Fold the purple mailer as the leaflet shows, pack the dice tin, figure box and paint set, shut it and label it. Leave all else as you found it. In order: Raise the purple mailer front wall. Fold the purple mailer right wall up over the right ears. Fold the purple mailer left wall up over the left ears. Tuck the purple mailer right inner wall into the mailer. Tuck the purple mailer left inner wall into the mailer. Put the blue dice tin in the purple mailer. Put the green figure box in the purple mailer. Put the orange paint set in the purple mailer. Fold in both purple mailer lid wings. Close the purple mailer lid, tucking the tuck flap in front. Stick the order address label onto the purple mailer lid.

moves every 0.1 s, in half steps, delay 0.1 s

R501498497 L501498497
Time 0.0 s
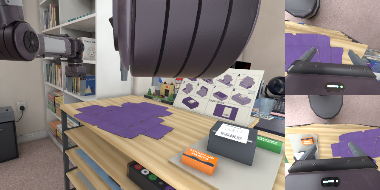C512 R498515370500600500423500563110e507491285 L421542443500600500423500563110e420492352

hold
Re516498506
Re524498508
Re522498507
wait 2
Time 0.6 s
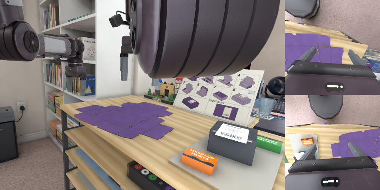C512 R498515370500600500423500563110e511490286 L421542443500600500423500563110e420492353

hold
B500503501
B501511502
B502521503
B502530504
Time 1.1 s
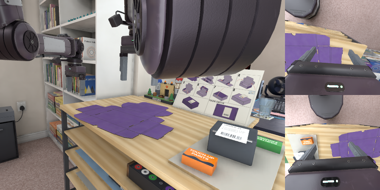C512 R496515371500600500422500563110e507490289 L419542445500600500422500563110e417492356

B502538506
B503545507
B504550508
B504553508
R501500497 B503554508
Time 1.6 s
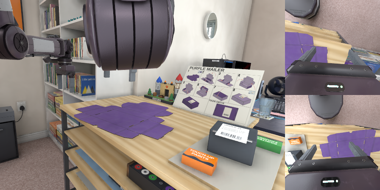C512 R478515387500600500421500561110e493490304 L400542459500600500421500561110e401492368

B503553508
B503551508
B503547507
B503541506
B503534506
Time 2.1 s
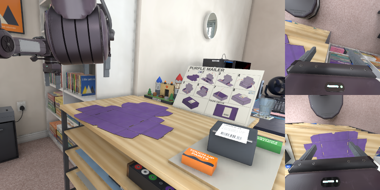C512 R452515409500600500419500559110e468491327 L371543478500600500419500559110e374492388

B502527505
B501518503
B500508501
hold
hold
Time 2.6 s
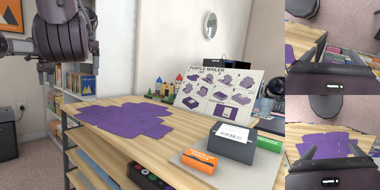C512 R443515416500600500418500558110e462491333 L361543484500600500418500558110e367492393

hold
hold
hold
hold
hold
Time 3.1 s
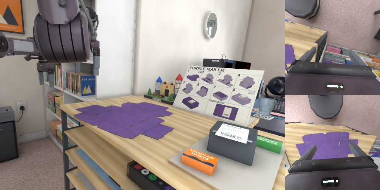C512 R443515416500600500418500558110e462490333 L361542484500600500418500558110e367492393

hold
hold
hold
R500498500502500499500
R504498509505496497500
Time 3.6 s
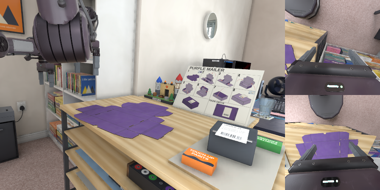C512 R443515416500600500418500558110e462490333 L361542484500600500418500558110e367492393

R512498518511492491500
R519498528517490486500
R525496541524486482500
R528492553529480478500
R529488562532474476500
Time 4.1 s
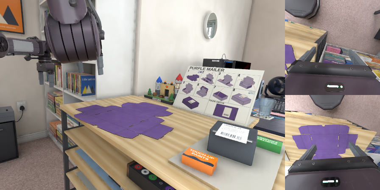C512 R448515425512598516413503549110e470489335 L361542484500600500418500558110e367492393

R528486568536470474500
R526482572538464470500
R523480571538460470500
R518482567538454470500
R513486559534450472500e580458509
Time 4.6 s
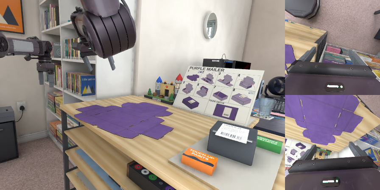C512 R455511445524581553403515521110e489482339 L361542484500600500418500558110e367492393

R512494547530446473500e582450508
R513504534524444475500e580444502
R517514518516442477500e578440498
R523524499509442482500e577434492
R534536480502444484500e572430486
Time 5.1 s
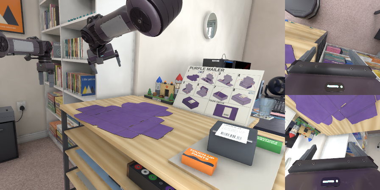C512 R459512455506562578411538477110e511466339 L361542484500600500418500558110e367492393

R548540463495450489500e564426481
R560542446488454493500e559424477
R570540432482460498500e553424472
R577536420478466500500e544430468
R579526414476472504500e537432466
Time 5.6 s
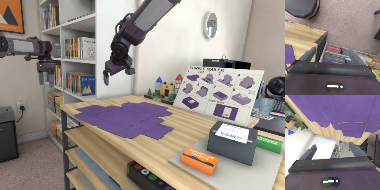C512 R474523442478569569432540438110e527446331 L361542484500600500418500558110e367492393

R579518409475478509500e530436466
R572508409476482511500e523444463
R566500411477488513500e518448466
R556494417478492514500e513456465
R547490426481494515500e508466468
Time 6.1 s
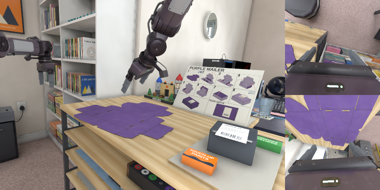C512 R495527418461579547442518421110e533431320 L361542484500600500418500558110e367492393

R538488434486498514500e507472474
R528486445489500512500e504472478
R519486456489500509500
R513490470493500507500
R507494481496500505500
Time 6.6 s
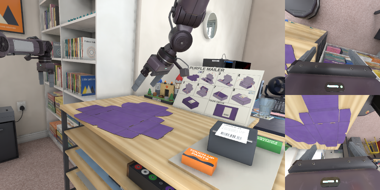C512 R503523403451579537442502419110e534425313 L361542484500600500418500558110e367492393

R502496492
hold
hold
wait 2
R496498498
hold
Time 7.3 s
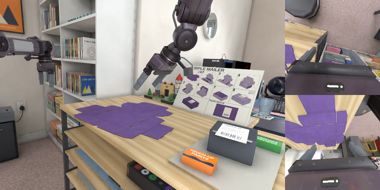C512 R504523402450579536442500419110e534425313 L361542484500600500418500558110e367492393

hold
L523494480502514499500
L547488462502528499500
L556484453502532499500
L556484453502532499500
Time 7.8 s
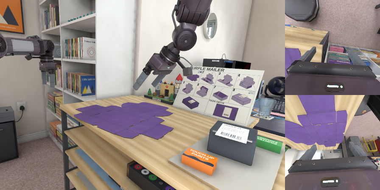C512 R504523402450579536442500419110e534425313 L370540477501600501429500570110e369493386

L556486453502534499500
L556488453500534500500
L554488455499532498500
L553486457501532497500
L555486456502534499500
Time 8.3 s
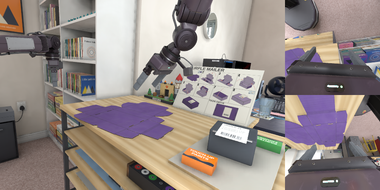C512 R504523402450579536442500419110e534425313 L385537465502600502454499589110e371493376

L554486455502534499500
L554486455501532497500
L549488458501530497500
L531492475502518499500
hold
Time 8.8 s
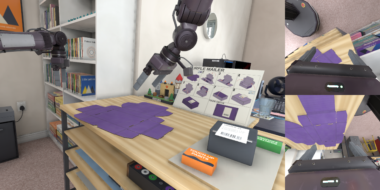C512 R504523401450579536442500419110e534425313 L399533454503600503480498598110e371492368

hold
L496500501
hold
hold
L496498498
L494498499
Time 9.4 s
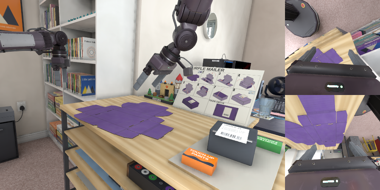C512 R504523401450579536442500419110e534425313 L399533455503600503480498598110e371492368

hold
hold
hold
L500498500
L504494507503504501500
L514486517509510499500
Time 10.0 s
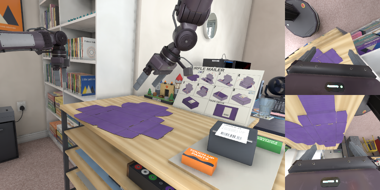C512 R504523401450579536442500419110e534425313 L399533455503600503480498598110e371493368

L526476528516514499500
L542466537523520499500
L558458543529528497500
L572448543533534495500e487502542
L586440539536540496500e487500549
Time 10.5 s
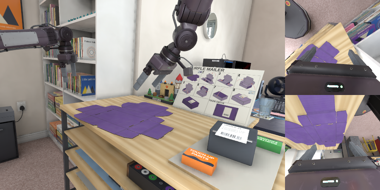C512 R504523401450579536442500419110e534425313 L411524464507597522500478598110e367493376

L599434526539546493500e479498555
L610434506539554493500
L616438483536560493500
L617450456532564493500e472486567
L615460431526566492500e475480574
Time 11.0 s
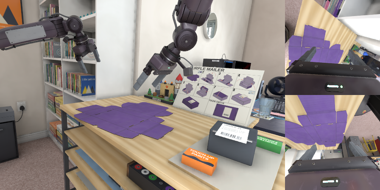C512 R504523401450579536442500419110e534425313 L440508466529584546541446573110e359491393

L612466411516560487500e486478577
L611464400507548481500e505476576
L611460395496538476500e524474575
L604460390486530476500e538466578
L586466388481526482500e540458579
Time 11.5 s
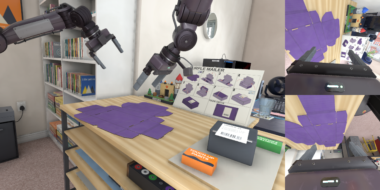C512 R504523401450579536442500419110e534425312 L471498441560573532559432544110e360484414

L563482389478524488500e538452575
L537500396476520497500e534448573
L511516408477516506500e529442569
L490530423477512513500e526436564
L470544441477506520500e523434559
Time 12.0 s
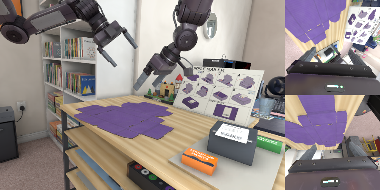C512 R504523401450579536442500419110e534425312 L483498414566575506565439546110e369469433

L455552461481500525500e521432553
L442554481484494530500e517432547
L432554499486490533500e513432542
L425552514489486534500e507436536
L422544523492482532500e507438529
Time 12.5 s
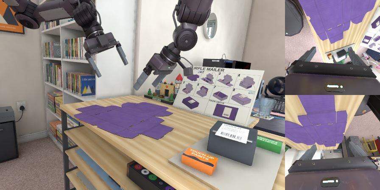C512 R504523401450579536442500419110e534425312 L469513408544590495575466557110e372451445

L423538532496478529500e504442524
L425532535497476528500e503448519
L429524538499476527500e503454515
L436518538499478524500e501460512
L444512532501482519500e498468508
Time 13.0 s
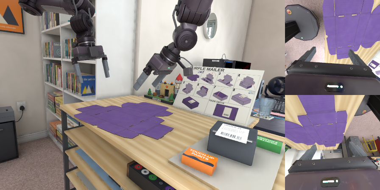C512 R504523401450579536442500419110e534425312 L449522417519598499567488573110e371437450

L453508527501484516500e500472507
L463506520501486512500e503474505
L474502515501490509500
L486500507
hold
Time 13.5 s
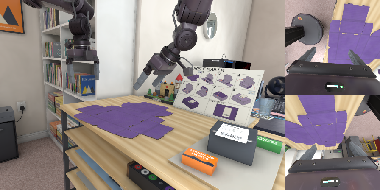C512 R504523401450579536442500419110e534425312 L439524423507600501558495581110e371432451

hold
hold
hold
R497500499 L497502499
R497510499e501510509 L497510499e503510501
R497526499e501526509 L497526499e503526501
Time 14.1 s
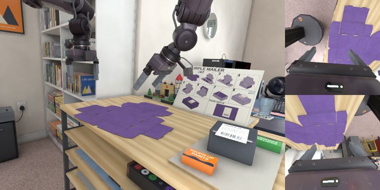C512 R504524402450579536442500419110e534425313 L439525423507600501558495581110e371433451

R497540499e500542507 L497540499e502542499
R499548498e499548510 L497548499e502548499
R499550498e499548510 L497550499e502548499
R497542499e500544507 L499544498e502544499
R496536498e500540507 L499538498e503538501
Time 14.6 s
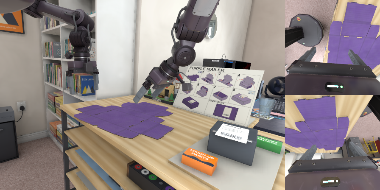C512 R504536402450579536442500419110e534435313 L439537423507600501558495581110e371443451

R496536498e499540506 L497536499e503536501
R497532499e499538506 L497534499e501536502
R497522499e501534502 L497522499e499532503
L497508499
hold
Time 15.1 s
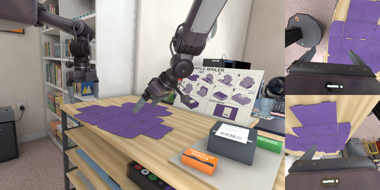C512 R504544401450579536442500419110e534446312 L439545423507600501558495581110e371454452

hold
hold
hold
R489508512500500500460 L517506496504500492460
R481518525500500500460 L536514496510502486460
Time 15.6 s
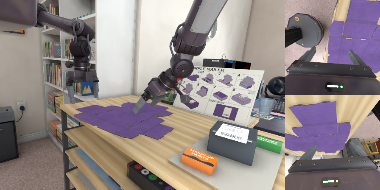C512 R503545402450579536442500419110e534446314 L441546423509600502558493581110e371454451

R477522530500498500460 L542516494512502482460
R477520530 L542514494512502482500
R477520527499500498460 L542514494512502482460
R477518527499500498460 L542514494511502483464
R476518528500500500460 L542514494511502483500
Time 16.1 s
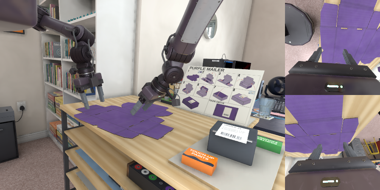C512 R497551411450579535443500418057e533450324 L453550422525596513557475578057e376459450

R476520528500500500460 L541514492512502482500
R477520527502500499460 L541514492512502482500
R477520527502500499472 L542512494511502483500e520508494
R477520527 L542512491511502483500e522510493
R477520527 L542512494512502482500e519512492
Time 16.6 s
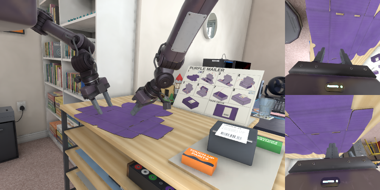C512 R491557419449579535443500418000e530455333 L466554420540589523553458573050e381463448

R478518529 L541514492512502482500
R477520527 L539514493511502483500
R484522516 L523518494505502489500
R493526504 L506524498
R499528498 L499526498
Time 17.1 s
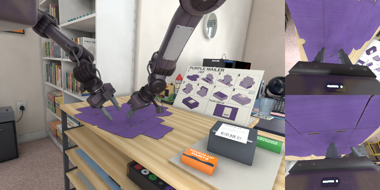C512 R487562424450579535443500418000e527459339 L473559419549582528549447569050e385465446

R497526495 L495526496
R487514480 L486516483
R477508465e506500487 L476506468
R467508454 L468506456
R467508454 L466502456
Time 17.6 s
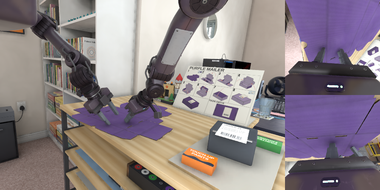C512 R484566420450579536442501418000e527461336 L470562414550582528548446569049e385468445

R479508468 L470486462e496502501
R489508483 L475468466e492498503
L473472467e491500501
L465494458
L461504452
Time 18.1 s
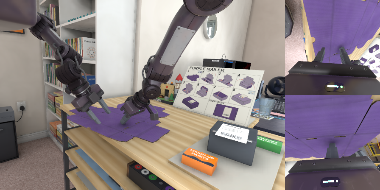C512 R482566416450578536442501418000e528461334 L462558404550582528549447569050e383469445

L465502454
L477502472
hold
hold
hold
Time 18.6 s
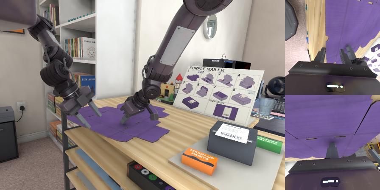C512 R482566416450578536442501418000e528461334 L457559397550582528549447569050e383471444

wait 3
L500498500
hold
hold
L497500499
L497506499
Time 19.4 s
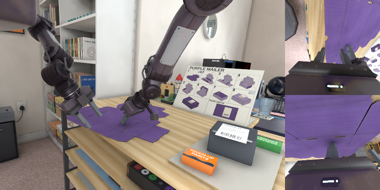C512 R482566416450578536442501418000e528461334 L458559398549582528549447569050e383471444

R496512493 L499532503500498500500
R496516493 L503556505
L509540513e527496494
L514510522
L511484519
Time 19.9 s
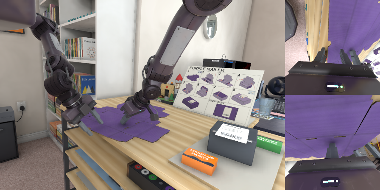C512 R482566416449578537443501418000e528461334 L460567400549582528548447570050e388470443

L505470511
L505464511
L507462514
L512466518498498501500
L517474522497498502500
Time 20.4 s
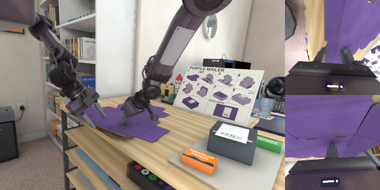C512 R482566417449578537443501418000e528462334 L461559403548584527549449570051e382470445

L525484527493498504500
L530496531490498507500
L529506529487498509500e508496502
L525510527486498507500
L516506521492498506500
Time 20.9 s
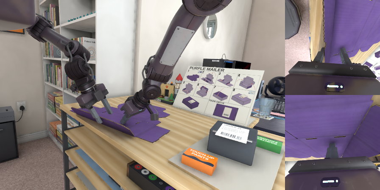C512 R482566417450578537442501418000e528462334 L467559408541589517553461576050e382470444

hold
hold
hold
L499504503488500508460
L497508502477500515460
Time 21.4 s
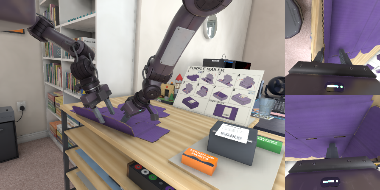C512 R482566417450578537442501418000e528462334 L468560409538592513554467577050e383470444

L498508504473500518460
L496508505473500518500
L496506505473500520460
L496506505474500519468
L498502504483500511500
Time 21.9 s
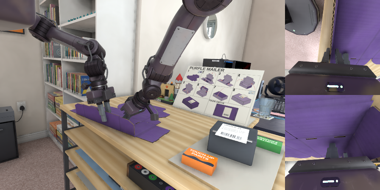C512 R482566417450578537442501418000e528462334 L467562409521597489558497582010e386471443

R494510492 L498500504
R494478492 L500498507
R500446493 L503496512
R535444510496500493500 L506496513
R572470522491500489500e500466529 L507498510
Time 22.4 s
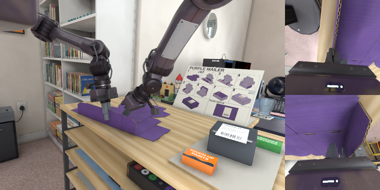C512 R485558417451580535442500418000e530457332 L468561412520597486557500582003e387470443

R588484531491500489500e493472540 L508500512
R590488531492500488500 L510500515
R591488528491500487500 L509500513
R591486528491500487500 L508498512
R590488527491500487500 L508498512
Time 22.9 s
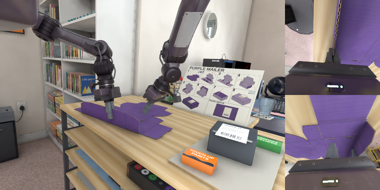C512 R510554425460588528442500418000e528450342 L471561415520597486557500582003e389469443

R590496520490500485500 L508500512
R592508511489500483500 L506500508
R588516502489500483500
R552510499493500490500
R515502497
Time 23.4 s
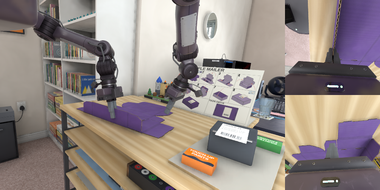C512 R532556428471594520442500418000e522450353 L473561417520597486557500582003e390469443

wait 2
L496500498
hold
L496500498
L495500496
hold
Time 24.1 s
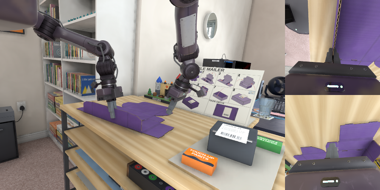C512 R533557428472594519442500418000e521451355 L473561417520597487558499582003e390469443

L496500498
R496498498
hold
R496504498 L497496499497500499500
R496516501 L496492501495500496500
R496524501 L496486501494500492500
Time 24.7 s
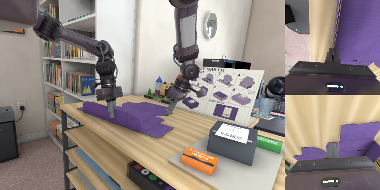C512 R533558428472594519442500418000e521451355 L472561417520597486558500582003e390469443

R493526500 L494486502493500490500
R494526499 L496486501493500490500e479494509
R494526499 L496486501492500491500
R494520499 L497488499493500493500
R491510501
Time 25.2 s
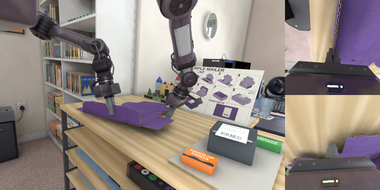C512 R532565429472594519443500418000e517457358 L471557418527594481558499582003e384468445

R486502507
R476496514
R471484514501498502500
R476464511502498503500
R481456511506500506500 L499504498497500499500
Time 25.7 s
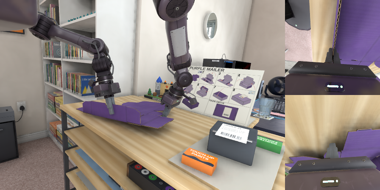C512 R527563433471593520443500418000e516457359 L471557418528594481558499582003e383468445

R469464515506500508500 L501512494499500503500
R460480519502500503500e494490516 L503518493502500503500
R454498525496500493500 L504518495503502505500
R452506529491500487500 L502518496502502503500
R451506530490500485500 L502518496502502503500
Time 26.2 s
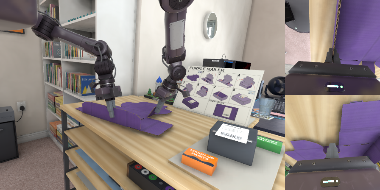C512 R518559439472594519443500418000e514453362 L472561418521597486557499582003e389469443

R452508529490500485500 L501514494499502503500
R449518529490500485500 L499514496
R481508518494500487500
R521492498506500494500
R553484486516500494500
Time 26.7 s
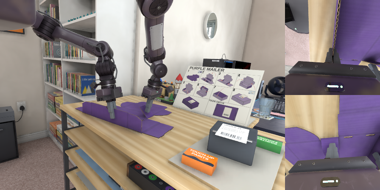C512 R510561445483598513443501418000e505455371 L472562417521597486557499582003e390469443

R565490486522500490500
R548494492518500491500
R521496498508500494500
R503498501
hold
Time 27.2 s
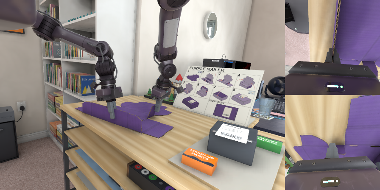C512 R521559443489596526444516419000e515452361 L472562417521597486557499582003e390469443

hold
hold
hold
R503500498
hold
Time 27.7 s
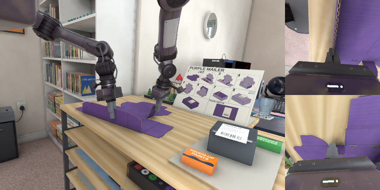C512 R522559443489596526444516419000e515452361 L472562417521597486557499582003e390469443

hold
hold
R512504521500498500500
R524510547e433530559
R518510553500496500500e419538563
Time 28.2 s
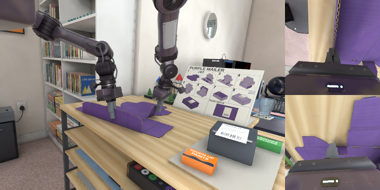C512 R524560446489596526444515419000e513453363 L473562417521597487556499583003e390469443

R499500534e447528535 L495514496
R485498503502500499500e495504503
R483488478507502496500e546478467
R482474469512500489500
R482464469516500484500
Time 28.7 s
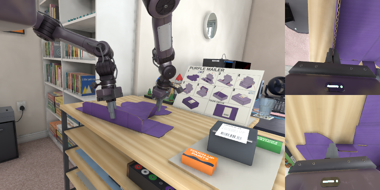C512 R522558449493595530446522419000e513452364 L473562417521597486557499582003e390469443

R476466468518500483500
R472470466519500485500
R471478459517500486500
R468486456516500484500
R470494455516500484500
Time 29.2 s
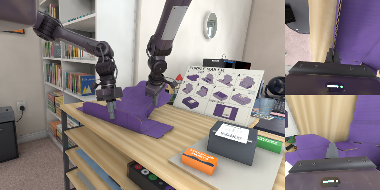C512 R517550442507588546450543425000e524445351 L472562417520597485558500581003e390469443

R470500455517500486500
R470506455517500486500
R473514456514500486500e510532465
R474522457514502486500e509542463
R476530461516502484500e503548469
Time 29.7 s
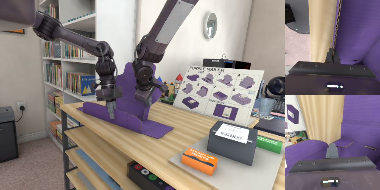C512 R509550431522575562457565437000e530449337 L472562417521597485558500581003e390469443

R478532464514502486500e498546479
R489526476e496532491
R494522487496498501500e497512499
R506510506482496512500e499496506
R519498526473494520500e498484516
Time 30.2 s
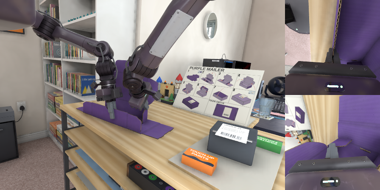C512 R508551428525571566460569440000e530454333 L472562417521597485558500581003e390469443

R533492546469496523500
R534502552469496523500
R532514551471498524500
R527516537472498523500
R522496497479498516500
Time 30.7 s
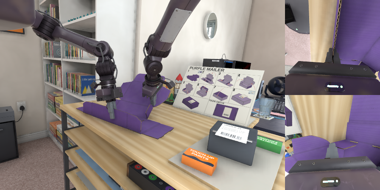C512 R517550441508587548450545426000e527451342 L472562417520597485558500582003e390469443

R519476456489498509500
R510480424494500509500
R497498406491500511500e524486438
R489510404486498512500e518486447
R485518409483500511500
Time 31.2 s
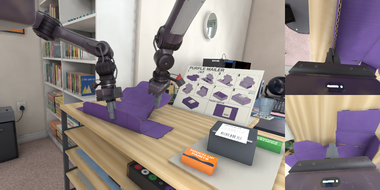C512 R518548421497593536447529420000e532446332 L472562417521597485558500581003e390469443

R478532416475502509500
R473542420469500508500
R471546423467500508500
R468542423468502507500
R457524421482502505500e502502492
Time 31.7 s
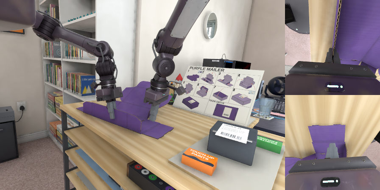C512 R511558399489599510445503417000e532449331 L472562417520597485558500581003e390469443

R448508429494500502500
R443502476
R444504525
R472504552
R503504555
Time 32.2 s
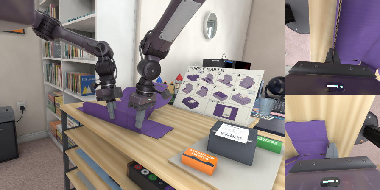C512 R499560396489599508445500417000e531450333 L472562417521597485558500582003e390469443

R510504555
R502506557
R492506556
R487504549
R491502530
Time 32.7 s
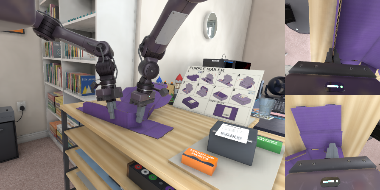C512 R499561411488599507445500417000e526453345 L472562417520597485558500582003e390469443

hold
hold
hold
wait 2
R499498503
hold
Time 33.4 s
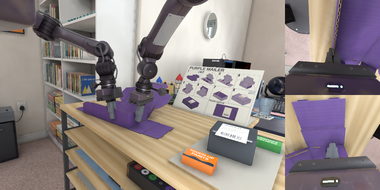C512 R499561412489599507445500417000e525453346 L472562417521597485558500581003e390469443

hold
R501498494 L497514502504500499500
R512488463501502502500e518484466 L496514501513500494500
R523478430502504503500 L494514499523500487500
R529476414503504505500 L492514496528498481500
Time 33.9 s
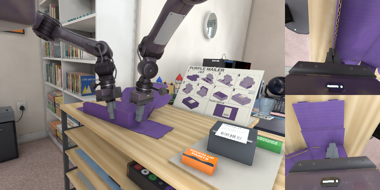C512 R501559407488599508444500417000e529450338 L472562417525597491558493581003e388469444

R530480411504502507500 L492512496528498481500
R532492414506500508500 L491510494525500483500
R536510416508500512500 L491506494524500482500e487502502
R541534432511500512500 L491504494523500480500
R544548451512500511500 L491498494522500478500
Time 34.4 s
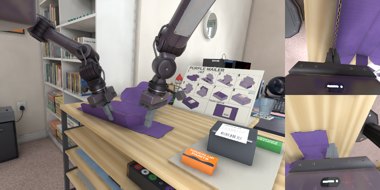C512 R510558384480597514443500418000e534448311 L471562415543589517553460575003e382471445

R527532475507500507500 L491494494521498477500
R507510493 L491488497519498475500
L488478501509498474500
R501498504500500500500 L489468502498498475500
R519500528498500501500 L494476502494498484500e495474511
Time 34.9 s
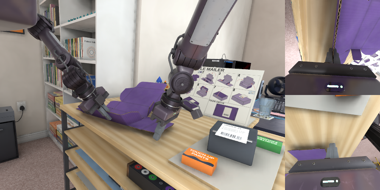C512 R515564380476595519443502418000e534450308 L469559414560575530541440568003e379466447

R533502553497500502500 L497492499497500492500
R522500548
R503492527
R491468511506500506500e502486496
R486446507511500512500 L498500497
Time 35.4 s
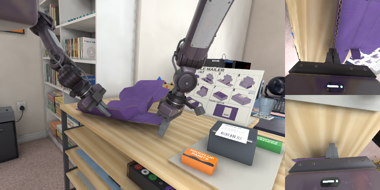C512 R520563389474595518443499418000e534450316 L469557415562572530538439569003e380464447

R481438511513500520500 L501508497499500503500
R472442519515500523500 L502520496503500508500
R450470533514500522500 L503524498506500508500
R432498545512500514500 L501524497506500508500
R422514552 L502522496504500507500
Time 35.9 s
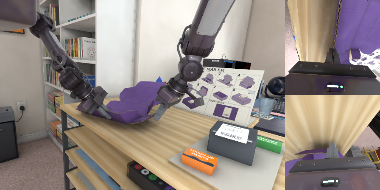C512 R514551393459587529442500418000e534448311 L469560414558574533542438567003e382467446

R422520552e495518554 L507516493503502505500
R423520551508500490500 L504512492
R434512546514500481500
R437514542518500481500
R448508537521500484500
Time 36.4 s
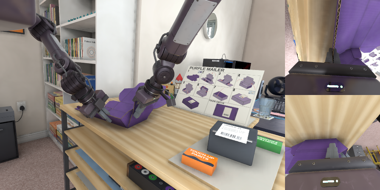C512 R495555406463586535443508418000e533453321 L470563414555575536543437564003e385470444

R483500511515500490500
R519496485
R538498470501502497500
R539498465499502496500
R535500462499502491500e504482471
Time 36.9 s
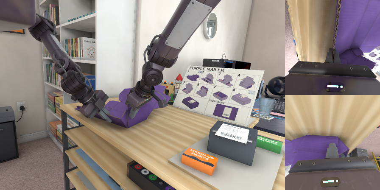C512 R494555407471585543444521420000e533454315 L470563414555575536543437564003e384471444

R527502458498502487500
R500496450501504480500
R474490443503504479500
R475490462503502486500
hold
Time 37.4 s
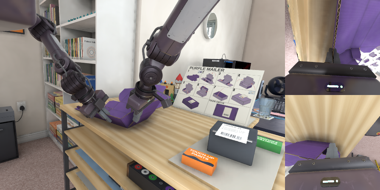C512 R495554394485588545446530422000e533451305 L470563414555575536543437564003e384471444

R498500501
hold
R497498499500500500534 L499510498498502504518
R485484496504500495500
R471472493509498489500 L497506499498500504500
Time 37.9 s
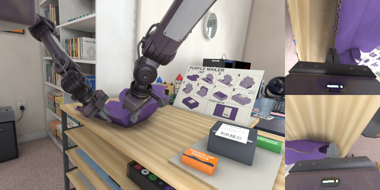C512 R495554393486588545446531422000e533451305 L470563414555575536543437564003e384471444

R466468492511496488500 L497500502499496503500
R465468490509498489500 L493492500498496501500
R477480494506500491500 L492494498498498501500
R484494501 L492492498
R469504518504500495500 L476466485
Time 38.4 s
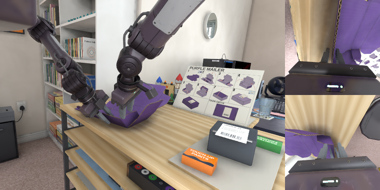C512 R487547391494585552450542424034e533451302 L469563414553577537543439566021e383472444

R446506534508502490500e501526567 L456438477e465478516
R433506540510504486500e498534583 L440438497497500499500
R430506539510504486500 L433454525493502500500
R430506539508504487500 L432466550489502502500
R433506540508504487500 L434472563488504503500
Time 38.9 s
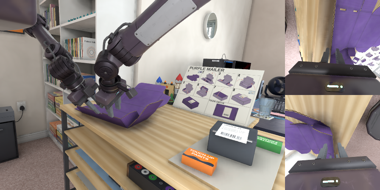C512 R472549401503581558453552429034e531461322 L455550415553578533544441568021e365461449

R434506539510502486500 L432476567487504502500e394436503
R440508540509502489500 L434476568487504502500
R466526539506502494500e467528563 L452484573488502503500
R496546541 L469496580489502505500
R511556546502500499500 L490506590487502506500
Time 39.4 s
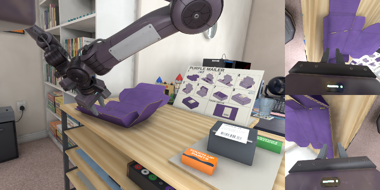C512 R459552411512577563457561434034e523470338 L440544433552582523547450573021e343449448

R510552541 L503512594486500507500
R506530523 L507514594487500509500e524488511
R503508505 L506514592488500508500e535490513
L507512594487500506500e538492513
L504514593487502506500
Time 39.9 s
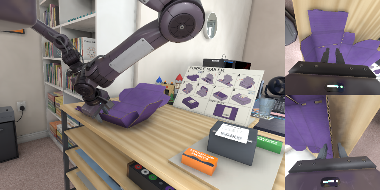C512 R461563420512577563457561434034e519473344 L440548462546588510551464578021e346445449

L505512595487502506500
L506512585489500505500
L503506551493500504500
L500500514
hold
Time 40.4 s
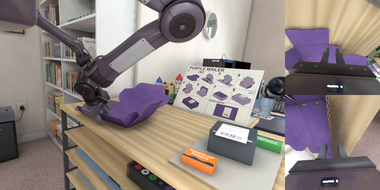C512 R461563420512577563457561434034e519473344 L441552482542591501553475581021e355446452

L499496496
hold
hold
R501500497 L503500498
L505498497
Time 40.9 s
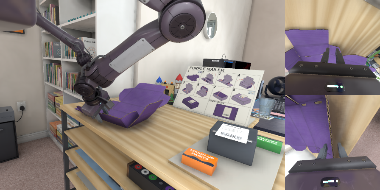C512 R461563420512577563457562434034e519473344 L441551482542591501553474581021e355446452

R501500494
hold
hold
hold
R500500500500500500466 L511530512496500505480
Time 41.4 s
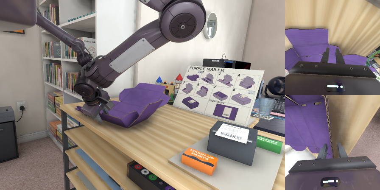C512 R461563420512577563457562434034e519473344 L441551482542591501553474581021e356446452

R501502502 L522560526489500509500
L529570529488500511500
R503502501 L528562527489498509500
L514536514494498506500
R498500497 L506508501
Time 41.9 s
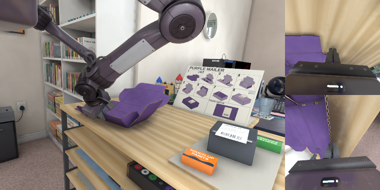C512 R461563421512577563457561434003e519474344 L448567489535593493554486583000e375456451

R497506495 L511496488
R498512497 L523494477
L520484472498500497500
L508472473496502493500e483480507
L512470463494504492500
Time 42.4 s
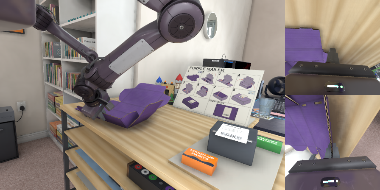C512 R461563420514576564457563435003e518474345 L451563485537593492554486583000e376455451

R497512499 L520472458494502492500
L529478454
L535484455500502500500
L533486463503500505500
L524486467507498507500
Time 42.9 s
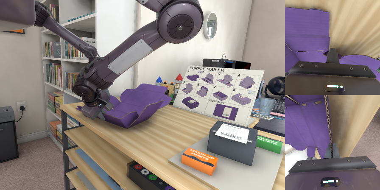C512 R461563420515576564456563436003e518474344 L457558475538592491554486583000e374452451

L487488470513498501500
L448490469518498495500
L428486471523498492500
L427484469523500492500e409486493
L430486470523500492500e417486488
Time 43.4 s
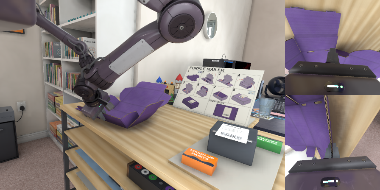C512 R461563420514575564456563436003e518473345 L445554467541591508552469580000e355448451

L433492468523498492500
L433504458526496492500
L436516447532492493500
L436522439534490494500e436542466
L437526438531492496500e442556459
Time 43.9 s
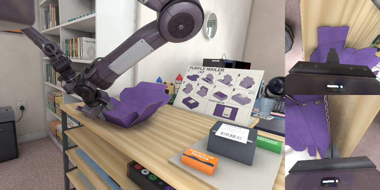C512 R461563420514575564456563436003e518474345 L429555456546583531546448571000e338449446

L440540439521494498500e465552468
L456548438e491548479
L502534446e516548492
L546510460502500499500
L554490488
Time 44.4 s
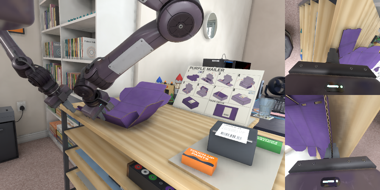C512 R461563420514575564456563436003e518473345 L423565439545578543543438566000e333464440

L547476517
L543472524
L548472518
L557474510
L555480504
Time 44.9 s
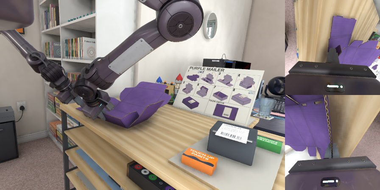C512 R461563420514575564456563436003e518473345 L433558443546578544543438566000e337464442

L534490501
hold
L500498500
hold
hold
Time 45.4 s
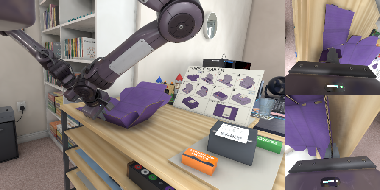C512 R461563420514575564456563436003e518473345 L439556443545578543543438566000e341466443

L461496517489504505500
L421496533477506508500e432448488
L412500530471506510500
L423506515467506512500
R498504497499496506500 L437506506467504515500
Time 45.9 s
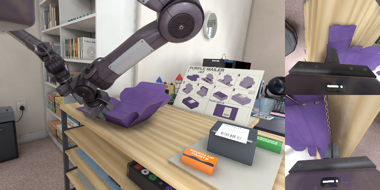C512 R461563420514575564456563436003e518474345 L423556449541588524550456574000e328456440

R499494496502496511500 L443508504467504515500
R502484496504498514500 L454516507466504513500
R502478496507500514500 L462524511466502513500
R501478494509500513500e513480491 L468530514466502513500
R504480495509500511500 L477528520467502512500
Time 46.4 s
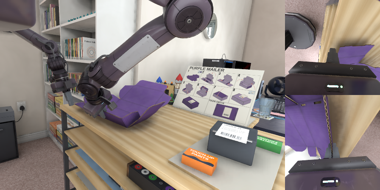C512 R461560420505573568451561438003e522470341 L410562452529595493556489582000e329454441

R502486496 L507516539478500507500
L533506553491500504500
L533500536
L523492509500500500500
L514470496497500495500
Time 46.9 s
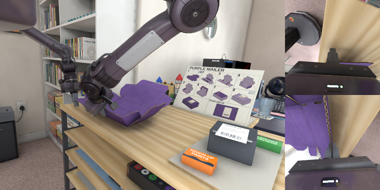C512 R462558420504572569450561439003e523469340 L415564461526595482556500583000e340457446

R496500498 L512446489491500487500e484478498
R494508499498498497500 L519438485487500480500
R497516499493498493500 L527444480485500477500
R498522501491500489500 L549468465486500478500
R500522500492500488500 L566496451490500485500
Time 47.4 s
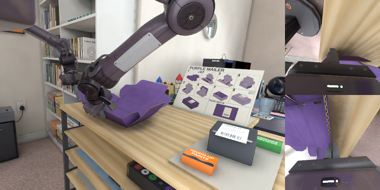C512 R461561420508574566453561437003e521471342 L422551457542586472556500583000e335454444

R497522499493500490500 L576514445
R497520499494498492500 L573520447502500499500
R496514498496498498500 L571516451512500497500
R501498497500500500500 L498500501500500500510
L502502496500500500505
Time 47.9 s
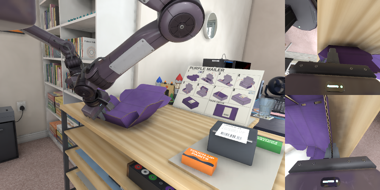C512 R461563420513575564456563436003e518473345 L433553449544585470556500583000e341457446

hold
L502498496500500500500
hold
hold
hold
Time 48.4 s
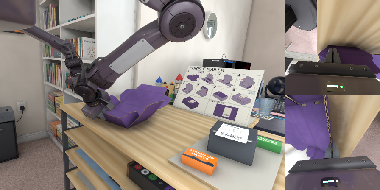C512 R461563420513576564456563435003e519473344 L433553449544585470556500583000e341458446

R499504498 L501498494492500488500
R499508498 L505498489486502478500
R499510498 L515500483485502477500
L529502476489500481500
L538508470503500491500
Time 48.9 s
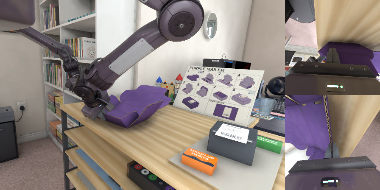C512 R461563420514575565456564436003e518473345 L436552447557573462557499582000e339460444

L541516468516500502500
L542510472523500506500
L536506474527498508500
L532506476530496509500
L529504478526498507500
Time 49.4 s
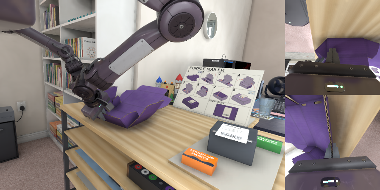C512 R461563420514575565456564436003e518473345 L445555440553582479556484581000e343463445

L504498495511500495500
L477492515493504483500
L456490527489504481500
L447492525496504486500
L443494519504500499500
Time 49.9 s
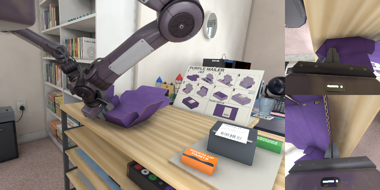C512 R461563420514575565456563436003e518473345 L439554444561576479556478580000e334461442

L444496506514496510500
L449498481521492517500e469474489
L460500462522492519500
L478500471515496512500
hold
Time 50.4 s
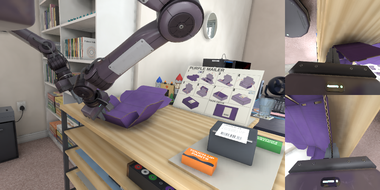C512 R461563420514575565456563436003e518473345 L427553440552585494555472579000e326456439

hold
hold
R498508501485498510500 L514476488501496516500
R501506504473498518500 L527452482504492531500
R507506500470500520500 L536448488505492537500
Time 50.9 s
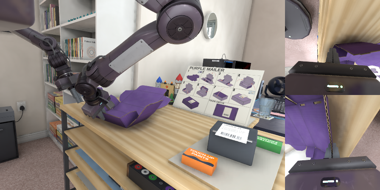C512 R460563421510579560454557432003e518475343 L429550438545589495555476580000e328456440

R509506499470500520500e493512497 L543456503504494538500
R509508499468500521500e492502513 L555468533501496538500
R509508499468500521500 L568482558498498537500
R509508499470500520500 L571492571498498533500
R509510499470500520500 L568498573498498526500e642472504
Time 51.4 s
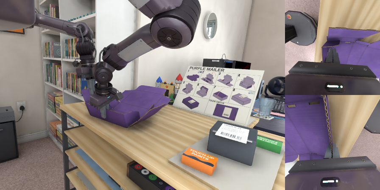C512 R461562423493593536446527420003e517477343 L443542447513599498557495582000e359455451

R510510501470500520500 L564504578501498516500e618468494
R509510499472500519500 L559510586506500508500
R508510497482500512500 L554518584503500505500e602496473
R504510495 L552518578503500505500e609492459
L537508552506500501500e577492468
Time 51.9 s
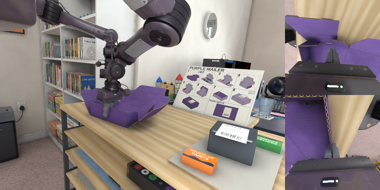C512 R462562424479597515444501417003e513476351 L461546471500600498557502582000e398450446

L514500522
hold
L494500499
L498500497500500500540
L501500497500500500540
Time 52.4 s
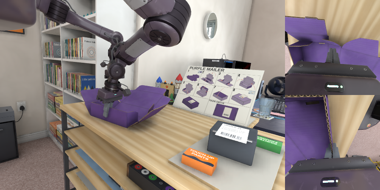C512 R462562424480597516444502417003e513476351 L463546474500600500557500582000e401449444

L501500497500500500540
L498498497500500500540
L498498497500500500540
L497498499500500500540
L499500498500500500538
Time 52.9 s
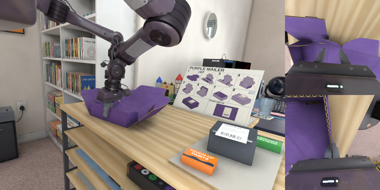C512 R462562424480597516444502417003e513476351 L463546474500600499557500582059e401449444

hold
hold
hold
hold
L496516498
L493536500
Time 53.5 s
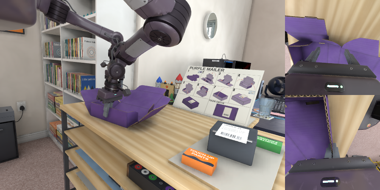C512 R462562424480597516444502417003e513476351 L463546474500600500557500582082e401449444

L492548503500498500500
L491546501
L486530486
L477508469
L478490467
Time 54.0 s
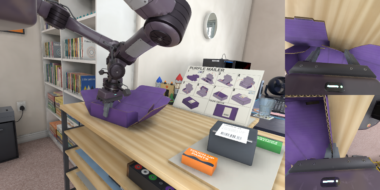C512 R462562424479597516444502417003e513476351 L460557473500600499556500583083e401455443

R504510495 L479484468
L481486467
L482490466
L483492463
L485492462
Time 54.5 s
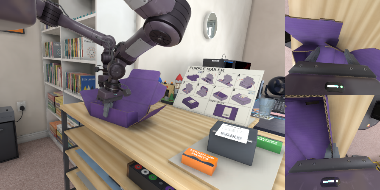C512 R462562424479597516445502417003e513476351 L456552466501600501555498583083e391452448

L487494463
L488496464
L488500464
L487504463
L487512466
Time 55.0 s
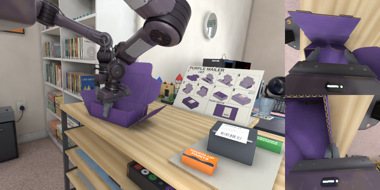C512 R462562424479597516445502417003e513476351 L453551458501600500556499583083e386452449

L487516470
L492516477e506504498
hold
hold
hold
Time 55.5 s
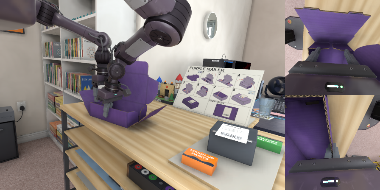C512 R462562423479597516445502417003e513476351 L452552454501600501556499583081e384452450

R503510498497502499540
R503510498497502499540
R503510498497502499540
R503510498497502499540
R503510498497502499540
R500500500500502500540
R502498499500502500529
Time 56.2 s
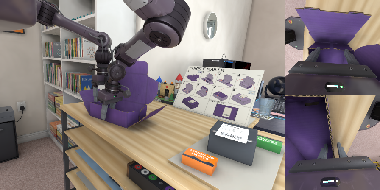C512 R463563423480597515444501417043e513476351 L452551454501600500556500583082e384452450

hold
hold
hold
R499498498
hold
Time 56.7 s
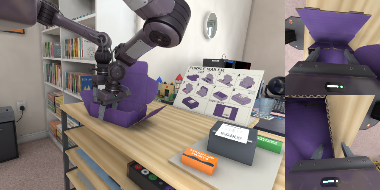C512 R463563423480597515444501417060e513476351 L452551453501600500556500583082e384452450

R502484496
R512450492500504500500
R520426487503514501500
R523430485503524501500
R529444483503532501500
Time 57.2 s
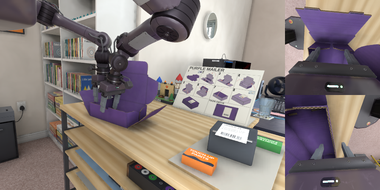C512 R466552421481596518438502422060e516473348 L452551453501600500556500583082e384452450

R538450485503536501500
R544454483501536502500
R548454482503536501500
R550456481503536501500
R549456480504534502500e526468463
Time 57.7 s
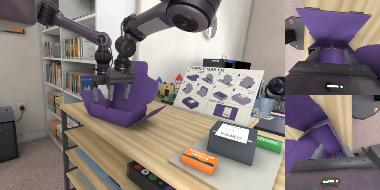C512 R479537417488596527413503450060e525468335 L452551453500600500556500583082e384452450

R552460480504534502500e529456464
R555468478503536501500e522464464
R558476476503536501500
R563484475503534501500
R566490473503536501500
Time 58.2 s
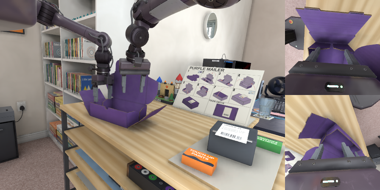C512 R495530410497595532402503482060e531460323 L452551453500600500556500583082e384452450

R565494476503536501500
R561502476503536501500
R556506480503534501500 L494516492500500500500
R554508483503534501500
R552512485503536501500
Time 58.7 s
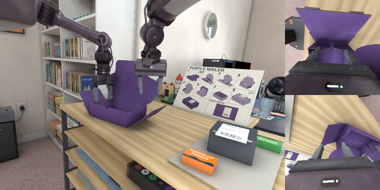C512 R512530405508594534401502516060e532459312 L452551453500600500556500583082e384452450

R553514486503536501500
R557514488503536501500
R561516491503536501500
R561516491503536501500
R550514493503530501500
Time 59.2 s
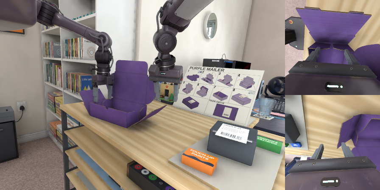C512 R529535402518593532413500549060e532459307 L452551453500600500556500583082e384452450

R526508495503516501500
hold
hold
hold
hold
hold
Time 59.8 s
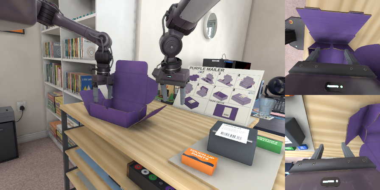C512 R532536401520593532416499555060e531459307 L452551453500600500556500583082e384452450

R496498501
R496496501
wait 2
R497500499
R498502501
R508522509
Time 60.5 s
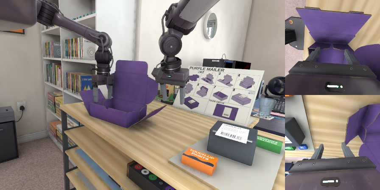C512 R532536402520593532416499555060e531459307 L452551453500600500556500583082e384452450

R520546520
R518564519
R506568513
R487542513
R469506518
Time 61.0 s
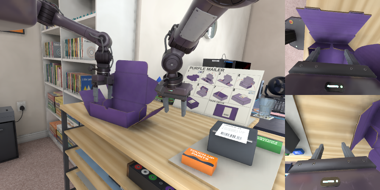C512 R535550406520593531416499555060e530466312 L452551453500600500556500583082e384452450

R458474528
R448458534
R439460538
R436468540
R432480543e488506565
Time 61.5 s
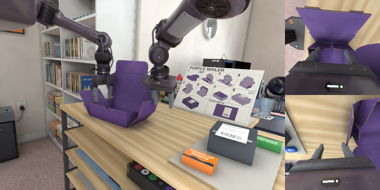C512 R521541415520593532416499555060e528467322 L452551453500600500556500583082e384452450

R432492545
R432500545501500497500
R429510545504498495500
R444516539509500492500
R461524531513500491500
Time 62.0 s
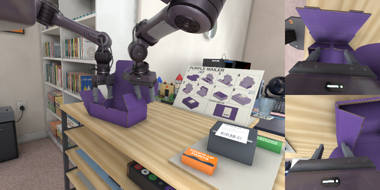C512 R504542426523591535416500555060e523471336 L452551453500600500555500583082e384452450

R475532524516500492500
R483538521518500491500
R491540516519500489500
R498542511518500488500e503500491
R502546503513500491500e503496498
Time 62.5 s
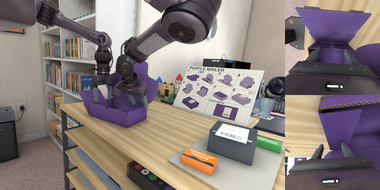C512 R500552431532581549416500555060e522475334 L452551453500600500555500583082e384452450

R507546500508500494500
R506532498
R503514498
hold
hold
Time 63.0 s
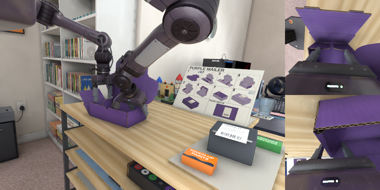C512 R501559432534579552416500555060e522475334 L452551453500600500555500583082e384452450

R502510496500500500460
R506518494500500500460
R506516494499500498460
R505506497497500499460
R503498498498500501460
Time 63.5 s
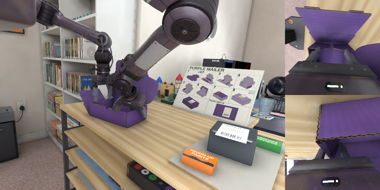C512 R501562431533579552416500555029e522476334 L452551453500600500556500583082e384452450

R505496497500500500471
R507498496
R505500497
hold
R497498502
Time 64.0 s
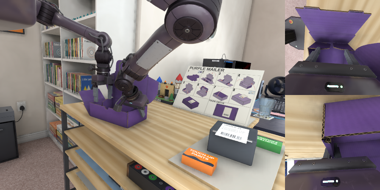C512 R503561430533579552416499554009e522475333 L452551453500600500556500583082e384452450

R497494502
R497488502
hold
hold
R497506502
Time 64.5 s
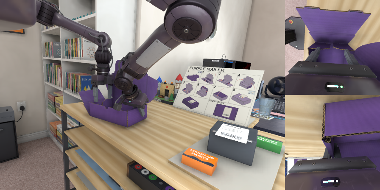C512 R503560430534579551416501554009e522475333 L452551453500600500556500583082e384452450

R497516502
R497522502
R497528502
R498534501
R497542499
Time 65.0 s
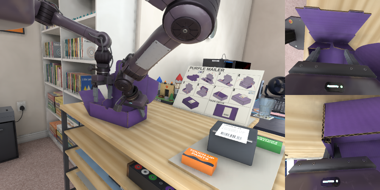C512 R503561430534578552416500554009e522475334 L452551453500600500555500583081e385452450

R497548499
R497554499
R501502504500500500500 L501504504
R501504504
R500504507500500500500
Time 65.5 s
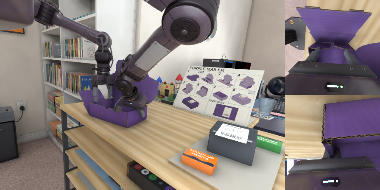C512 R503562432534578553416500554009e522476333 L452551454500600500556500583082e385452450

hold
hold
R500518500497500502500 L488470496501490497478
R502530503 L478440496501480494500
R501536497 L478434496503472493500
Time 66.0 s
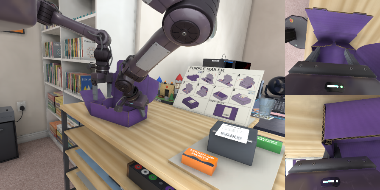C512 R503562433534578553416500554009e521476334 L451547453502600500551499586082e383451450

R502540496 L483450492500468493500
R502544496 L491456501500466493500
R502546496 L494460509502464492500
R502548496 L491468516501464490500
L487476523501466490500
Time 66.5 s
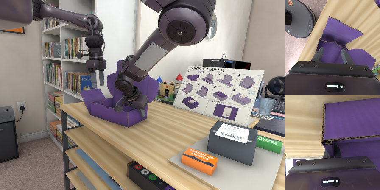C512 R503562433534578553416500554009e521477335 L446533452509599504521494597060e371447452

L482484531502466492500e460488500
L479488533502466492500e463494498
L477494534502466492500e455500497
L473500532501464490500e451502494
R502546496 L468506531501464490500
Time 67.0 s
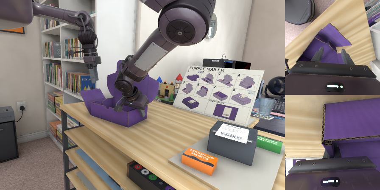C512 R503562433534578553416500554009e521477335 L439529460517598511484492598060e356446452

R502504503500500500500 L511504498499508503500
hold
hold
hold
hold
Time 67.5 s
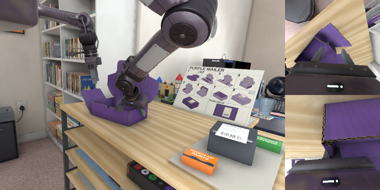C512 R504562434534578553416500554009e521477334 L440529461516598510487492599060e357446452

R499506491 L482494509502488496500
R499510496 L473496525503474493500
R499514496 L466502528502468492500
R501518494 L462508525502466492500
L465512523502468492500
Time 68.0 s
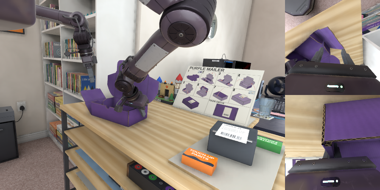C512 R503562434535577553416500554009e521477334 L432529466519597515465492593060e348446450

L472512519502468492500
L475512517502468492500
L478510517502468492500
L477512515502468492500
L478512517503468491500
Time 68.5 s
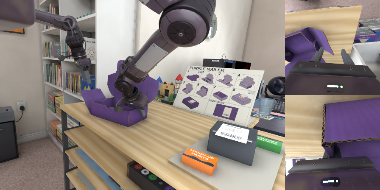C512 R503562434535577554416500554009e521477334 L425532471521595523438495578060e340448447

L477514520503468491500e480500492
L478514524502468492500
R500518493 L478512524502468492500
L481516525502470492500
L495526532501482494500
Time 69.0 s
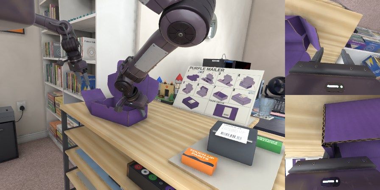C512 R503562434535577554416500555009e521477334 L419536478520593531417499556060e335449445

L510538537
L513550523
L512554504
L520530487
L533498478
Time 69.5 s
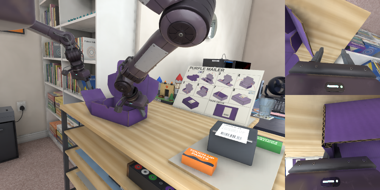C512 R503562434535576554416500555009e521477334 L422548482520593532416500554060e340454446

L547474469e535496513
L552464466
L557470462
L560480460
R500518493 L563490458
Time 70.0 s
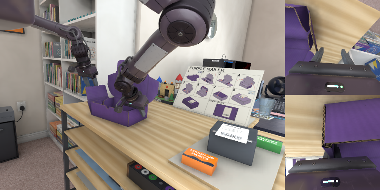C512 R503562434535576554416500555009e521477335 L436540473521593532416501554060e350454449

L563500458
L564506460504500499500e567512506
L561512462508500497500e560512503
L552520473511500495500
L541526482512500492500
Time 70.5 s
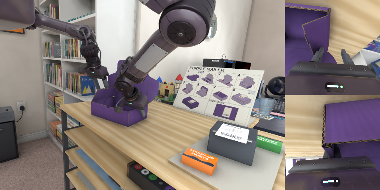C512 R503562434535577554416500555009e521477335 L451541464522591535416500554059e363456451

L531534489515500490500
L524540493518500488500
L516544499518500488500
L509546503517500489500e502514496
L502548506512500492500e505510497
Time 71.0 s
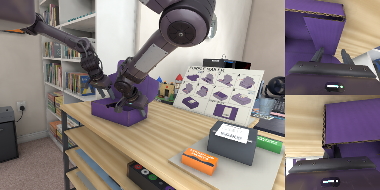C512 R503562434535576554416500555009e521477335 L457553462531581549416500554060e367463449

L497544507507500496500e507510496
L496530505503500498500
hold
hold
hold
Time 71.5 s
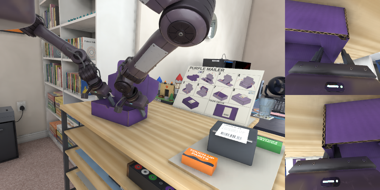C512 R503562434535576554416500555009e520477335 L457558463534578552416501554060e368465448

L496512501501500502460
L494520502501500502460
L496514501500500500460
L497506502
L496498505501500502460
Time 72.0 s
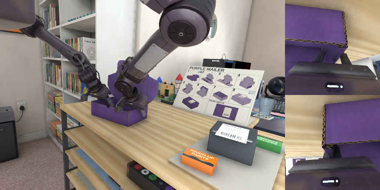C512 R503562434535576554416500555009e521477335 L457561463534578552416501554033e368465448

L495496503501500502467
L493498507
hold
hold
L502498499
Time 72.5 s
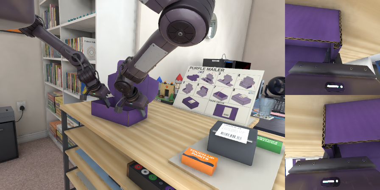C512 R503562434535577554416500555009e520477335 L456561464534578552416500554009e367465448

L502494499
L503490501
L503490501
hold
L500504500
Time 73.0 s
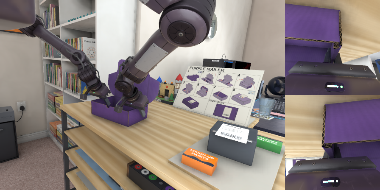C512 R503562434534577554416499555009e521477334 L456560464533578553416499554009e367465448

L500510500
L502514499
L502516499
L502522499
L500528500
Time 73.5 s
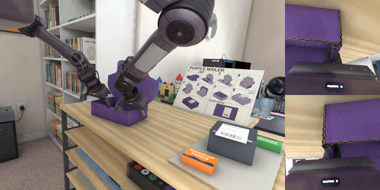C512 R503562434535577554416500555009e520477335 L456561464534578552416500554009e367465448

L500530500
hold
hold
R501520494496498501507 L500530500498498501507
R501526494494496502500
R504528495 L502532499
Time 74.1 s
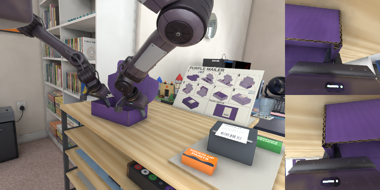C512 R503562434535577553416500555009e520477335 L456561464534578553416500554009e367466448

R504530495 L502534499
R504532495 L502532499498500501507
R504528495 L502530499
R504530495 L502524499
R504532495 L502524499e513504498
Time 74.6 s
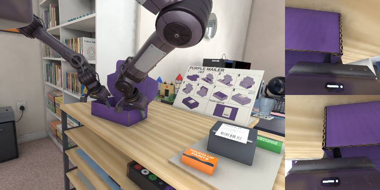C512 R503563434534578552416500554010e519478336 L456563464533578552416500554010e368467447

hold
L502524499
hold
hold
hold
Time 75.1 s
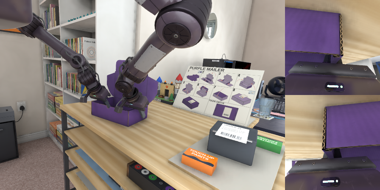C512 R503564434534579552416500554010e519478336 L456564464533579552416500554010e369466448

hold
R505530497498498501515 L502522499500500500514
hold
hold
hold
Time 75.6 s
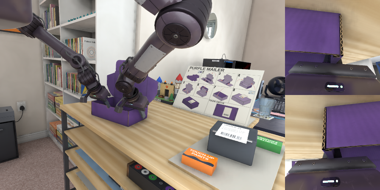C512 R503564434533580551416500554024e519478336 L456564464533579552416500554012e369466448

R505526497501498497500 L500522500
hold
hold
R508528497 L501522502
R508526497 L501520502
R508512497 L501508502
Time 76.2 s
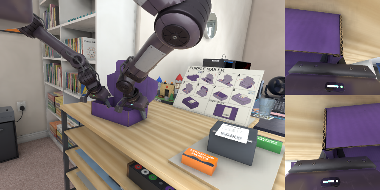C512 R503564434532580550416500554024e519478336 L456564464533580550416501554024e369466448

R506498498 L501494502
R506484498e509486496 L501480502
R506476498 L500472500
R501480497 L498478497
R497490495
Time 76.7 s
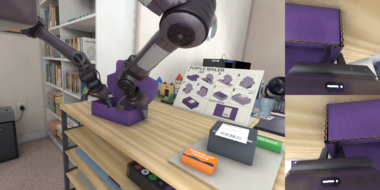C512 R504562434533580551416501554024e521476334 L456560464533579551416500554024e366465448

hold
hold
hold
hold
R499500498 L498502497
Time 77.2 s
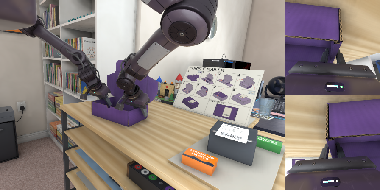C512 R504561434533579551415501553024e521476334 L456560464533579552416500554024e366465448

hold
R501500497
hold
hold
R498470501500502500500 L503470501
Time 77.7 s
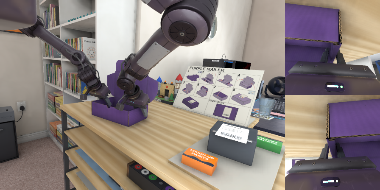C512 R504561434533579551415501553024e521476334 L456560464533579552416500554024e366465448

R497438502503502501500 L506442501e494482506
R491428494 L498432494e490478507
R492434481500500500500 L484436484500502500500e477480506
R509456467497492499500 L449456481502512503500e445472503
R532480457497482499500 L416480482505524504500e411458497
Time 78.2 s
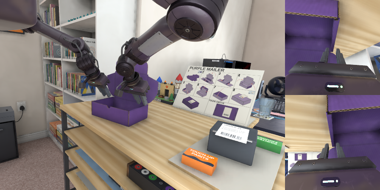C512 R503546432533579552415500553024e523474331 L454546462535578551417500556024e362460450

R541488453497476499500 L399492478506530506500
R542490451497476499500 L396490478508530504500
R543490452498478501500 L398490477507530503500
R543492452498478501500e515460442 L399490478507530503500
R543492452497476499500 L401490477508530504500
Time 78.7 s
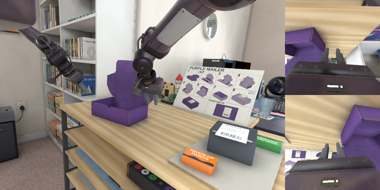C512 R516543418520580556405501532024e531462310 L424542456545577544437492578024e325448439

R543490452497476499500 L399490478508530504500
R542492451497476499500 L399490478508530504500
R539490455497478499500 L406490481508528504500
R524494472 L441494487504518502500
hold
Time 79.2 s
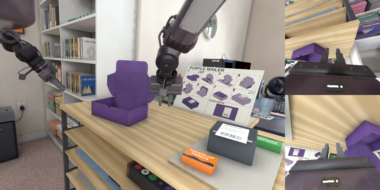C512 R526540406510581557401502513024e531455297 L400539451553576537458486590024e303440416

R501502502500500500500
R501502502
hold
hold
hold
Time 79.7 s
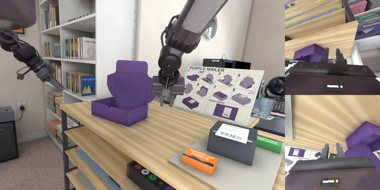C512 R526541407510582557401502513024e531455297 L400540451553577537459486590024e303440416

R498498497 L498498497
R499498496 L496498498
hold
hold
hold
B501497502
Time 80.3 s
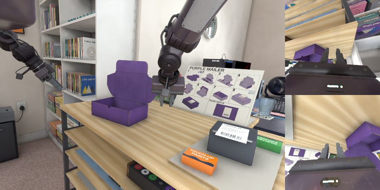C512 R526540406510582557401502513024e531455297 L400540451553577537459486590024e302440415

B503487510
B506473522
B509460532
B511452539
B513447542
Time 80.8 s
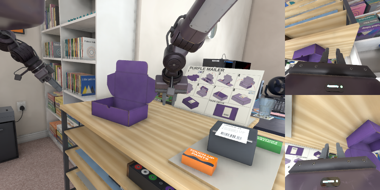C512 R532540410506582558400503506024e549454302 L403540446550577540452486587024e310440400

B513448542
B511454538
B509464531
B505477519
B502491508
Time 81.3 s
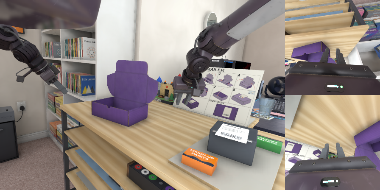C512 R545541419497581558400502492024e573455314 L412539436544577547440485579024e324440379

hold
hold
R497498499
hold
hold
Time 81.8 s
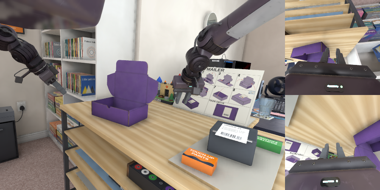C512 R544540419497582558400503491024e573455314 L410540435544577547440486579024e324440379

hold
hold
hold
hold
R531502485497484499536
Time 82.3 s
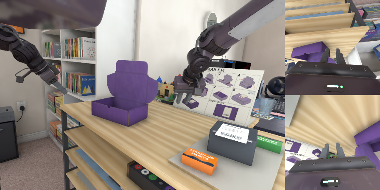C512 R544540419497582558400502491024e574455314 L411540435544577547440486579024e324440379

R561506469497468499500 L501498497500502500500
R575506462497462499500 L502498496502514503500
R577508461494462499500 L504498495506526506500
R578506462494464499500 L502498496506532506500
R577508461497464499500 L501500497506534506500
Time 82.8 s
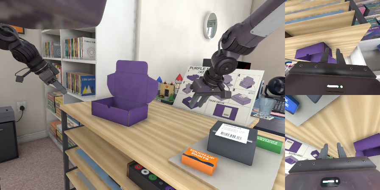C512 R562542411481584551407502462044e574451308 L412540435548577543451482586024e324440378

R579508460497462499500 L501500497506532506500
R580510459494462499500 L501500494506532506500
R579514460494462499500 L501498494506534506500
R574520463496464498500e502502564 L501500494506532506500
R561532469496468498500 L501500494507532507500
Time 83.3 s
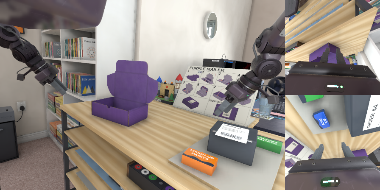C512 R584546400465585538427500432060e574451317 L412540434555577531482475595024e324440379

R547538476496472498500 L499500496507532507500
R523526485499484498500 L498498497506532506500
R508506494 L499498496506534506500
L498498494506534506500
L497500492506532506500
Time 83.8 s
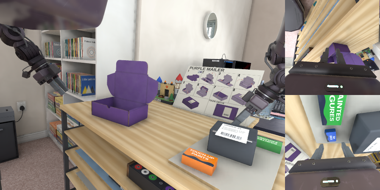C512 R592552397460586531439500421060e573453326 L413540433558579518514469594024e325440381

L499500496506532506500
L499502496506530506500
L501500497502518503500
L499498498501506502500
hold
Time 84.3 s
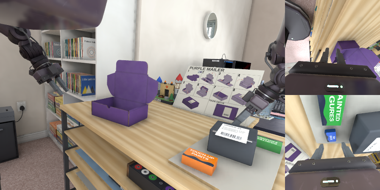C512 R592552397460586531439500421060e573453326 L413540432558581508536466587024e326441384

hold
hold
L499500498
R497500499 L498502501
R498500501
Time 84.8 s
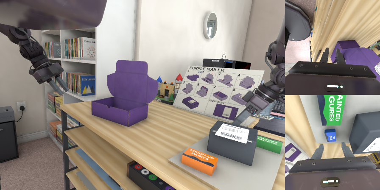C512 R592552397460586531439500421060e573453326 L413540433558581508537466586024e326441385

hold
hold
hold
R493526507500498500493
R488552515500496500500
R491552511 L500500500
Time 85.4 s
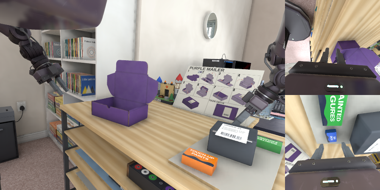C512 R591556398460586530439500420060e571457332 L413540432558581508537466586024e326441385

R498536504
R499520498
hold
hold
hold
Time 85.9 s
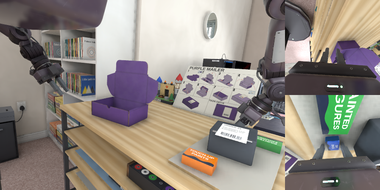C512 R591563399460586530440500420053e569460335 L413540433558581508537466586024e326441385

R499498498
hold
hold
hold
R498498497500500500497
hold
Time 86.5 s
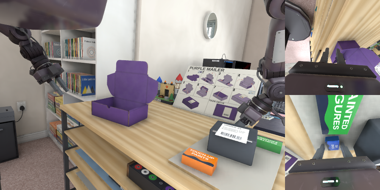C512 R591563399460586530440500420053e569460335 L413540433558581508537466586024e326441385

hold
hold
R499498498500500500497
hold
R498498497500500500497
R498498497
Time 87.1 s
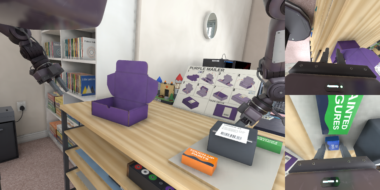C512 R591563399460586530440500420045e569460335 L413540433558581508537466586024e326441385

R499498498500500500497
hold
R497498499500500500497
hold
R498498497502500499497
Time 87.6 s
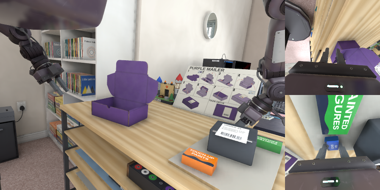C512 R591563399459586530440500420040e569460335 L413540433558581508537466586024e326441385

R498498497
hold
hold
R488484503500504500500
R469454508498510501500
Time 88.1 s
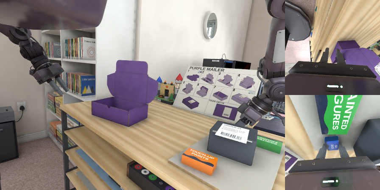C512 R591563399460586530440500420040e570459332 L413540433558581508537466586024e326441385

R447440514500518500500
R425446521500528500500
R411456525500532500500
R405464530500532500500
R402470529500532500500
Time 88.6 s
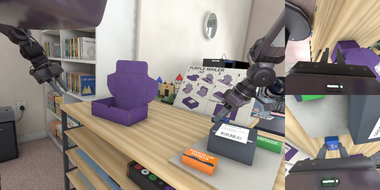C512 R573550405468587538423500436040e574454314 L413540432558581508537466586024e326441385

R403474528501532502500e501494487
R405476527501530502500
R403476528501530502500
R405480527500530500500
R407480530500530500500
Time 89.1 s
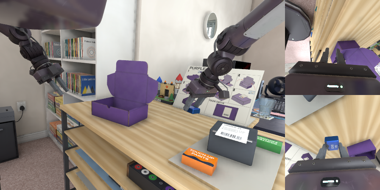C512 R547544413481587546408500462040e573455314 L413540433558581508537466586024e326441385

R407482533500530500500
R407484533500530500500
R409484536501530502500e482526577
R410484538500530500500
R411486540500530500500
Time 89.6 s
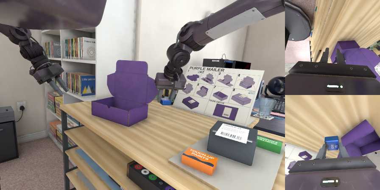C512 R521539423495587550401500490040e569462332 L413540433558581508537466586024e326441385

R411490543500530500500
R413494543500530500500
R416496546500532500500e418532605
R418500550500532500500e406528601
R418504554500532500500e396524593
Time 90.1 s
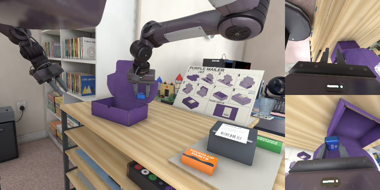C512 R497538436510587549402500519040e549472360 L412540433558581508537466586024e326441385

R424510555500532500500e390520580
R432512560501532502500e387510568
R443520562501532502500
R457526562502530499500
R474524544502522499500
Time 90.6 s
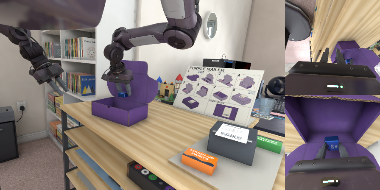C512 R478543453524587543412500548040e519475377 L412540433558581508537466586024e326441385

R491510518501510502500
R501500502501502502500
hold
hold
hold
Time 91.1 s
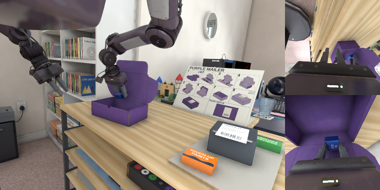C512 R476545458527587542416500554040e515474378 L413540433558581508537466586024e326441385

R502532484
R504566473
R503578479e493518490
R502574492e482510498
R501554497
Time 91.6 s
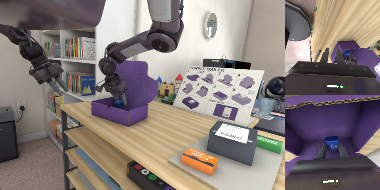C512 R476559454527587542416500554040e515478376 L413540433558581508537466586024e326441385

R499530496
R499510496
hold
R502498496500502500500
hold
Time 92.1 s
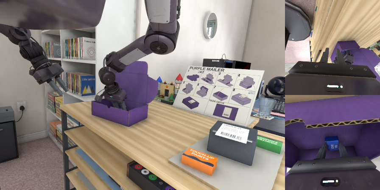C512 R476565454527587542416500554040e514479376 L412540433558581508537466586024e326441385

hold
hold
hold
R503500498
hold
hold
R503500498500500500525
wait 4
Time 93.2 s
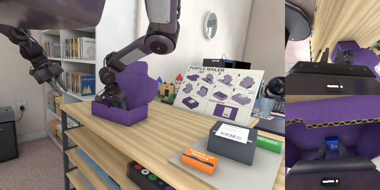C512 R476565454527587542416500555040e514479376 L412540433558581508537466586024e326441385

hold
hold
hold
hold
hold
R502474496
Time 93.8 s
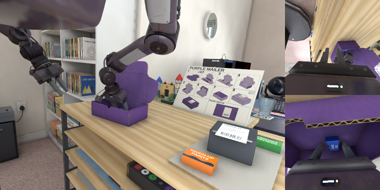C512 R476565454527587542416500555065e514480376 L412540433558581508537466586024e326441385

R502432496
R519416485500494500500e539482501
R549436462497482499500
R573454444494476499500
R582460439494476499500
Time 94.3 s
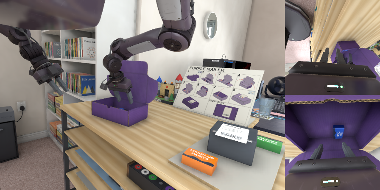C512 R485549448523587543411501545065e531476371 L412540433558581508537466586024e326441385

R581466437494474499500
R581470437493474500500e594470442
R581474437493476500500e588466434
R584480439494476499500e582466424
R587486442494474499500
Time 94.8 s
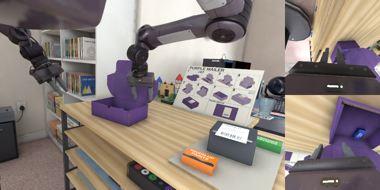C512 R508541431513589543403504523065e557469353 L412540433558581508537466586024e326441385

R590488445494474499500
R592490446496476501500
R591494449496476501500
R592496451494474499500
R593498452494474499500
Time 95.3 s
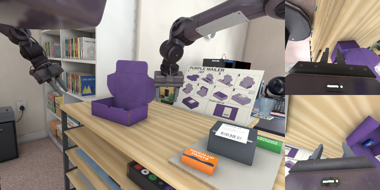C512 R530539419505591541400505501065e569461332 L413540433558581508537466586024e326441385

R593500452494474499500e518462430
R594502454494474499500
R597502455494474499500
R594502454494474499500
R594502454494474499500
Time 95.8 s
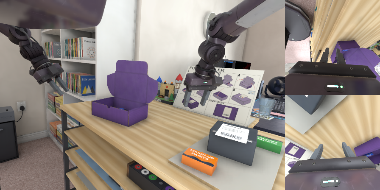C512 R559540405495593535404505473065e574451310 L413540433558581508537466586024e326441385

R594504454494474499500
R593506452494474499500
R593508452494474499500
R593508452494474499500
R592508454494474499500
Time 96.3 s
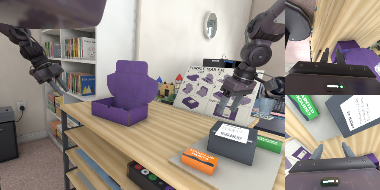C512 R585542393487595528413503450065e574449306 L413540433558581508537466586024e326441385

R592514451494474499500
R589520450494472499500e504504543
R582530453494474499500
R572540460494478499500
R548538471496484498500
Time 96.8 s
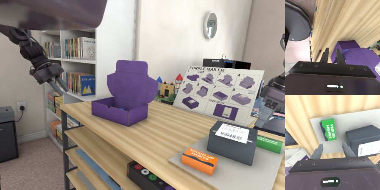C512 R609549380481596519428500431065e574451318 L413540433558581508537466586024e326441385

R522518486
hold
hold
hold
hold
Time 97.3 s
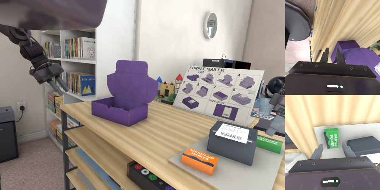C512 R612551379481597518430500428065e574453320 L413540433558581508537466586024e326441384

hold
R496498501
R496498501
hold
hold
hold
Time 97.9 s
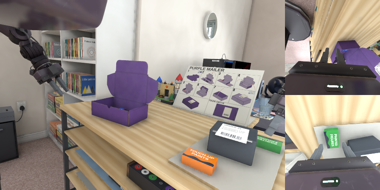C512 R611552379482597518430500429065e574453320 L413540433558581508537466586024e326441385

R495528503500498500500
R493558507
R494560506
R498542501
R499520498
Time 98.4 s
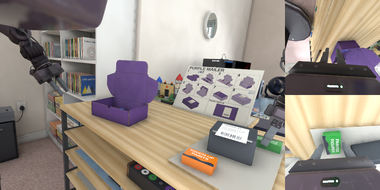C512 R611562380481597518431500428065e572458326 L413540433557581508537466586024e326441385

hold
R498498497
hold
R497498499
hold
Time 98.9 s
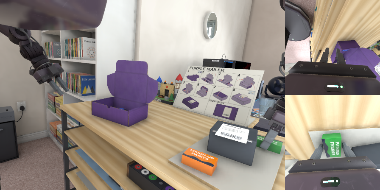C512 R611564380481597518431500428065e571460327 L413540433558581508537466586024e326441385

hold
hold
hold
R497498499500500500497
hold
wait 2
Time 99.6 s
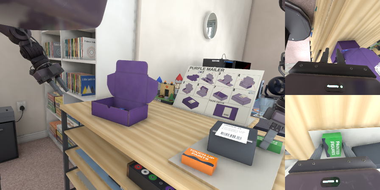C512 R611564380481597518431500428065e571460328 L413540433558581508537466586024e326441385

hold
R498496497500500500497
hold
R499498498500500500497
hold
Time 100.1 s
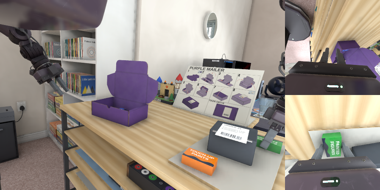C512 R611564380481597518431500428056e571460328 L413540433558581508537466586024e326441385

R497498499500500500497
hold
R498498497500500500497
hold
hold
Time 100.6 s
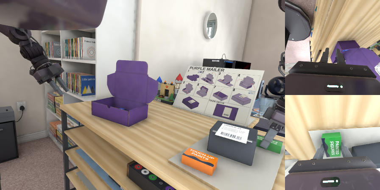C512 R611564380481597518431500428051e571460328 L413540433558581508537466586024e326441385

hold
R497498499502500499497
R494494502502502499500
R480474513500508500500
R462452530500514500500
R442454550500522500500
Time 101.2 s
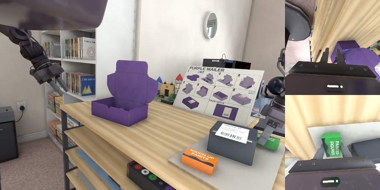C512 R607559384482597519427500432051e573457322 L413540433557581508537466586024e326441384

R424470563500528500500
R417482567500530500500
R418486564500530500500
R413486560501528502500
R410484553501528502500e497504514
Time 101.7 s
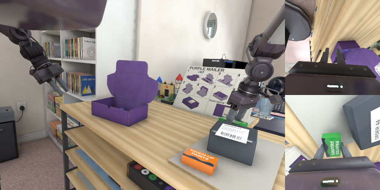C512 R585553402488597523411500454051e573457320 L413540433558581508537466586024e326441385

R407484545500528500500
R404484540500528500500
R400484530501528502500
R399480521501528502500
R398480517500528500500
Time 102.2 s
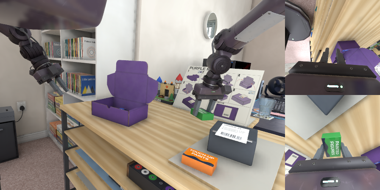C512 R558549412495597526402500480051e572459323 L413540433558581508537466586024e326441385

R397480515500528500500
R396480514500526500500e487514545
R398478513498526501500e483514554
R399478514498528501500e476518564
R400478516500528500500e468520572
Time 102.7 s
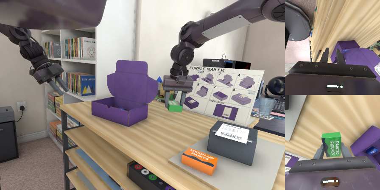C512 R533544416501597526400500503051e569463332 L412540433558581508537466586024e326441385

R400478519501528502500e462510580
R399480521500528500500e456488596
R405482534500530500500e443468610
R411488547500530500500e432460610
R419500556500532500500e419468602
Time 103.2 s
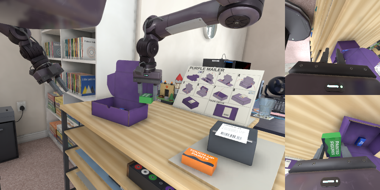C512 R503539425509597524405500532051e553460362 L412540433558581508537466586024e326440385

R428510562500532500500e409492584
R439524564501530502500e408514564
R452534558501526502500e414518548
R473524532501514502500
R491508508501504502500
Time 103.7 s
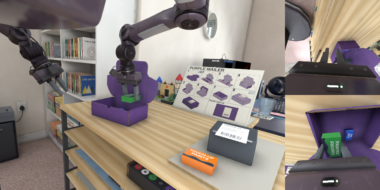C512 R488545441514597521416500554051e532461378 L412540433558581508537466586024e326440385

hold
hold
hold
hold
R503498498
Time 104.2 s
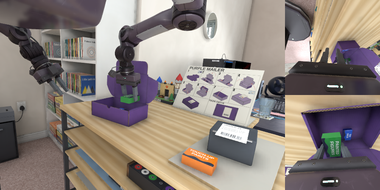C512 R488546441514597522416500554051e532461378 L412540433558581508537466586024e326440385

hold
hold
R502498496
hold
hold
R502534496500502500500
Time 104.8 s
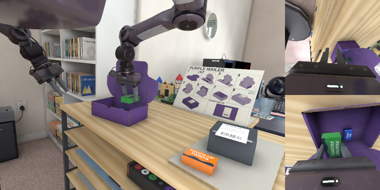C512 R489545441514597522416500554051e533461378 L412540433558581508537466586024e326440385

R505570497
R504582495
R501572497
R501552497
R501528497
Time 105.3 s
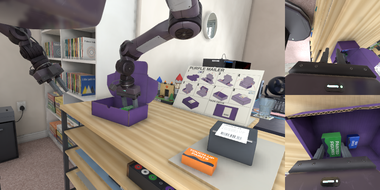C512 R489563440514597521416500555051e528469376 L412540433558581508537466586024e326441385

R501510497
hold
R501500497
hold
R501500497500500500511
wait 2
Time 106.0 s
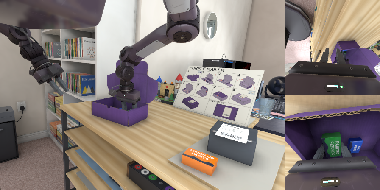C512 R489566441514597522416500555051e528470376 L412540433558581508537466586024e326441385

hold
hold
hold
R501490497
R501454497e508476509
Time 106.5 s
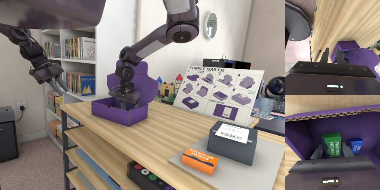C512 R489565441514597521416500555062e528470376 L412540433558581508537466586024e326441385

R502416496e518462509
R509398489e529454504
R518396481500498500500
R532404472e545448492
R547420462500498500500e555430485
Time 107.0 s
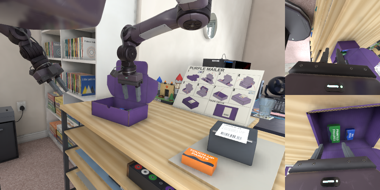C512 R492540437514597522416499554062e538458376 L412540433558581508537466586024e326441385

R565440450499498498500e562422473
R577460439499498498500e571434455
R585476436500496500500e573464437
R587490435498496501500e573484425
R589496436
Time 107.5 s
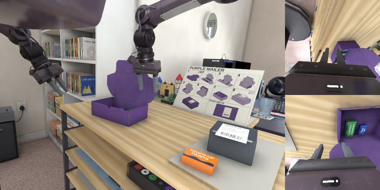C512 R513530422513597523414500551062e558444361 L412540433558581508537466586024e326441385

R588502437500496500500
R588506437500496500500
R588510437500496500500
R588510437
R588512437500498500500
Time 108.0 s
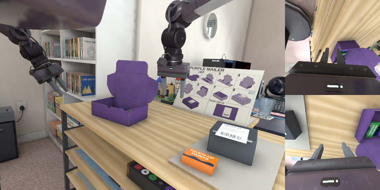C512 R535532407512597523413500549062e571444339 L412540433558581508537466586024e326441385

R588512437500496500500
R588512437
R586512438500498500500
R587510440500496500500
R587510440
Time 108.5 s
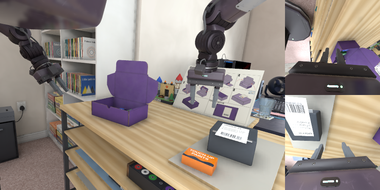C512 R559535390512597523411500546062e575443310 L413540433558581508537466586024e326441385

R579510442500498500500
R549506462
hold
R500498500
R498498501499500498500
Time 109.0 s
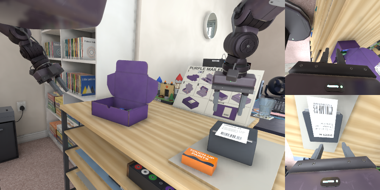C512 R573537380511597523411499545062e573442296 L413540433558581508537466586024e326441385

hold
B499501499
B495507494
B487518485
B478531475
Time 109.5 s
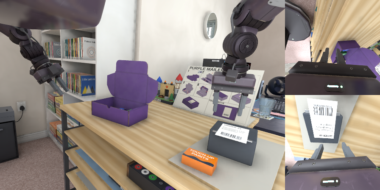C512 R572538377511597522412500547062e568442292 L412540433557582506539466586024e324441386

B471540468
B468545464
B469545464
B472540467
B478531474
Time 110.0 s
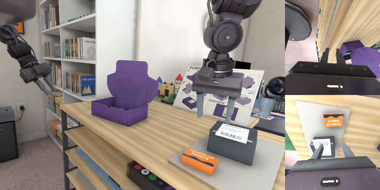C512 R550536356515597521418500557062e542442274 L398540430558581500548465581024e309441393

B486520484
hold
hold
hold
hold
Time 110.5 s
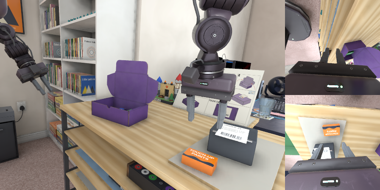C512 R544537350515597520420500560062e529442267 L395540430558581497552466579024e302441399

hold
hold
hold
hold
hold
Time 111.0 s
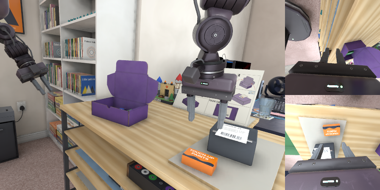C512 R544537350516597520420500560062e529442267 L395540430558581497551466579024e302441398

hold
R498498494500500500531
R494506492
R493544490
R493584490
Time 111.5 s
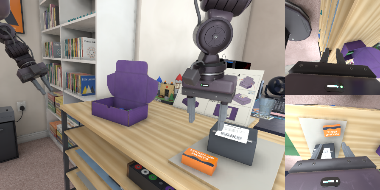C512 R543539349516597521420500560062e529442266 L395540430558581497552466579024e302441398

R494598492500502500500
R497590492
R497570495
R498550497
R498526497
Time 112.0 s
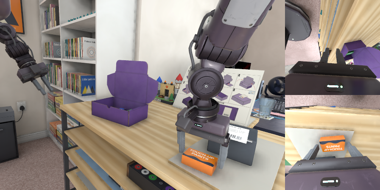C512 R543563348515597520421500561093e531448275 L395540430558581497552466579024e302441398

hold
hold
R500498500
hold
R499498498502500499497
R499498498
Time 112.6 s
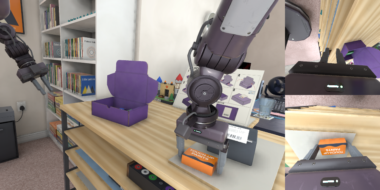C512 R542564348516597521421500561093e531449275 L395540430558581497552466579024e302441398

R499500498500500500500
hold
hold
R499498498500500500497
hold
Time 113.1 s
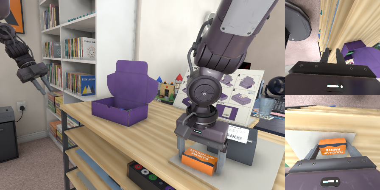C512 R542564348516597520421500561087e531449275 L395540430558581497552466579024e302441398

R499498498500500500497
hold
R499498498500500500497
hold
R499500498500500500497
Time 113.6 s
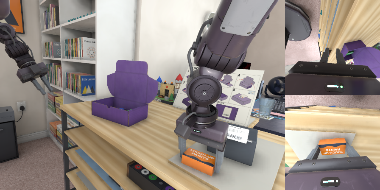C512 R542564348516597520421500561080e531449275 L395540430558581497552466579024e302441398

hold
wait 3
R491484508
R478454524
R461440545502498499500
R444452564e513498544
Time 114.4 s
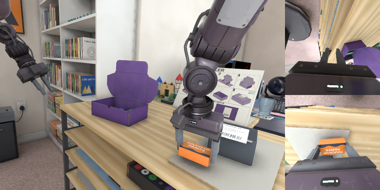C512 R538556353516597521420500560080e532448276 L395540430558581497552466579024e302441398

R433464576500498500500e518502570
R431470580
R429476578498498501500
R429478578500496500500
R429480578
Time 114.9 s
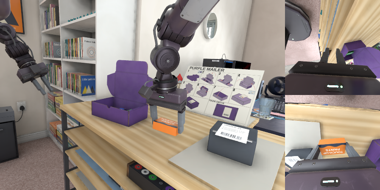C512 R519549375515597521419500559080e534450297 L395540430558581497552466579024e302441398

R429482578e491508602
R431482580500498500500
R432484579
R431484580501498502500
R432484579
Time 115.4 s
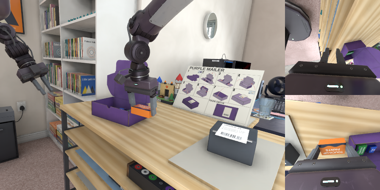C512 R500545398515597521418500557080e529454324 L395540430558581497552466579024e302441398

R432486579500498500500e450502598
R431486580
R432488579502498499500
R432490579
R431494577500498500500
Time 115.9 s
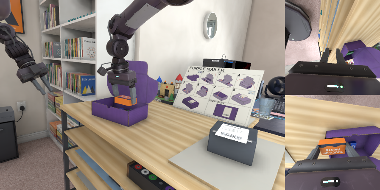C512 R481542420515597521417500556080e513455348 L395540430558581497552466579024e302441398

R429498578501496502500e416500573
R432508574e412502563
R439520567502498499500e407510555
R455522544e423510539
R479510519
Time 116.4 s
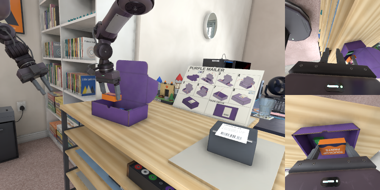C512 R463545439514597521416501554080e490456364 L395540430558581497552466579024e302441398

hold
hold
hold
hold
R499534496
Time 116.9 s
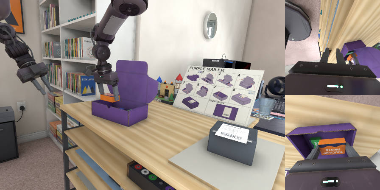C512 R463546440514597522416500554080e490456364 L395540430558581497552466579024e302441398

R500570493
R500582493
R502572496
R502550496
R499526496
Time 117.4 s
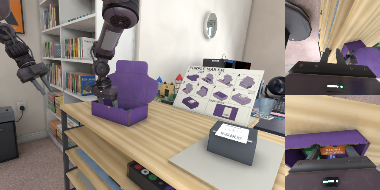C512 R463564440514597521416500554080e483466363 L395540430558581497552466579024e302441398

R501510497
R501500497
hold
hold
R501500497501500502508 L501498497500500500540
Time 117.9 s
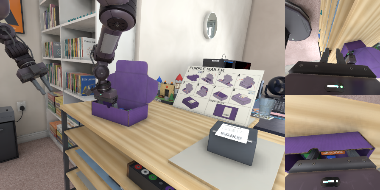C512 R463565439514597521416500554080e483467363 L395540430558581497552466579024e302441398

L501498497500500500540
L501498497500500500540
R501500497500500500500 L501498497500500500540
L501498497500500500540
R499498496 L501498497500500500540
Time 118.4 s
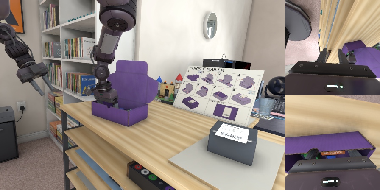C512 R463566440514597521416500554088e483467363 L395540430558581497552466579052e302441398

L501498497500500500538
hold
hold
hold
hold
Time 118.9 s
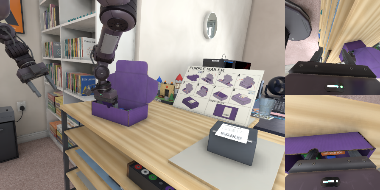C512 R463566439514597522416500554088e483467363 L395540430558581497551466579079e302441398

hold
hold
hold
R501474497 L511492502502500499500
R501434497e521464506 L530478513501502497500
R504424495503492501500 L543468522501502497500
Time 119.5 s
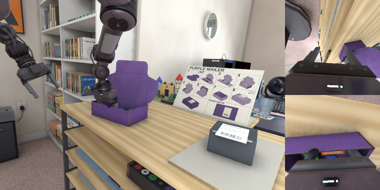C512 R463562440514597522416500554088e486463363 L397539431559581497551465579090e303441400

R509450492506478501500 L547468524501500494500
R514474488508470502500 L547468524501502494500
R514480486508466502500 L547466524501502494500
R514482486508464502500 L547468524
R513484484508464502500 L546468522499502496500
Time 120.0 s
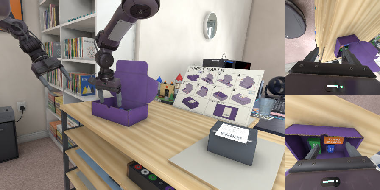C512 R466551438507595530406496533088e501457357 L410531438562578497551463578090e308442407

R514484481508466502500 L547466524501502494500
R514484481509466503500e542480472 L546468522501502494500
R514488481509464503500 L546468522
R516490480508464502500 L547466524499502496500
R516492477508466502500 L547466524501502494500
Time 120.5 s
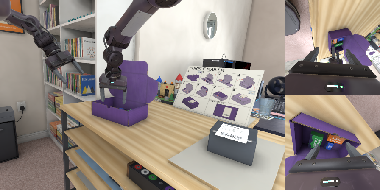C512 R469547433493592538400493498088e514453348 L422522445565576495551461577090e316443414

R514492478508466502500 L546468522501500494500
R513494477508466502500 L548468521501500494500
R512496478509466503500 L549468523501502494500e540494531
R512498478509464503500 L547470524
R511502476508464502500 L547468524501502494500
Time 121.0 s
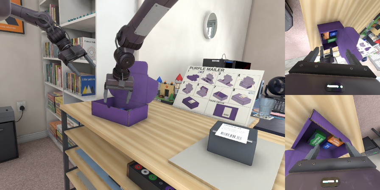C512 R473546428478589541406493466088e521451339 L436514453569572495550458576090e325442421

R511502476508466502500e512490485 L548470521501502494500
R508502476508466502500 L548468521501502494500
R507504478508466502500 L548470521501502494500
R506506477509464503500 L549472520501502494500
R507506478508464502500 L551476519499502496500
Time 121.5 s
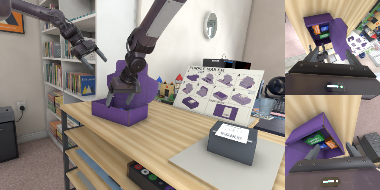C512 R475547423465586538421495439088e524449335 L447507459572569494549455575090e333441426

R505506482508466502500 L554484517499500496500
R497514488508470502500 L554496512501500494500
R486530497506476501500 L553508508
R479536504503484501500 L552520502501500497500
R480532506 L548532497
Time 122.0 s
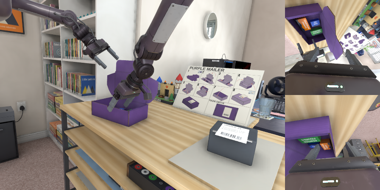C512 R474553420453582531444500417088e522452337 L464505464575566493548453574090e348444431

R487520506 L534528494
R494508502 L516512494
hold
hold
hold
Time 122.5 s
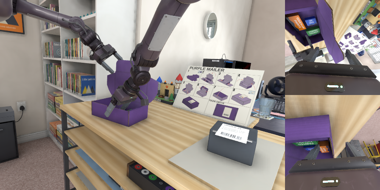C512 R472557421452582531445500416088e521454339 L470510464575566493548453574090e352446432

hold
hold
L501498497
hold
hold
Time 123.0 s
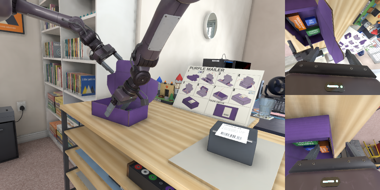C512 R472557421452582531445500416088e521454339 L470510464575566493548453574090e352446432

R501498497500500500460 L501496497502500499460
R501498497500500500460 L501498497503500498460
R499498498500500500460 L499500498503500498460
R500498500 L499500498503500498500
R500498500501500502460 L499498498505500497460
R499500498501500502460e494498509 L499498498505500497460
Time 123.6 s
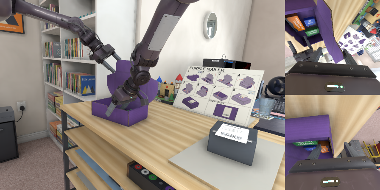C512 R472557421452582531445500416062e521454339 L470510464577564495547450573057e351446431

R501500497502500499460e496496508 L499500498504500499460
R500498500502500499460 L501500497504500499460
R499500498500500500460 L501500497505500497460
R501500497 L499500498507500496467
R501500497 L499500498515500490500e488504496
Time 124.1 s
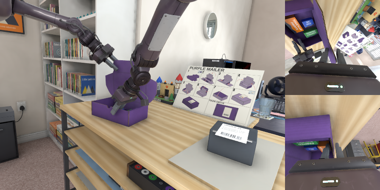C512 R472557422452582532445500416012e520453340 L470510464578563497546446571020e350447431

L500498500527500482500
L499498498533500478500
L499498498532500476500
L499500498532500476500
L500500500533500478500
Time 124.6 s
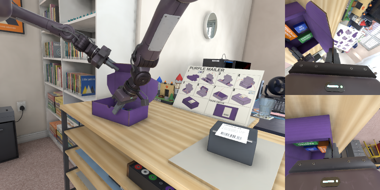C512 R472557422452582532445500416003e520453340 L470511464587549511536424555002e342452428

L500502500533500478500
L500502500533500478500
L499504498533500478500
L500504500533500478500e514530496
L500504500532500479500
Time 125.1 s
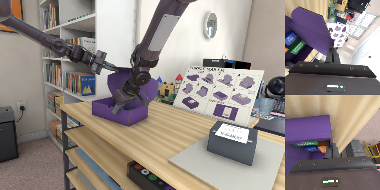C512 R472557422452582532445500416003e520453340 L470513464594528521521407531002e340458426

L500504500532500479500
L500504500533500478500
L503504501533500478500
L501504502532500479500
L501504502528500481500
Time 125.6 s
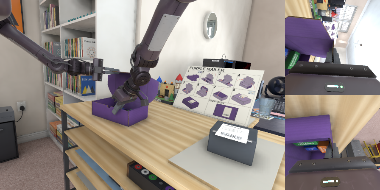C512 R472557422452582532445500416003e520453340 L470514464597502526502400502002e345468424

L500502500518500488500
hold
hold
R499500496500498500540 L499498498500500500540
R499500496500498500540 L499498498500500500540
R499500496498500501540 L499498498500500500540
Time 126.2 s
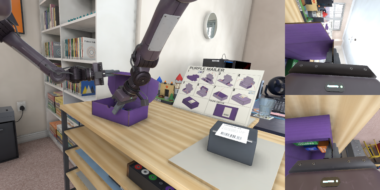C512 R472557422452582532445501416003e520453340 L470515465596490526492401488002e350474423

R499500496498500501540 L501498497500500500540
R499500496500500500540 L501498497500500500540
R499498498500500500540 L501500497500502500540
R501498497500500500527 L501500497500502500535
L501500497
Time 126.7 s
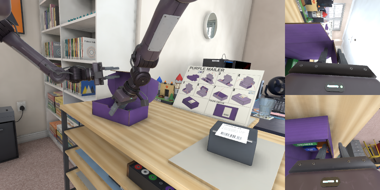C512 R472557421452582531445500416047e520454340 L470515465596489525492401488042e350474423

hold
R499498498
R501494497 L494500494
R512474489 L460504486
R527454482 L426508479498498501500
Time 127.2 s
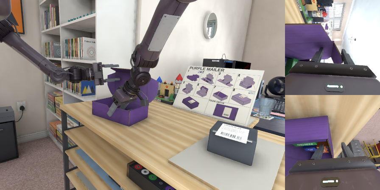C512 R472557421452582531445500416060e520453340 L470515465596490525492401488060e350474422

R533456488498500497500 L436508487489494509500e450470500
R533466495496502493500 L468506502479490519500
R534472501496502493500 L486504512475488524500
R537474502496502493500 L489506512475490524500
R537476502494504492500 L489504512475490524500
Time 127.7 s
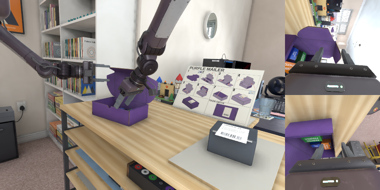C512 R482546420456585530444500417060e525445335 L457518464594508533507400504060e335464422

R534474501494504492500 L491500511475488524500
R533472499496502493500 L492496513475488524500
R536474500496502493500 L494494516475488524500
R534474501496504493500 L495494518475488524500
R533472502497502492500e496476508 L497496517475488524500
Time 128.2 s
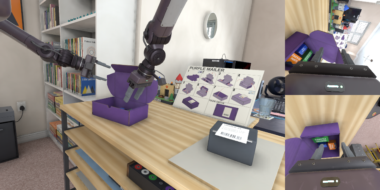C512 R492539421463589527442500419060e525439335 L455518469585537538527408529060e332455423

R532472501496502493500e492476510 L497496514473490525500
R530470502496502493500e491480511 L496494512473490525500
R528468503497502495500e492478510 L493496512476488525500
R528466503497502495500e492476510 L495494511476488525500
R527466501496504493500e491482511 L496494508473488525500
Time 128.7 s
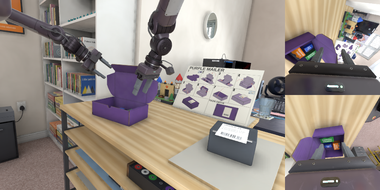C512 R499532422468592524440501420060e524433336 L454517473572561535540424551060e335450426

R526466502496504493500 L496494508475488524500
R524464503498502494500 L493496507475488524500
R524464503498502494500 L493496504473488525500
R523468506496502493500 L495494503476488525500
R525470512494502492500 L495496503476490525500
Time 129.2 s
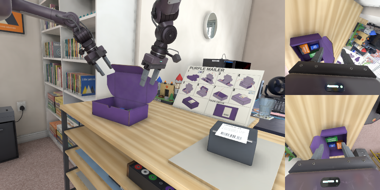C512 R507522424475594522438502422060e522426337 L452516476550584522547452574060e351443432

R526470514493504490500 L494496502473490525500e583472512
R525472517494504492500 L493496500475488524500
R522486522494504492500e466490542 L493494500476488525500
R521500524493504490500e461502550 L493500497475488524500
R517514525493504490500e461524553 L498514494477490520500
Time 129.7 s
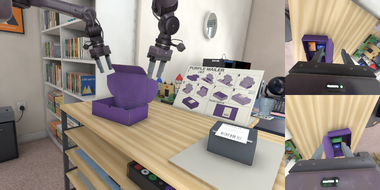C512 R514516429484597517435502424060e515423346 L451515477527596504546483587060e373437433

R513524523494504492500e463540549 L500530493482492517500
R506532516 L506538494492496510500
R498536504501500497500 L506540494
R496520498 L501524494
hold
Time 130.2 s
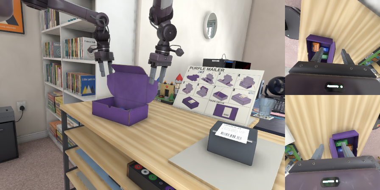C512 R517524434489598514434503425060e511430352 L452524477517598495543497590060e386440430

R497498495
hold
hold
hold
L497498492
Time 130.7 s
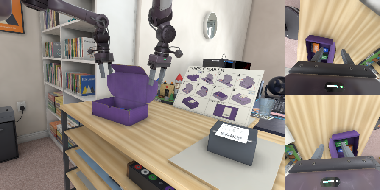C512 R516524434489598515434504425060e511430352 L452524477517598495543497590060e386440430

R498500494
L496498493
hold
hold
hold
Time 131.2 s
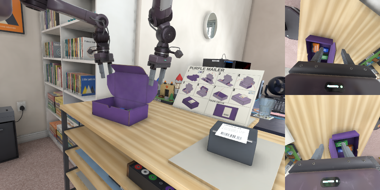C512 R516525434489598515434504425060e511430352 L452524476517598496543496590060e385440431

R498498497500502500460 L497498495500496500460
R498498497498504501460 L497498495500494500460
R497498495498506501460 L497498495500494500460
R495498496500506500460 L497498495500494500500
R496498498500506500462 L497498495500494500460
R498498497500506500500 L497498495500494500460
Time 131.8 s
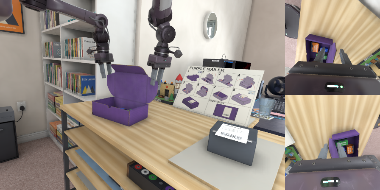C512 R516525434489598514431503427024e511430352 L452524476518598496539497592042e384441431

R498498497500506500500 L497498495498494501473
R497498495500508500500 L496500493498492501500e513496498
R492500491500518500500 L497500488499482498500
R489500488501532502500 L495498482499470498500
R487500487501538502500 L495498482499464498500
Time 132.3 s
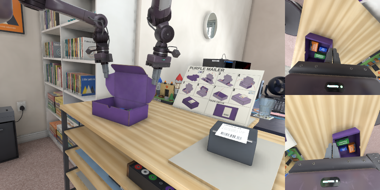C512 R515524434491598516423503437002e513431350 L451525475518598498527498596002e380440432

R486500486501538502500e511500491 L494498480501462497500
R484500487503536501500e511502491 L496500479502462496500
R482502488504536499500 L497500478502462496500
R481502486504538499500 L496500476502462496500
R481502486506536498500 L499500477504464495500
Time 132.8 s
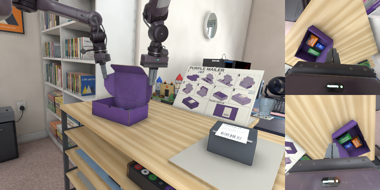C512 R510525431497598521405504468002e518432345 L450525470520598506491496600002e370443433

R481502489504536499500 L500500478503464493500
R482502491504536502500 L500500478501462494500
R482502495504538502500 L504500481499462496500
R483502497501538502500 L506500484498464497500
R484500498502536503500e488504515 L506498484498464497500
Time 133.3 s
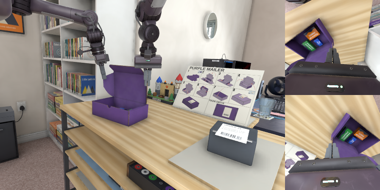C512 R506525430505597525400505499002e519434343 L451525466521597514460495592002e367446433

R484500498502536503500 L508498483498462497500
R483500499502538503500 L508498483498462497500
R483502499502538503500 L508500483499464496500
R483502499504536502500 L509500484501464494500
R483502499506536501500 L509500482501464494500
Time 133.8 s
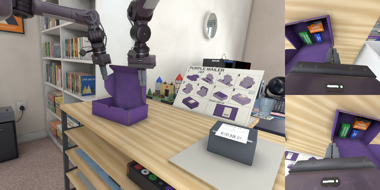C512 R501526430512596524407502537002e517437347 L453526461517596521429498570002e370449432

R482506498509534499500 L508502480504464492500
R479508494515532497500 L506506479509468489500
R479516487521524491500 L499512477518478483500
R481520482527514487500e511516488 L491518472523486480500
R482526476529506483500e513522484 L487522473527494480500
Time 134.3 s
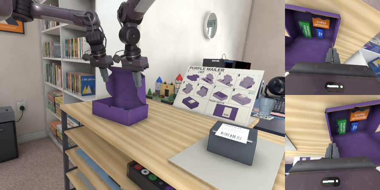C512 R496528429524591534421498562002e517440346 L454528457521591536412502547002e364454432

R483528475531500482500e515544476 L486526476530500480500
R486532478530498480500e516562470 L488528479532502479500e454518492
R488532479530498480500e512564471 L489528481530502480500e461508492
R491532482527498482500e508548473 L491526482528502484500e480496499
R492530484524496482500e504530485 L493528483526502485500e505482504
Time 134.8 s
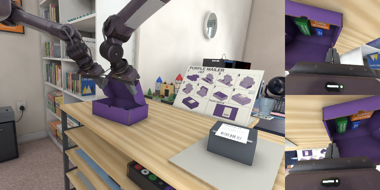C512 R493536424540571558421495561002e521454338 L451536451537571560412505548002e353456430

R493530486524496482500e495510503 L496526486526502485500e533474509
R492532488525498483500e483494528 L496526486526502485500
R495526489521498484500 L496522491522502486500
R497514492 L498512497512502492500
hold
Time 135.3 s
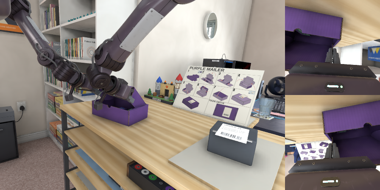C512 R491543421549550572419495558002e517453344 L449543448546550573414505551002e367450432

hold
R501502497
R501502497
R501502497500500500500
L502498499
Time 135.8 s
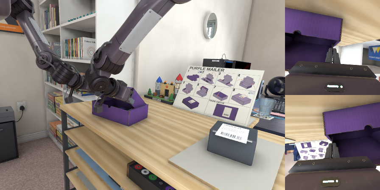C512 R491543421549550572419495558002e517453344 L449543448546550573414505551002e367450432

L503496501
hold
hold
L499500498500500500540
L499500498500500500540
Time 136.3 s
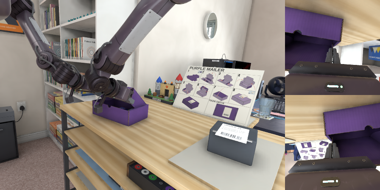C512 R491543421549550572419495559002e517453344 L449543449546550573414505551002e367450432

L499498498500500500540
L501498497500498500540
L499498496500498500540
L498500497500500500531
hold
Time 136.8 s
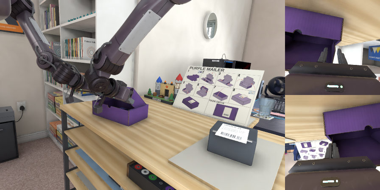C512 R491543421549549572419495558002e517453344 L449543449546550573414506550042e367450432

L501498497
hold
L482488488e484500501
L458476477e468492502
L442476488e455488501
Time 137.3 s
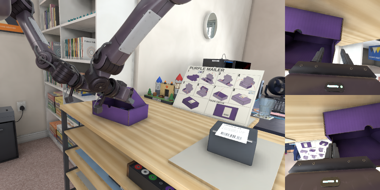C512 R491543421549549572419495558002e517453344 L446542447546550573414506551056e364449432

L435482510e438496498
L449484510507508507500e437502492
L470478494513518516500e446504490
L483474482516524521500e452500489
L489472481517526522500e457496490
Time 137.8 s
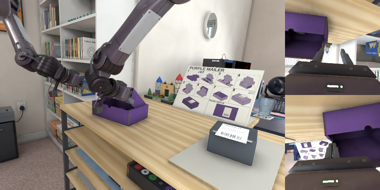C512 R491543421549549572419495558002e517453344 L433536447549550572419496558056e348448431

L496472479517526522500e462492489
L500470478515526523500e456498488
L504470478515524523500e457502486
L512474478517524522500e466502484
L519476478516526521500e473506489
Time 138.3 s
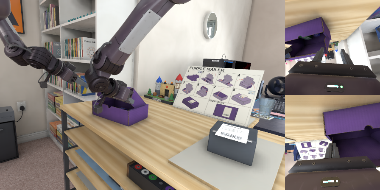C512 R491543421549549572419495558002e517453344 L433528442555551567439470573056e337448427

L524476479516526521500e475506488
L528478481515526523500e483510492
L533480481515526523500e488510493
L536482481514526522500e499512498
L538484482516524521500e504512499
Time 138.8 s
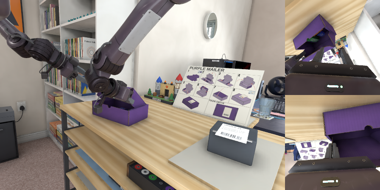C512 R491543421549549572419495558002e517453344 L441522437559553560467449579056e333450425

L539484483516524521500e520502508
L539488483514526522500
L543490486514526522500
L542492487514524522500
L540492488515524523500
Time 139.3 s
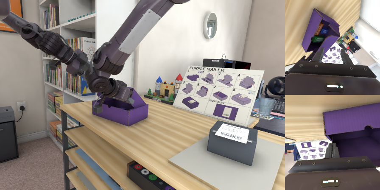C512 R491543421549549572419495558002e517453344 L451520434562557554494435576056e338450427

L537496487515526523500
L537498490514526522500
L535500491516526521500e550488510
L533512499515522519500
L532524508511518517500
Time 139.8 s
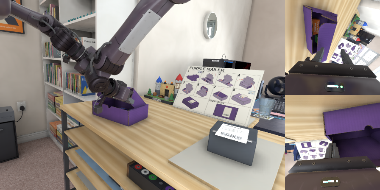C512 R491543421549549572419495558002e517453344 L461519432562562548526426562056e350447431

L522520507507512510500
L508508502
R499500498
L499500498500500500500
hold
R499500498499500503538
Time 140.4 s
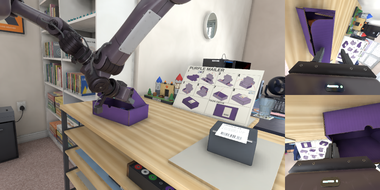C512 R491543421549549572419495558002e517453344 L466522433561565546538426555056e356447432

hold
hold
hold
hold
hold
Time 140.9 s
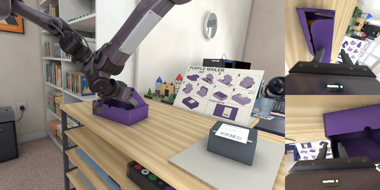C512 R491544421549550572419495558040e517453344 L466522433561565546537426555055e356447432

R499496498
R498488479
R498476453
R515474440500500500500
R535482441
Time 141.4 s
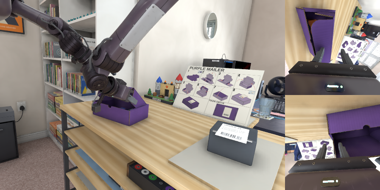C512 R492540413548550572419495558040e520449341 L466522433561565546537426555055e356447432

R539496465493498507500
R526506495482494517500e538498438
R518508517477492523500e542528419
R520508523475494524500e531536431
R524508525475494524500e515522461
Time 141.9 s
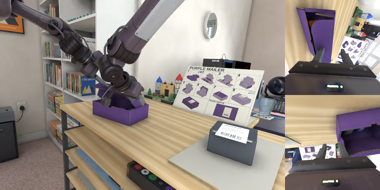C512 R500541412536567565417491555040e529448326 L466523433561565546538426555056e356447432

R523508528476492525500
R524508532476492525500
R524508532473492525500
R520508530473492525500
R520508530475494524500
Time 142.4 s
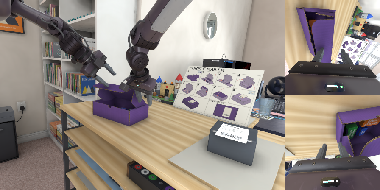C512 R507543421514587548416485552040e528448327 L466523433561565546538426555056e356448432

R516508528475494524500
R512508526475492524500
R502516525478492522500
R489528524483494518500
R486530514491498511500
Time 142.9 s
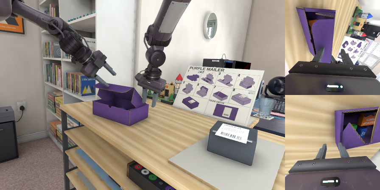C512 R509547428494595529417479551040e523449338 L466523433561565546538426555056e356448432

R492526506
R498524497e487510516
R499524496
R501528494
hold
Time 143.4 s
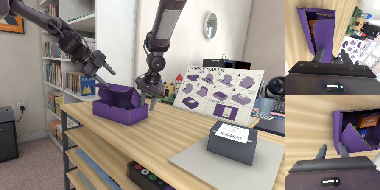C512 R508552429489595529418476551040e518452343 L465522433561565546537425555055e356447432

hold
hold
hold
L521504488500498500488
L541508475
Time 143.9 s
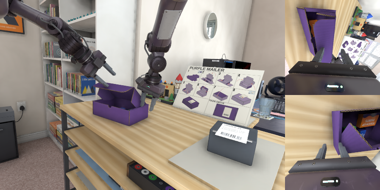C512 R508552430488595529418475551040e518452343 L467523432560565546537426555056e358448432

L550510467
L547510469500498500500e558518497
R501528494496500493500 L531516485e541512497
L513522501e519506497
L505524511
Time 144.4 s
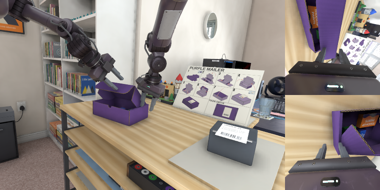C512 R508552430488595528417475550040e518452343 L476527426560565547537426556043e370453432

L506522513
L508524512
L508526512
L508526512
L508528512
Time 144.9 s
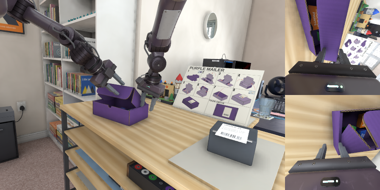C512 R508552430489595528417475550040e518452343 L477532428560565547537426556044e371454431

L506516508
L502506506
hold
hold
L501514504492500506500
L499526503485500510500
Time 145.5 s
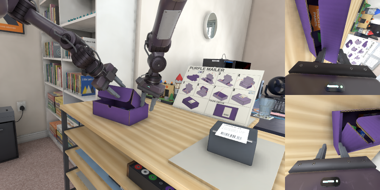C512 R508552430488595528417475550040e518452343 L478535429560566546537426556044e373455431

L499528503485500510500
L498528501487500509500
L498528501487498509500
L497526499488498508500
L493518493493500504500e506502498
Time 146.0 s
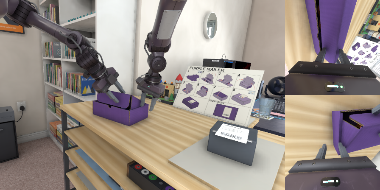C512 R508552430488595528417475550040e518452343 L477542428553576537543438566044e374459430

L488510486497500502500
L485504481
L483506478497500502500
L489516483
L496528493
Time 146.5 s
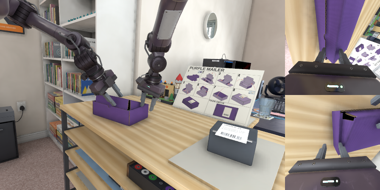C512 R508552430488595528417475550040e518452343 L474544424552578535544441568044e373459430

L499534498
L500534500
L501530502
L499526503
L499516503
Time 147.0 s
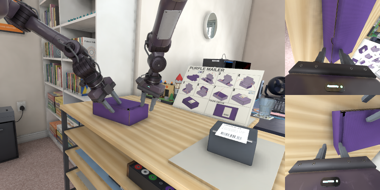C512 R508552430488595528417475550040e518452343 L474553423552578534544441568044e374463429

hold
hold
R503500493496502493514 L487478492500500500484e492486506
R508476487496500493500 L473456482e478476510
R516466470499490484500 L466460482497500502500
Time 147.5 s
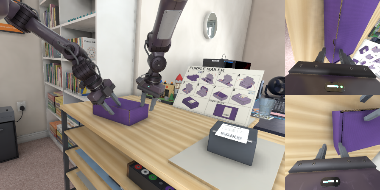C512 R508551429489596527417476551040e519451342 L472551422552578534544441568044e372461430

R522466450501480473500 L463480484492500503500
R527474436502476470500 L464492486492502503500
R530480437502476470500 L463494488492502503500
R533484437502476470500e524468460 L466496492491500504500
R534488436501476473500 L465498494489500502500
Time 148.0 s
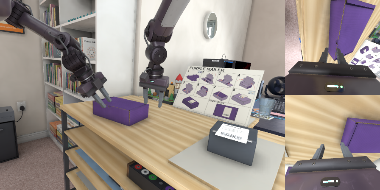C512 R515544415507596528406498534054e528442330 L463546419550582528546447571028e363458431

R535488433501476473500 L464496493491500501500
R534488432500476471500 L465494490492502503500
R534490429500476471500 L466494489491502504500
R536492431501476473500 L465496490491500504500e476486499
R536494431501476473500e516504427 L463496491492500503500
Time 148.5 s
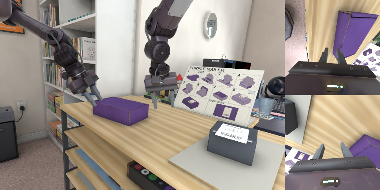C512 R526541397526591533403523511054e533437313 L453545417548585520548455575028e353455430

R537494432503476472500e515518411 L464496493491500501500
R536496431503476472500e507526399 L463496491489502502500
R537492432501476473500e497526394 L465494490491502504500
R537494432500476471500e492518395 L465494490491500504500
R537494432502474470500e478512395 L466496492492500503500
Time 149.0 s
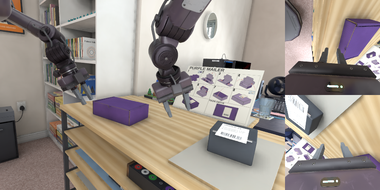C512 R535539380539583541411545492054e535441291 L444544415546588513550462578028e346453429

R535496433503474472500e470512393 L463498491492502503500
R533494435503474472500e463508405 L463494491491502504500
R534492436502474470500e464500421 L464494493489500502500
R536492438502476470500e468494437 L464496493491500501500
R533494442502476470500e472490451 L463496491492502503500
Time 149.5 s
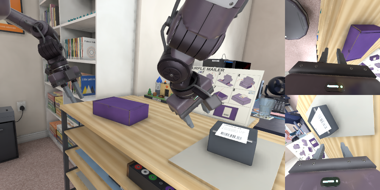C512 R546538360549569553433569473054e525443259 L434543412544590505551471581028e335450426

R534494443502474470500e479486461 L464494493491502504500
R532494450502474470500e485488474 L464494493491500504500
R530496458503476472500e493492486 L463494491492500503500
R531502475502478474500e505500504 L463496491491500501500
R530508487501482480500e513506516 L467494493491500501500
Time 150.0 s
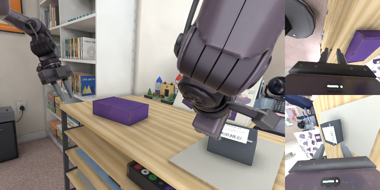C512 R556537347552554566461584461054e521440253 L424541410541591497552479583028e327447422

R518506498501490487500 L478496496494502502500
R506502501
hold
hold
hold
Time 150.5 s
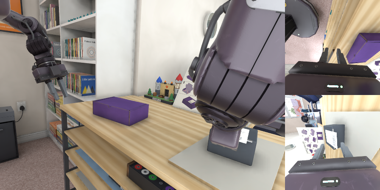C512 R559538346551550570471587460054e522441255 L421541409540591493553483583028e324446421

hold
L497500499
R497498502
hold
L497500499
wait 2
R513510516
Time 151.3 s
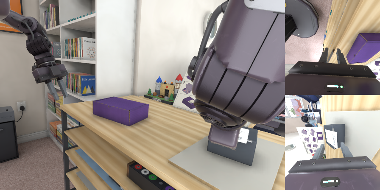C512 R559538346551550570471587460054e522441255 L421541409540591493553483583028e324446421

R525522531
R525522534
R518518524
R508508512
hold
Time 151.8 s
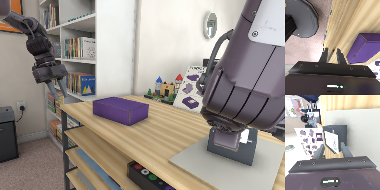C512 R565543353551550570471587460054e526446263 L421541410540591493553483583028e324446421

hold
hold
R499498498500500500460
R499498498500500500460
R497498499500500500460
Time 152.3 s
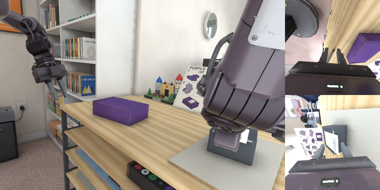C512 R565543353551550570470587460054e526445262 L421541409540591493553483583028e324446421

R497498499
R497498499500500500460
R497498499500500500467
hold
hold
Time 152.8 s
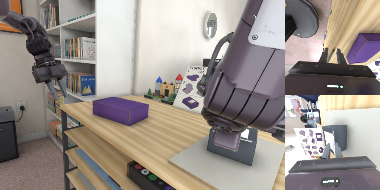C512 R565543353551550570470586460002e526445262 L421541409540591493553483583028e324446421

R499494498
R494472492
R489446488
R485434481
R485432481
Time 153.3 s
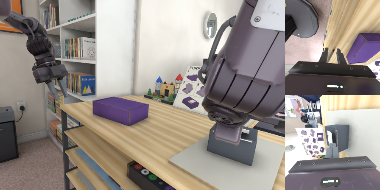C512 R563536352551550570470586459000e522440254 L421541410540591493553483583028e324446420

R486434483
R482438491
R460454519
R435472550500498500500
R423486568
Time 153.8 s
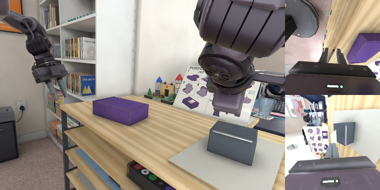C512 R556521352551550570470586459000e516436247 L421541409540591493553483583028e324446421

R425494571502498499500
R425498571
R427498570500498500500
R429500574
R431502573
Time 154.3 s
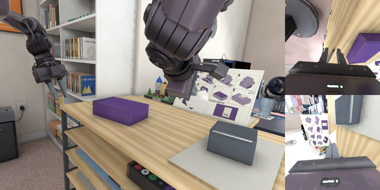C512 R536520372550550571471587459000e527445263 L421541410540591493553483583028e324446421

R430504575500498500500
R433506576e528544604
R434508578e521540611
R436508576
R436510576500498500500
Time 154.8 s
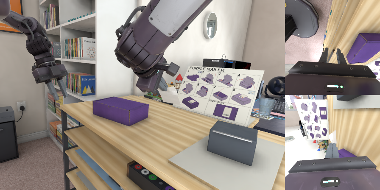C512 R518522394549550571472586459000e533457290 L421541410540591493553483583028e324447420

R436510576 L501496502
R434510575 L525488524498500501500
R434512575500498500500 L552480549495500503500
R438514577 L564478561493500504500
R438514577 L565476562493500504500
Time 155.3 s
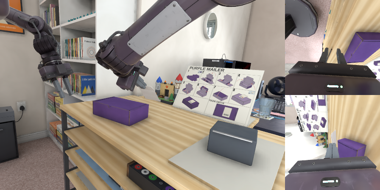C512 R500525416548550572472586458000e527469315 L428538417539592491553486583028e334446426

R437512575 L563474559494500506500e579486532
R436512574500498500500e448538570 L561474560496500505500e578484527
R436512574e443532566 L561474560495500503500e578488520
R443510569503498501500e441530559 L558476555495500503500
R463508542e460522534 L537486533497500502500
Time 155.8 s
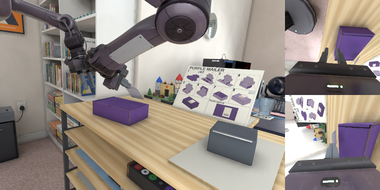C512 R483529438548550572472586458000e512478335 L445532435535593485554493584028e354443432

R488502511500498500500e487510509 L513494508
hold
hold
hold
hold
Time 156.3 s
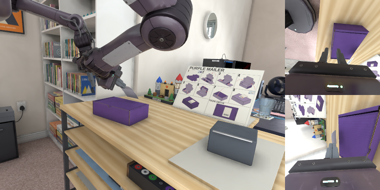C512 R480530441547550573473587458000e511479336 L448531437534593484554494584028e355442432

R503500498 L502500499
R505500497 L502500499
hold
R501498497
hold
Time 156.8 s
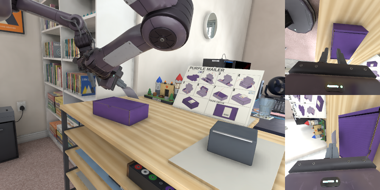C512 R480530441547550572473587458000e511479336 L449531438534593484554494584028e356443432

hold
R493510483 L523500509498502501500
R489520469500502500500 L544500519
R488528467 L553500522497500502500
R486534471 L552502523497500502500
R485538474 L552500523497500502500
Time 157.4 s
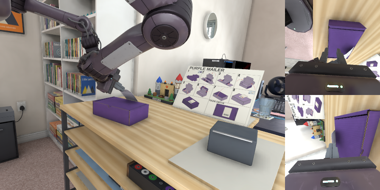C512 R478535436548550572472586458000e511478337 L458531442533593482555497584028e368443433

R487540480 L549500523
R491542487 L549500523498502501500
R493542490 L545502521
R497526492 L529500512499500503500
hold
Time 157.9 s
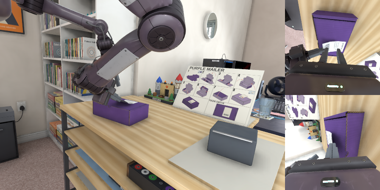C512 R476546432548550572472587458000e508480339 L470532449532593479556500583028e383444431

L499496498
hold
hold
hold
R499498498
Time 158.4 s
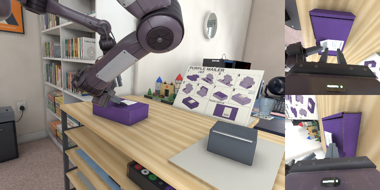C512 R475547432548550572472586458000e508480339 L471532449531593479555500583028e386444430

L498498494
hold
L498498497
hold
hold
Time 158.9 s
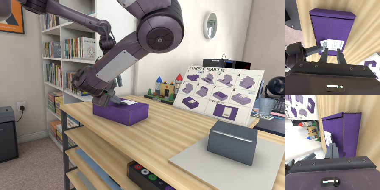C512 R475547432548550572472586458000e508480339 L471532449531593479555500583028e386444430

R496498493 L528524484498500501500
R495498489 L556548472497500502500
R496500491 L564556467497500502500
L555552471498500501500
L530548480
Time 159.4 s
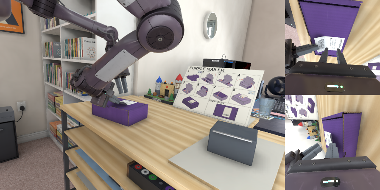C512 R475547431548550572472586458000e508480339 L482542444529593477555503583028e402451422

L507542493500500500500
L496532498
L493522497
L492520496505500497500
L495518496509500496500
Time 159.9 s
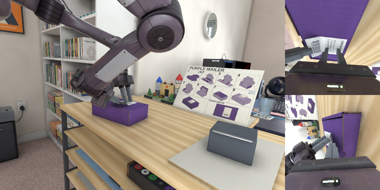C512 R475547431548550572473587458000e508480339 L485549443530593476556503583027e407455418

L493518497511500495500
L495516496510498493500
hold
L495516496503500501500
hold
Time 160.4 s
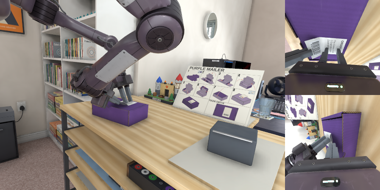C512 R475547431548551572472586458000e508480338 L485550443535592484555494583028e399456423

hold
R498496497502500499510
hold
hold
hold
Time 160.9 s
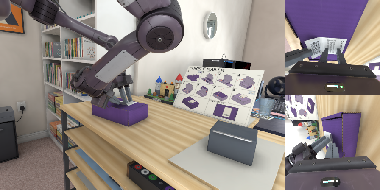C512 R475547431548550572472587458000e508480339 L485550443535592484555494583028e399455423

R498498497500500500500
hold
R494492492
R489484483
R486480478
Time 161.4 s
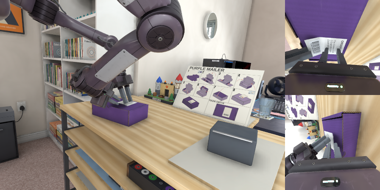C512 R474546430548550572472587458010e508480339 L485550443535592484555494583028e399456423

R483480475
R480474470 L494506494
R477462465 L493488493
R473454460 L482480476
R470450458 L466484453e446490524
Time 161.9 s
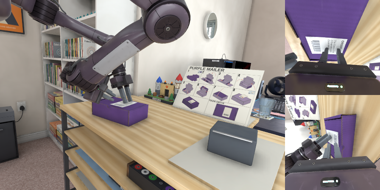C512 R469538422548550572472586458010e510471343 L485549442534593484555494583028e395454425

R474460464 L463500448e453500517
R486480483 L480510470e483506504
L494518492
R504502499 L503520501
L502516499
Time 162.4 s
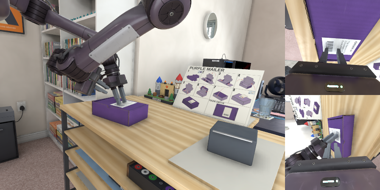C512 R465531416548550572472587458010e511467346 L479550435535593484555493583028e389455428

hold
hold
hold
hold
hold
R513482487500500500518 L499470498
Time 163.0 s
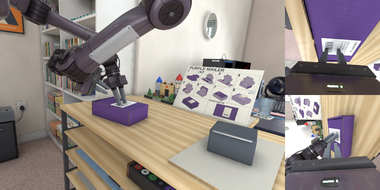C512 R465531416548550572472587458010e511467346 L479550435534593484555494583028e389455427

R524466475 L490426499
R528456467 L461410507
R524456465 L425424507
R524458467 L408432510
R525460469 L408436513e412462508
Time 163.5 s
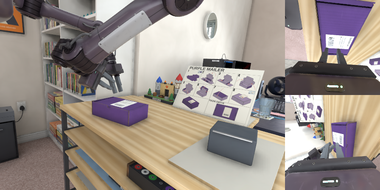C512 R472522410548550572472587458028e519456341 L469533436534593485555493583028e371446433

R528462470 L411438514e418462504
R527464472 L418442511
R517478482e518492473 L451462506
Re509510484 L483488499
hold
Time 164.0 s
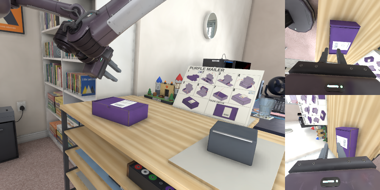C512 R477514404548550572473587458028e524449335 L449519439535592485555493583028e354440432

hold
hold
hold
R497498495
R497498495
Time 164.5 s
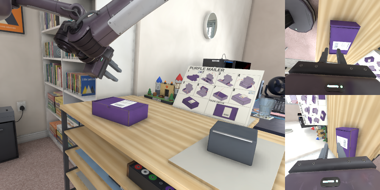C512 R477514404548550572472587458028e524449336 L450519440534593484555494583028e355439432

hold
hold
hold
hold
hold
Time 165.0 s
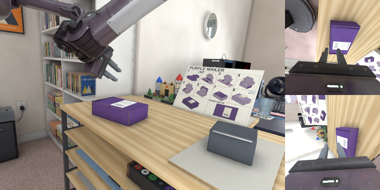C512 R477514404548550572472587458028e524449336 L450519440534593484555494583028e355439432

hold
hold
hold
hold
hold
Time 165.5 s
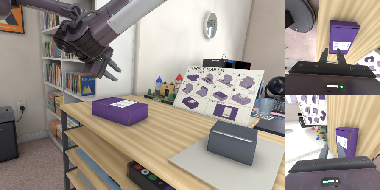C512 R477514404548550572472587458028e524449336 L450519440534593484555494583028e355439432

done
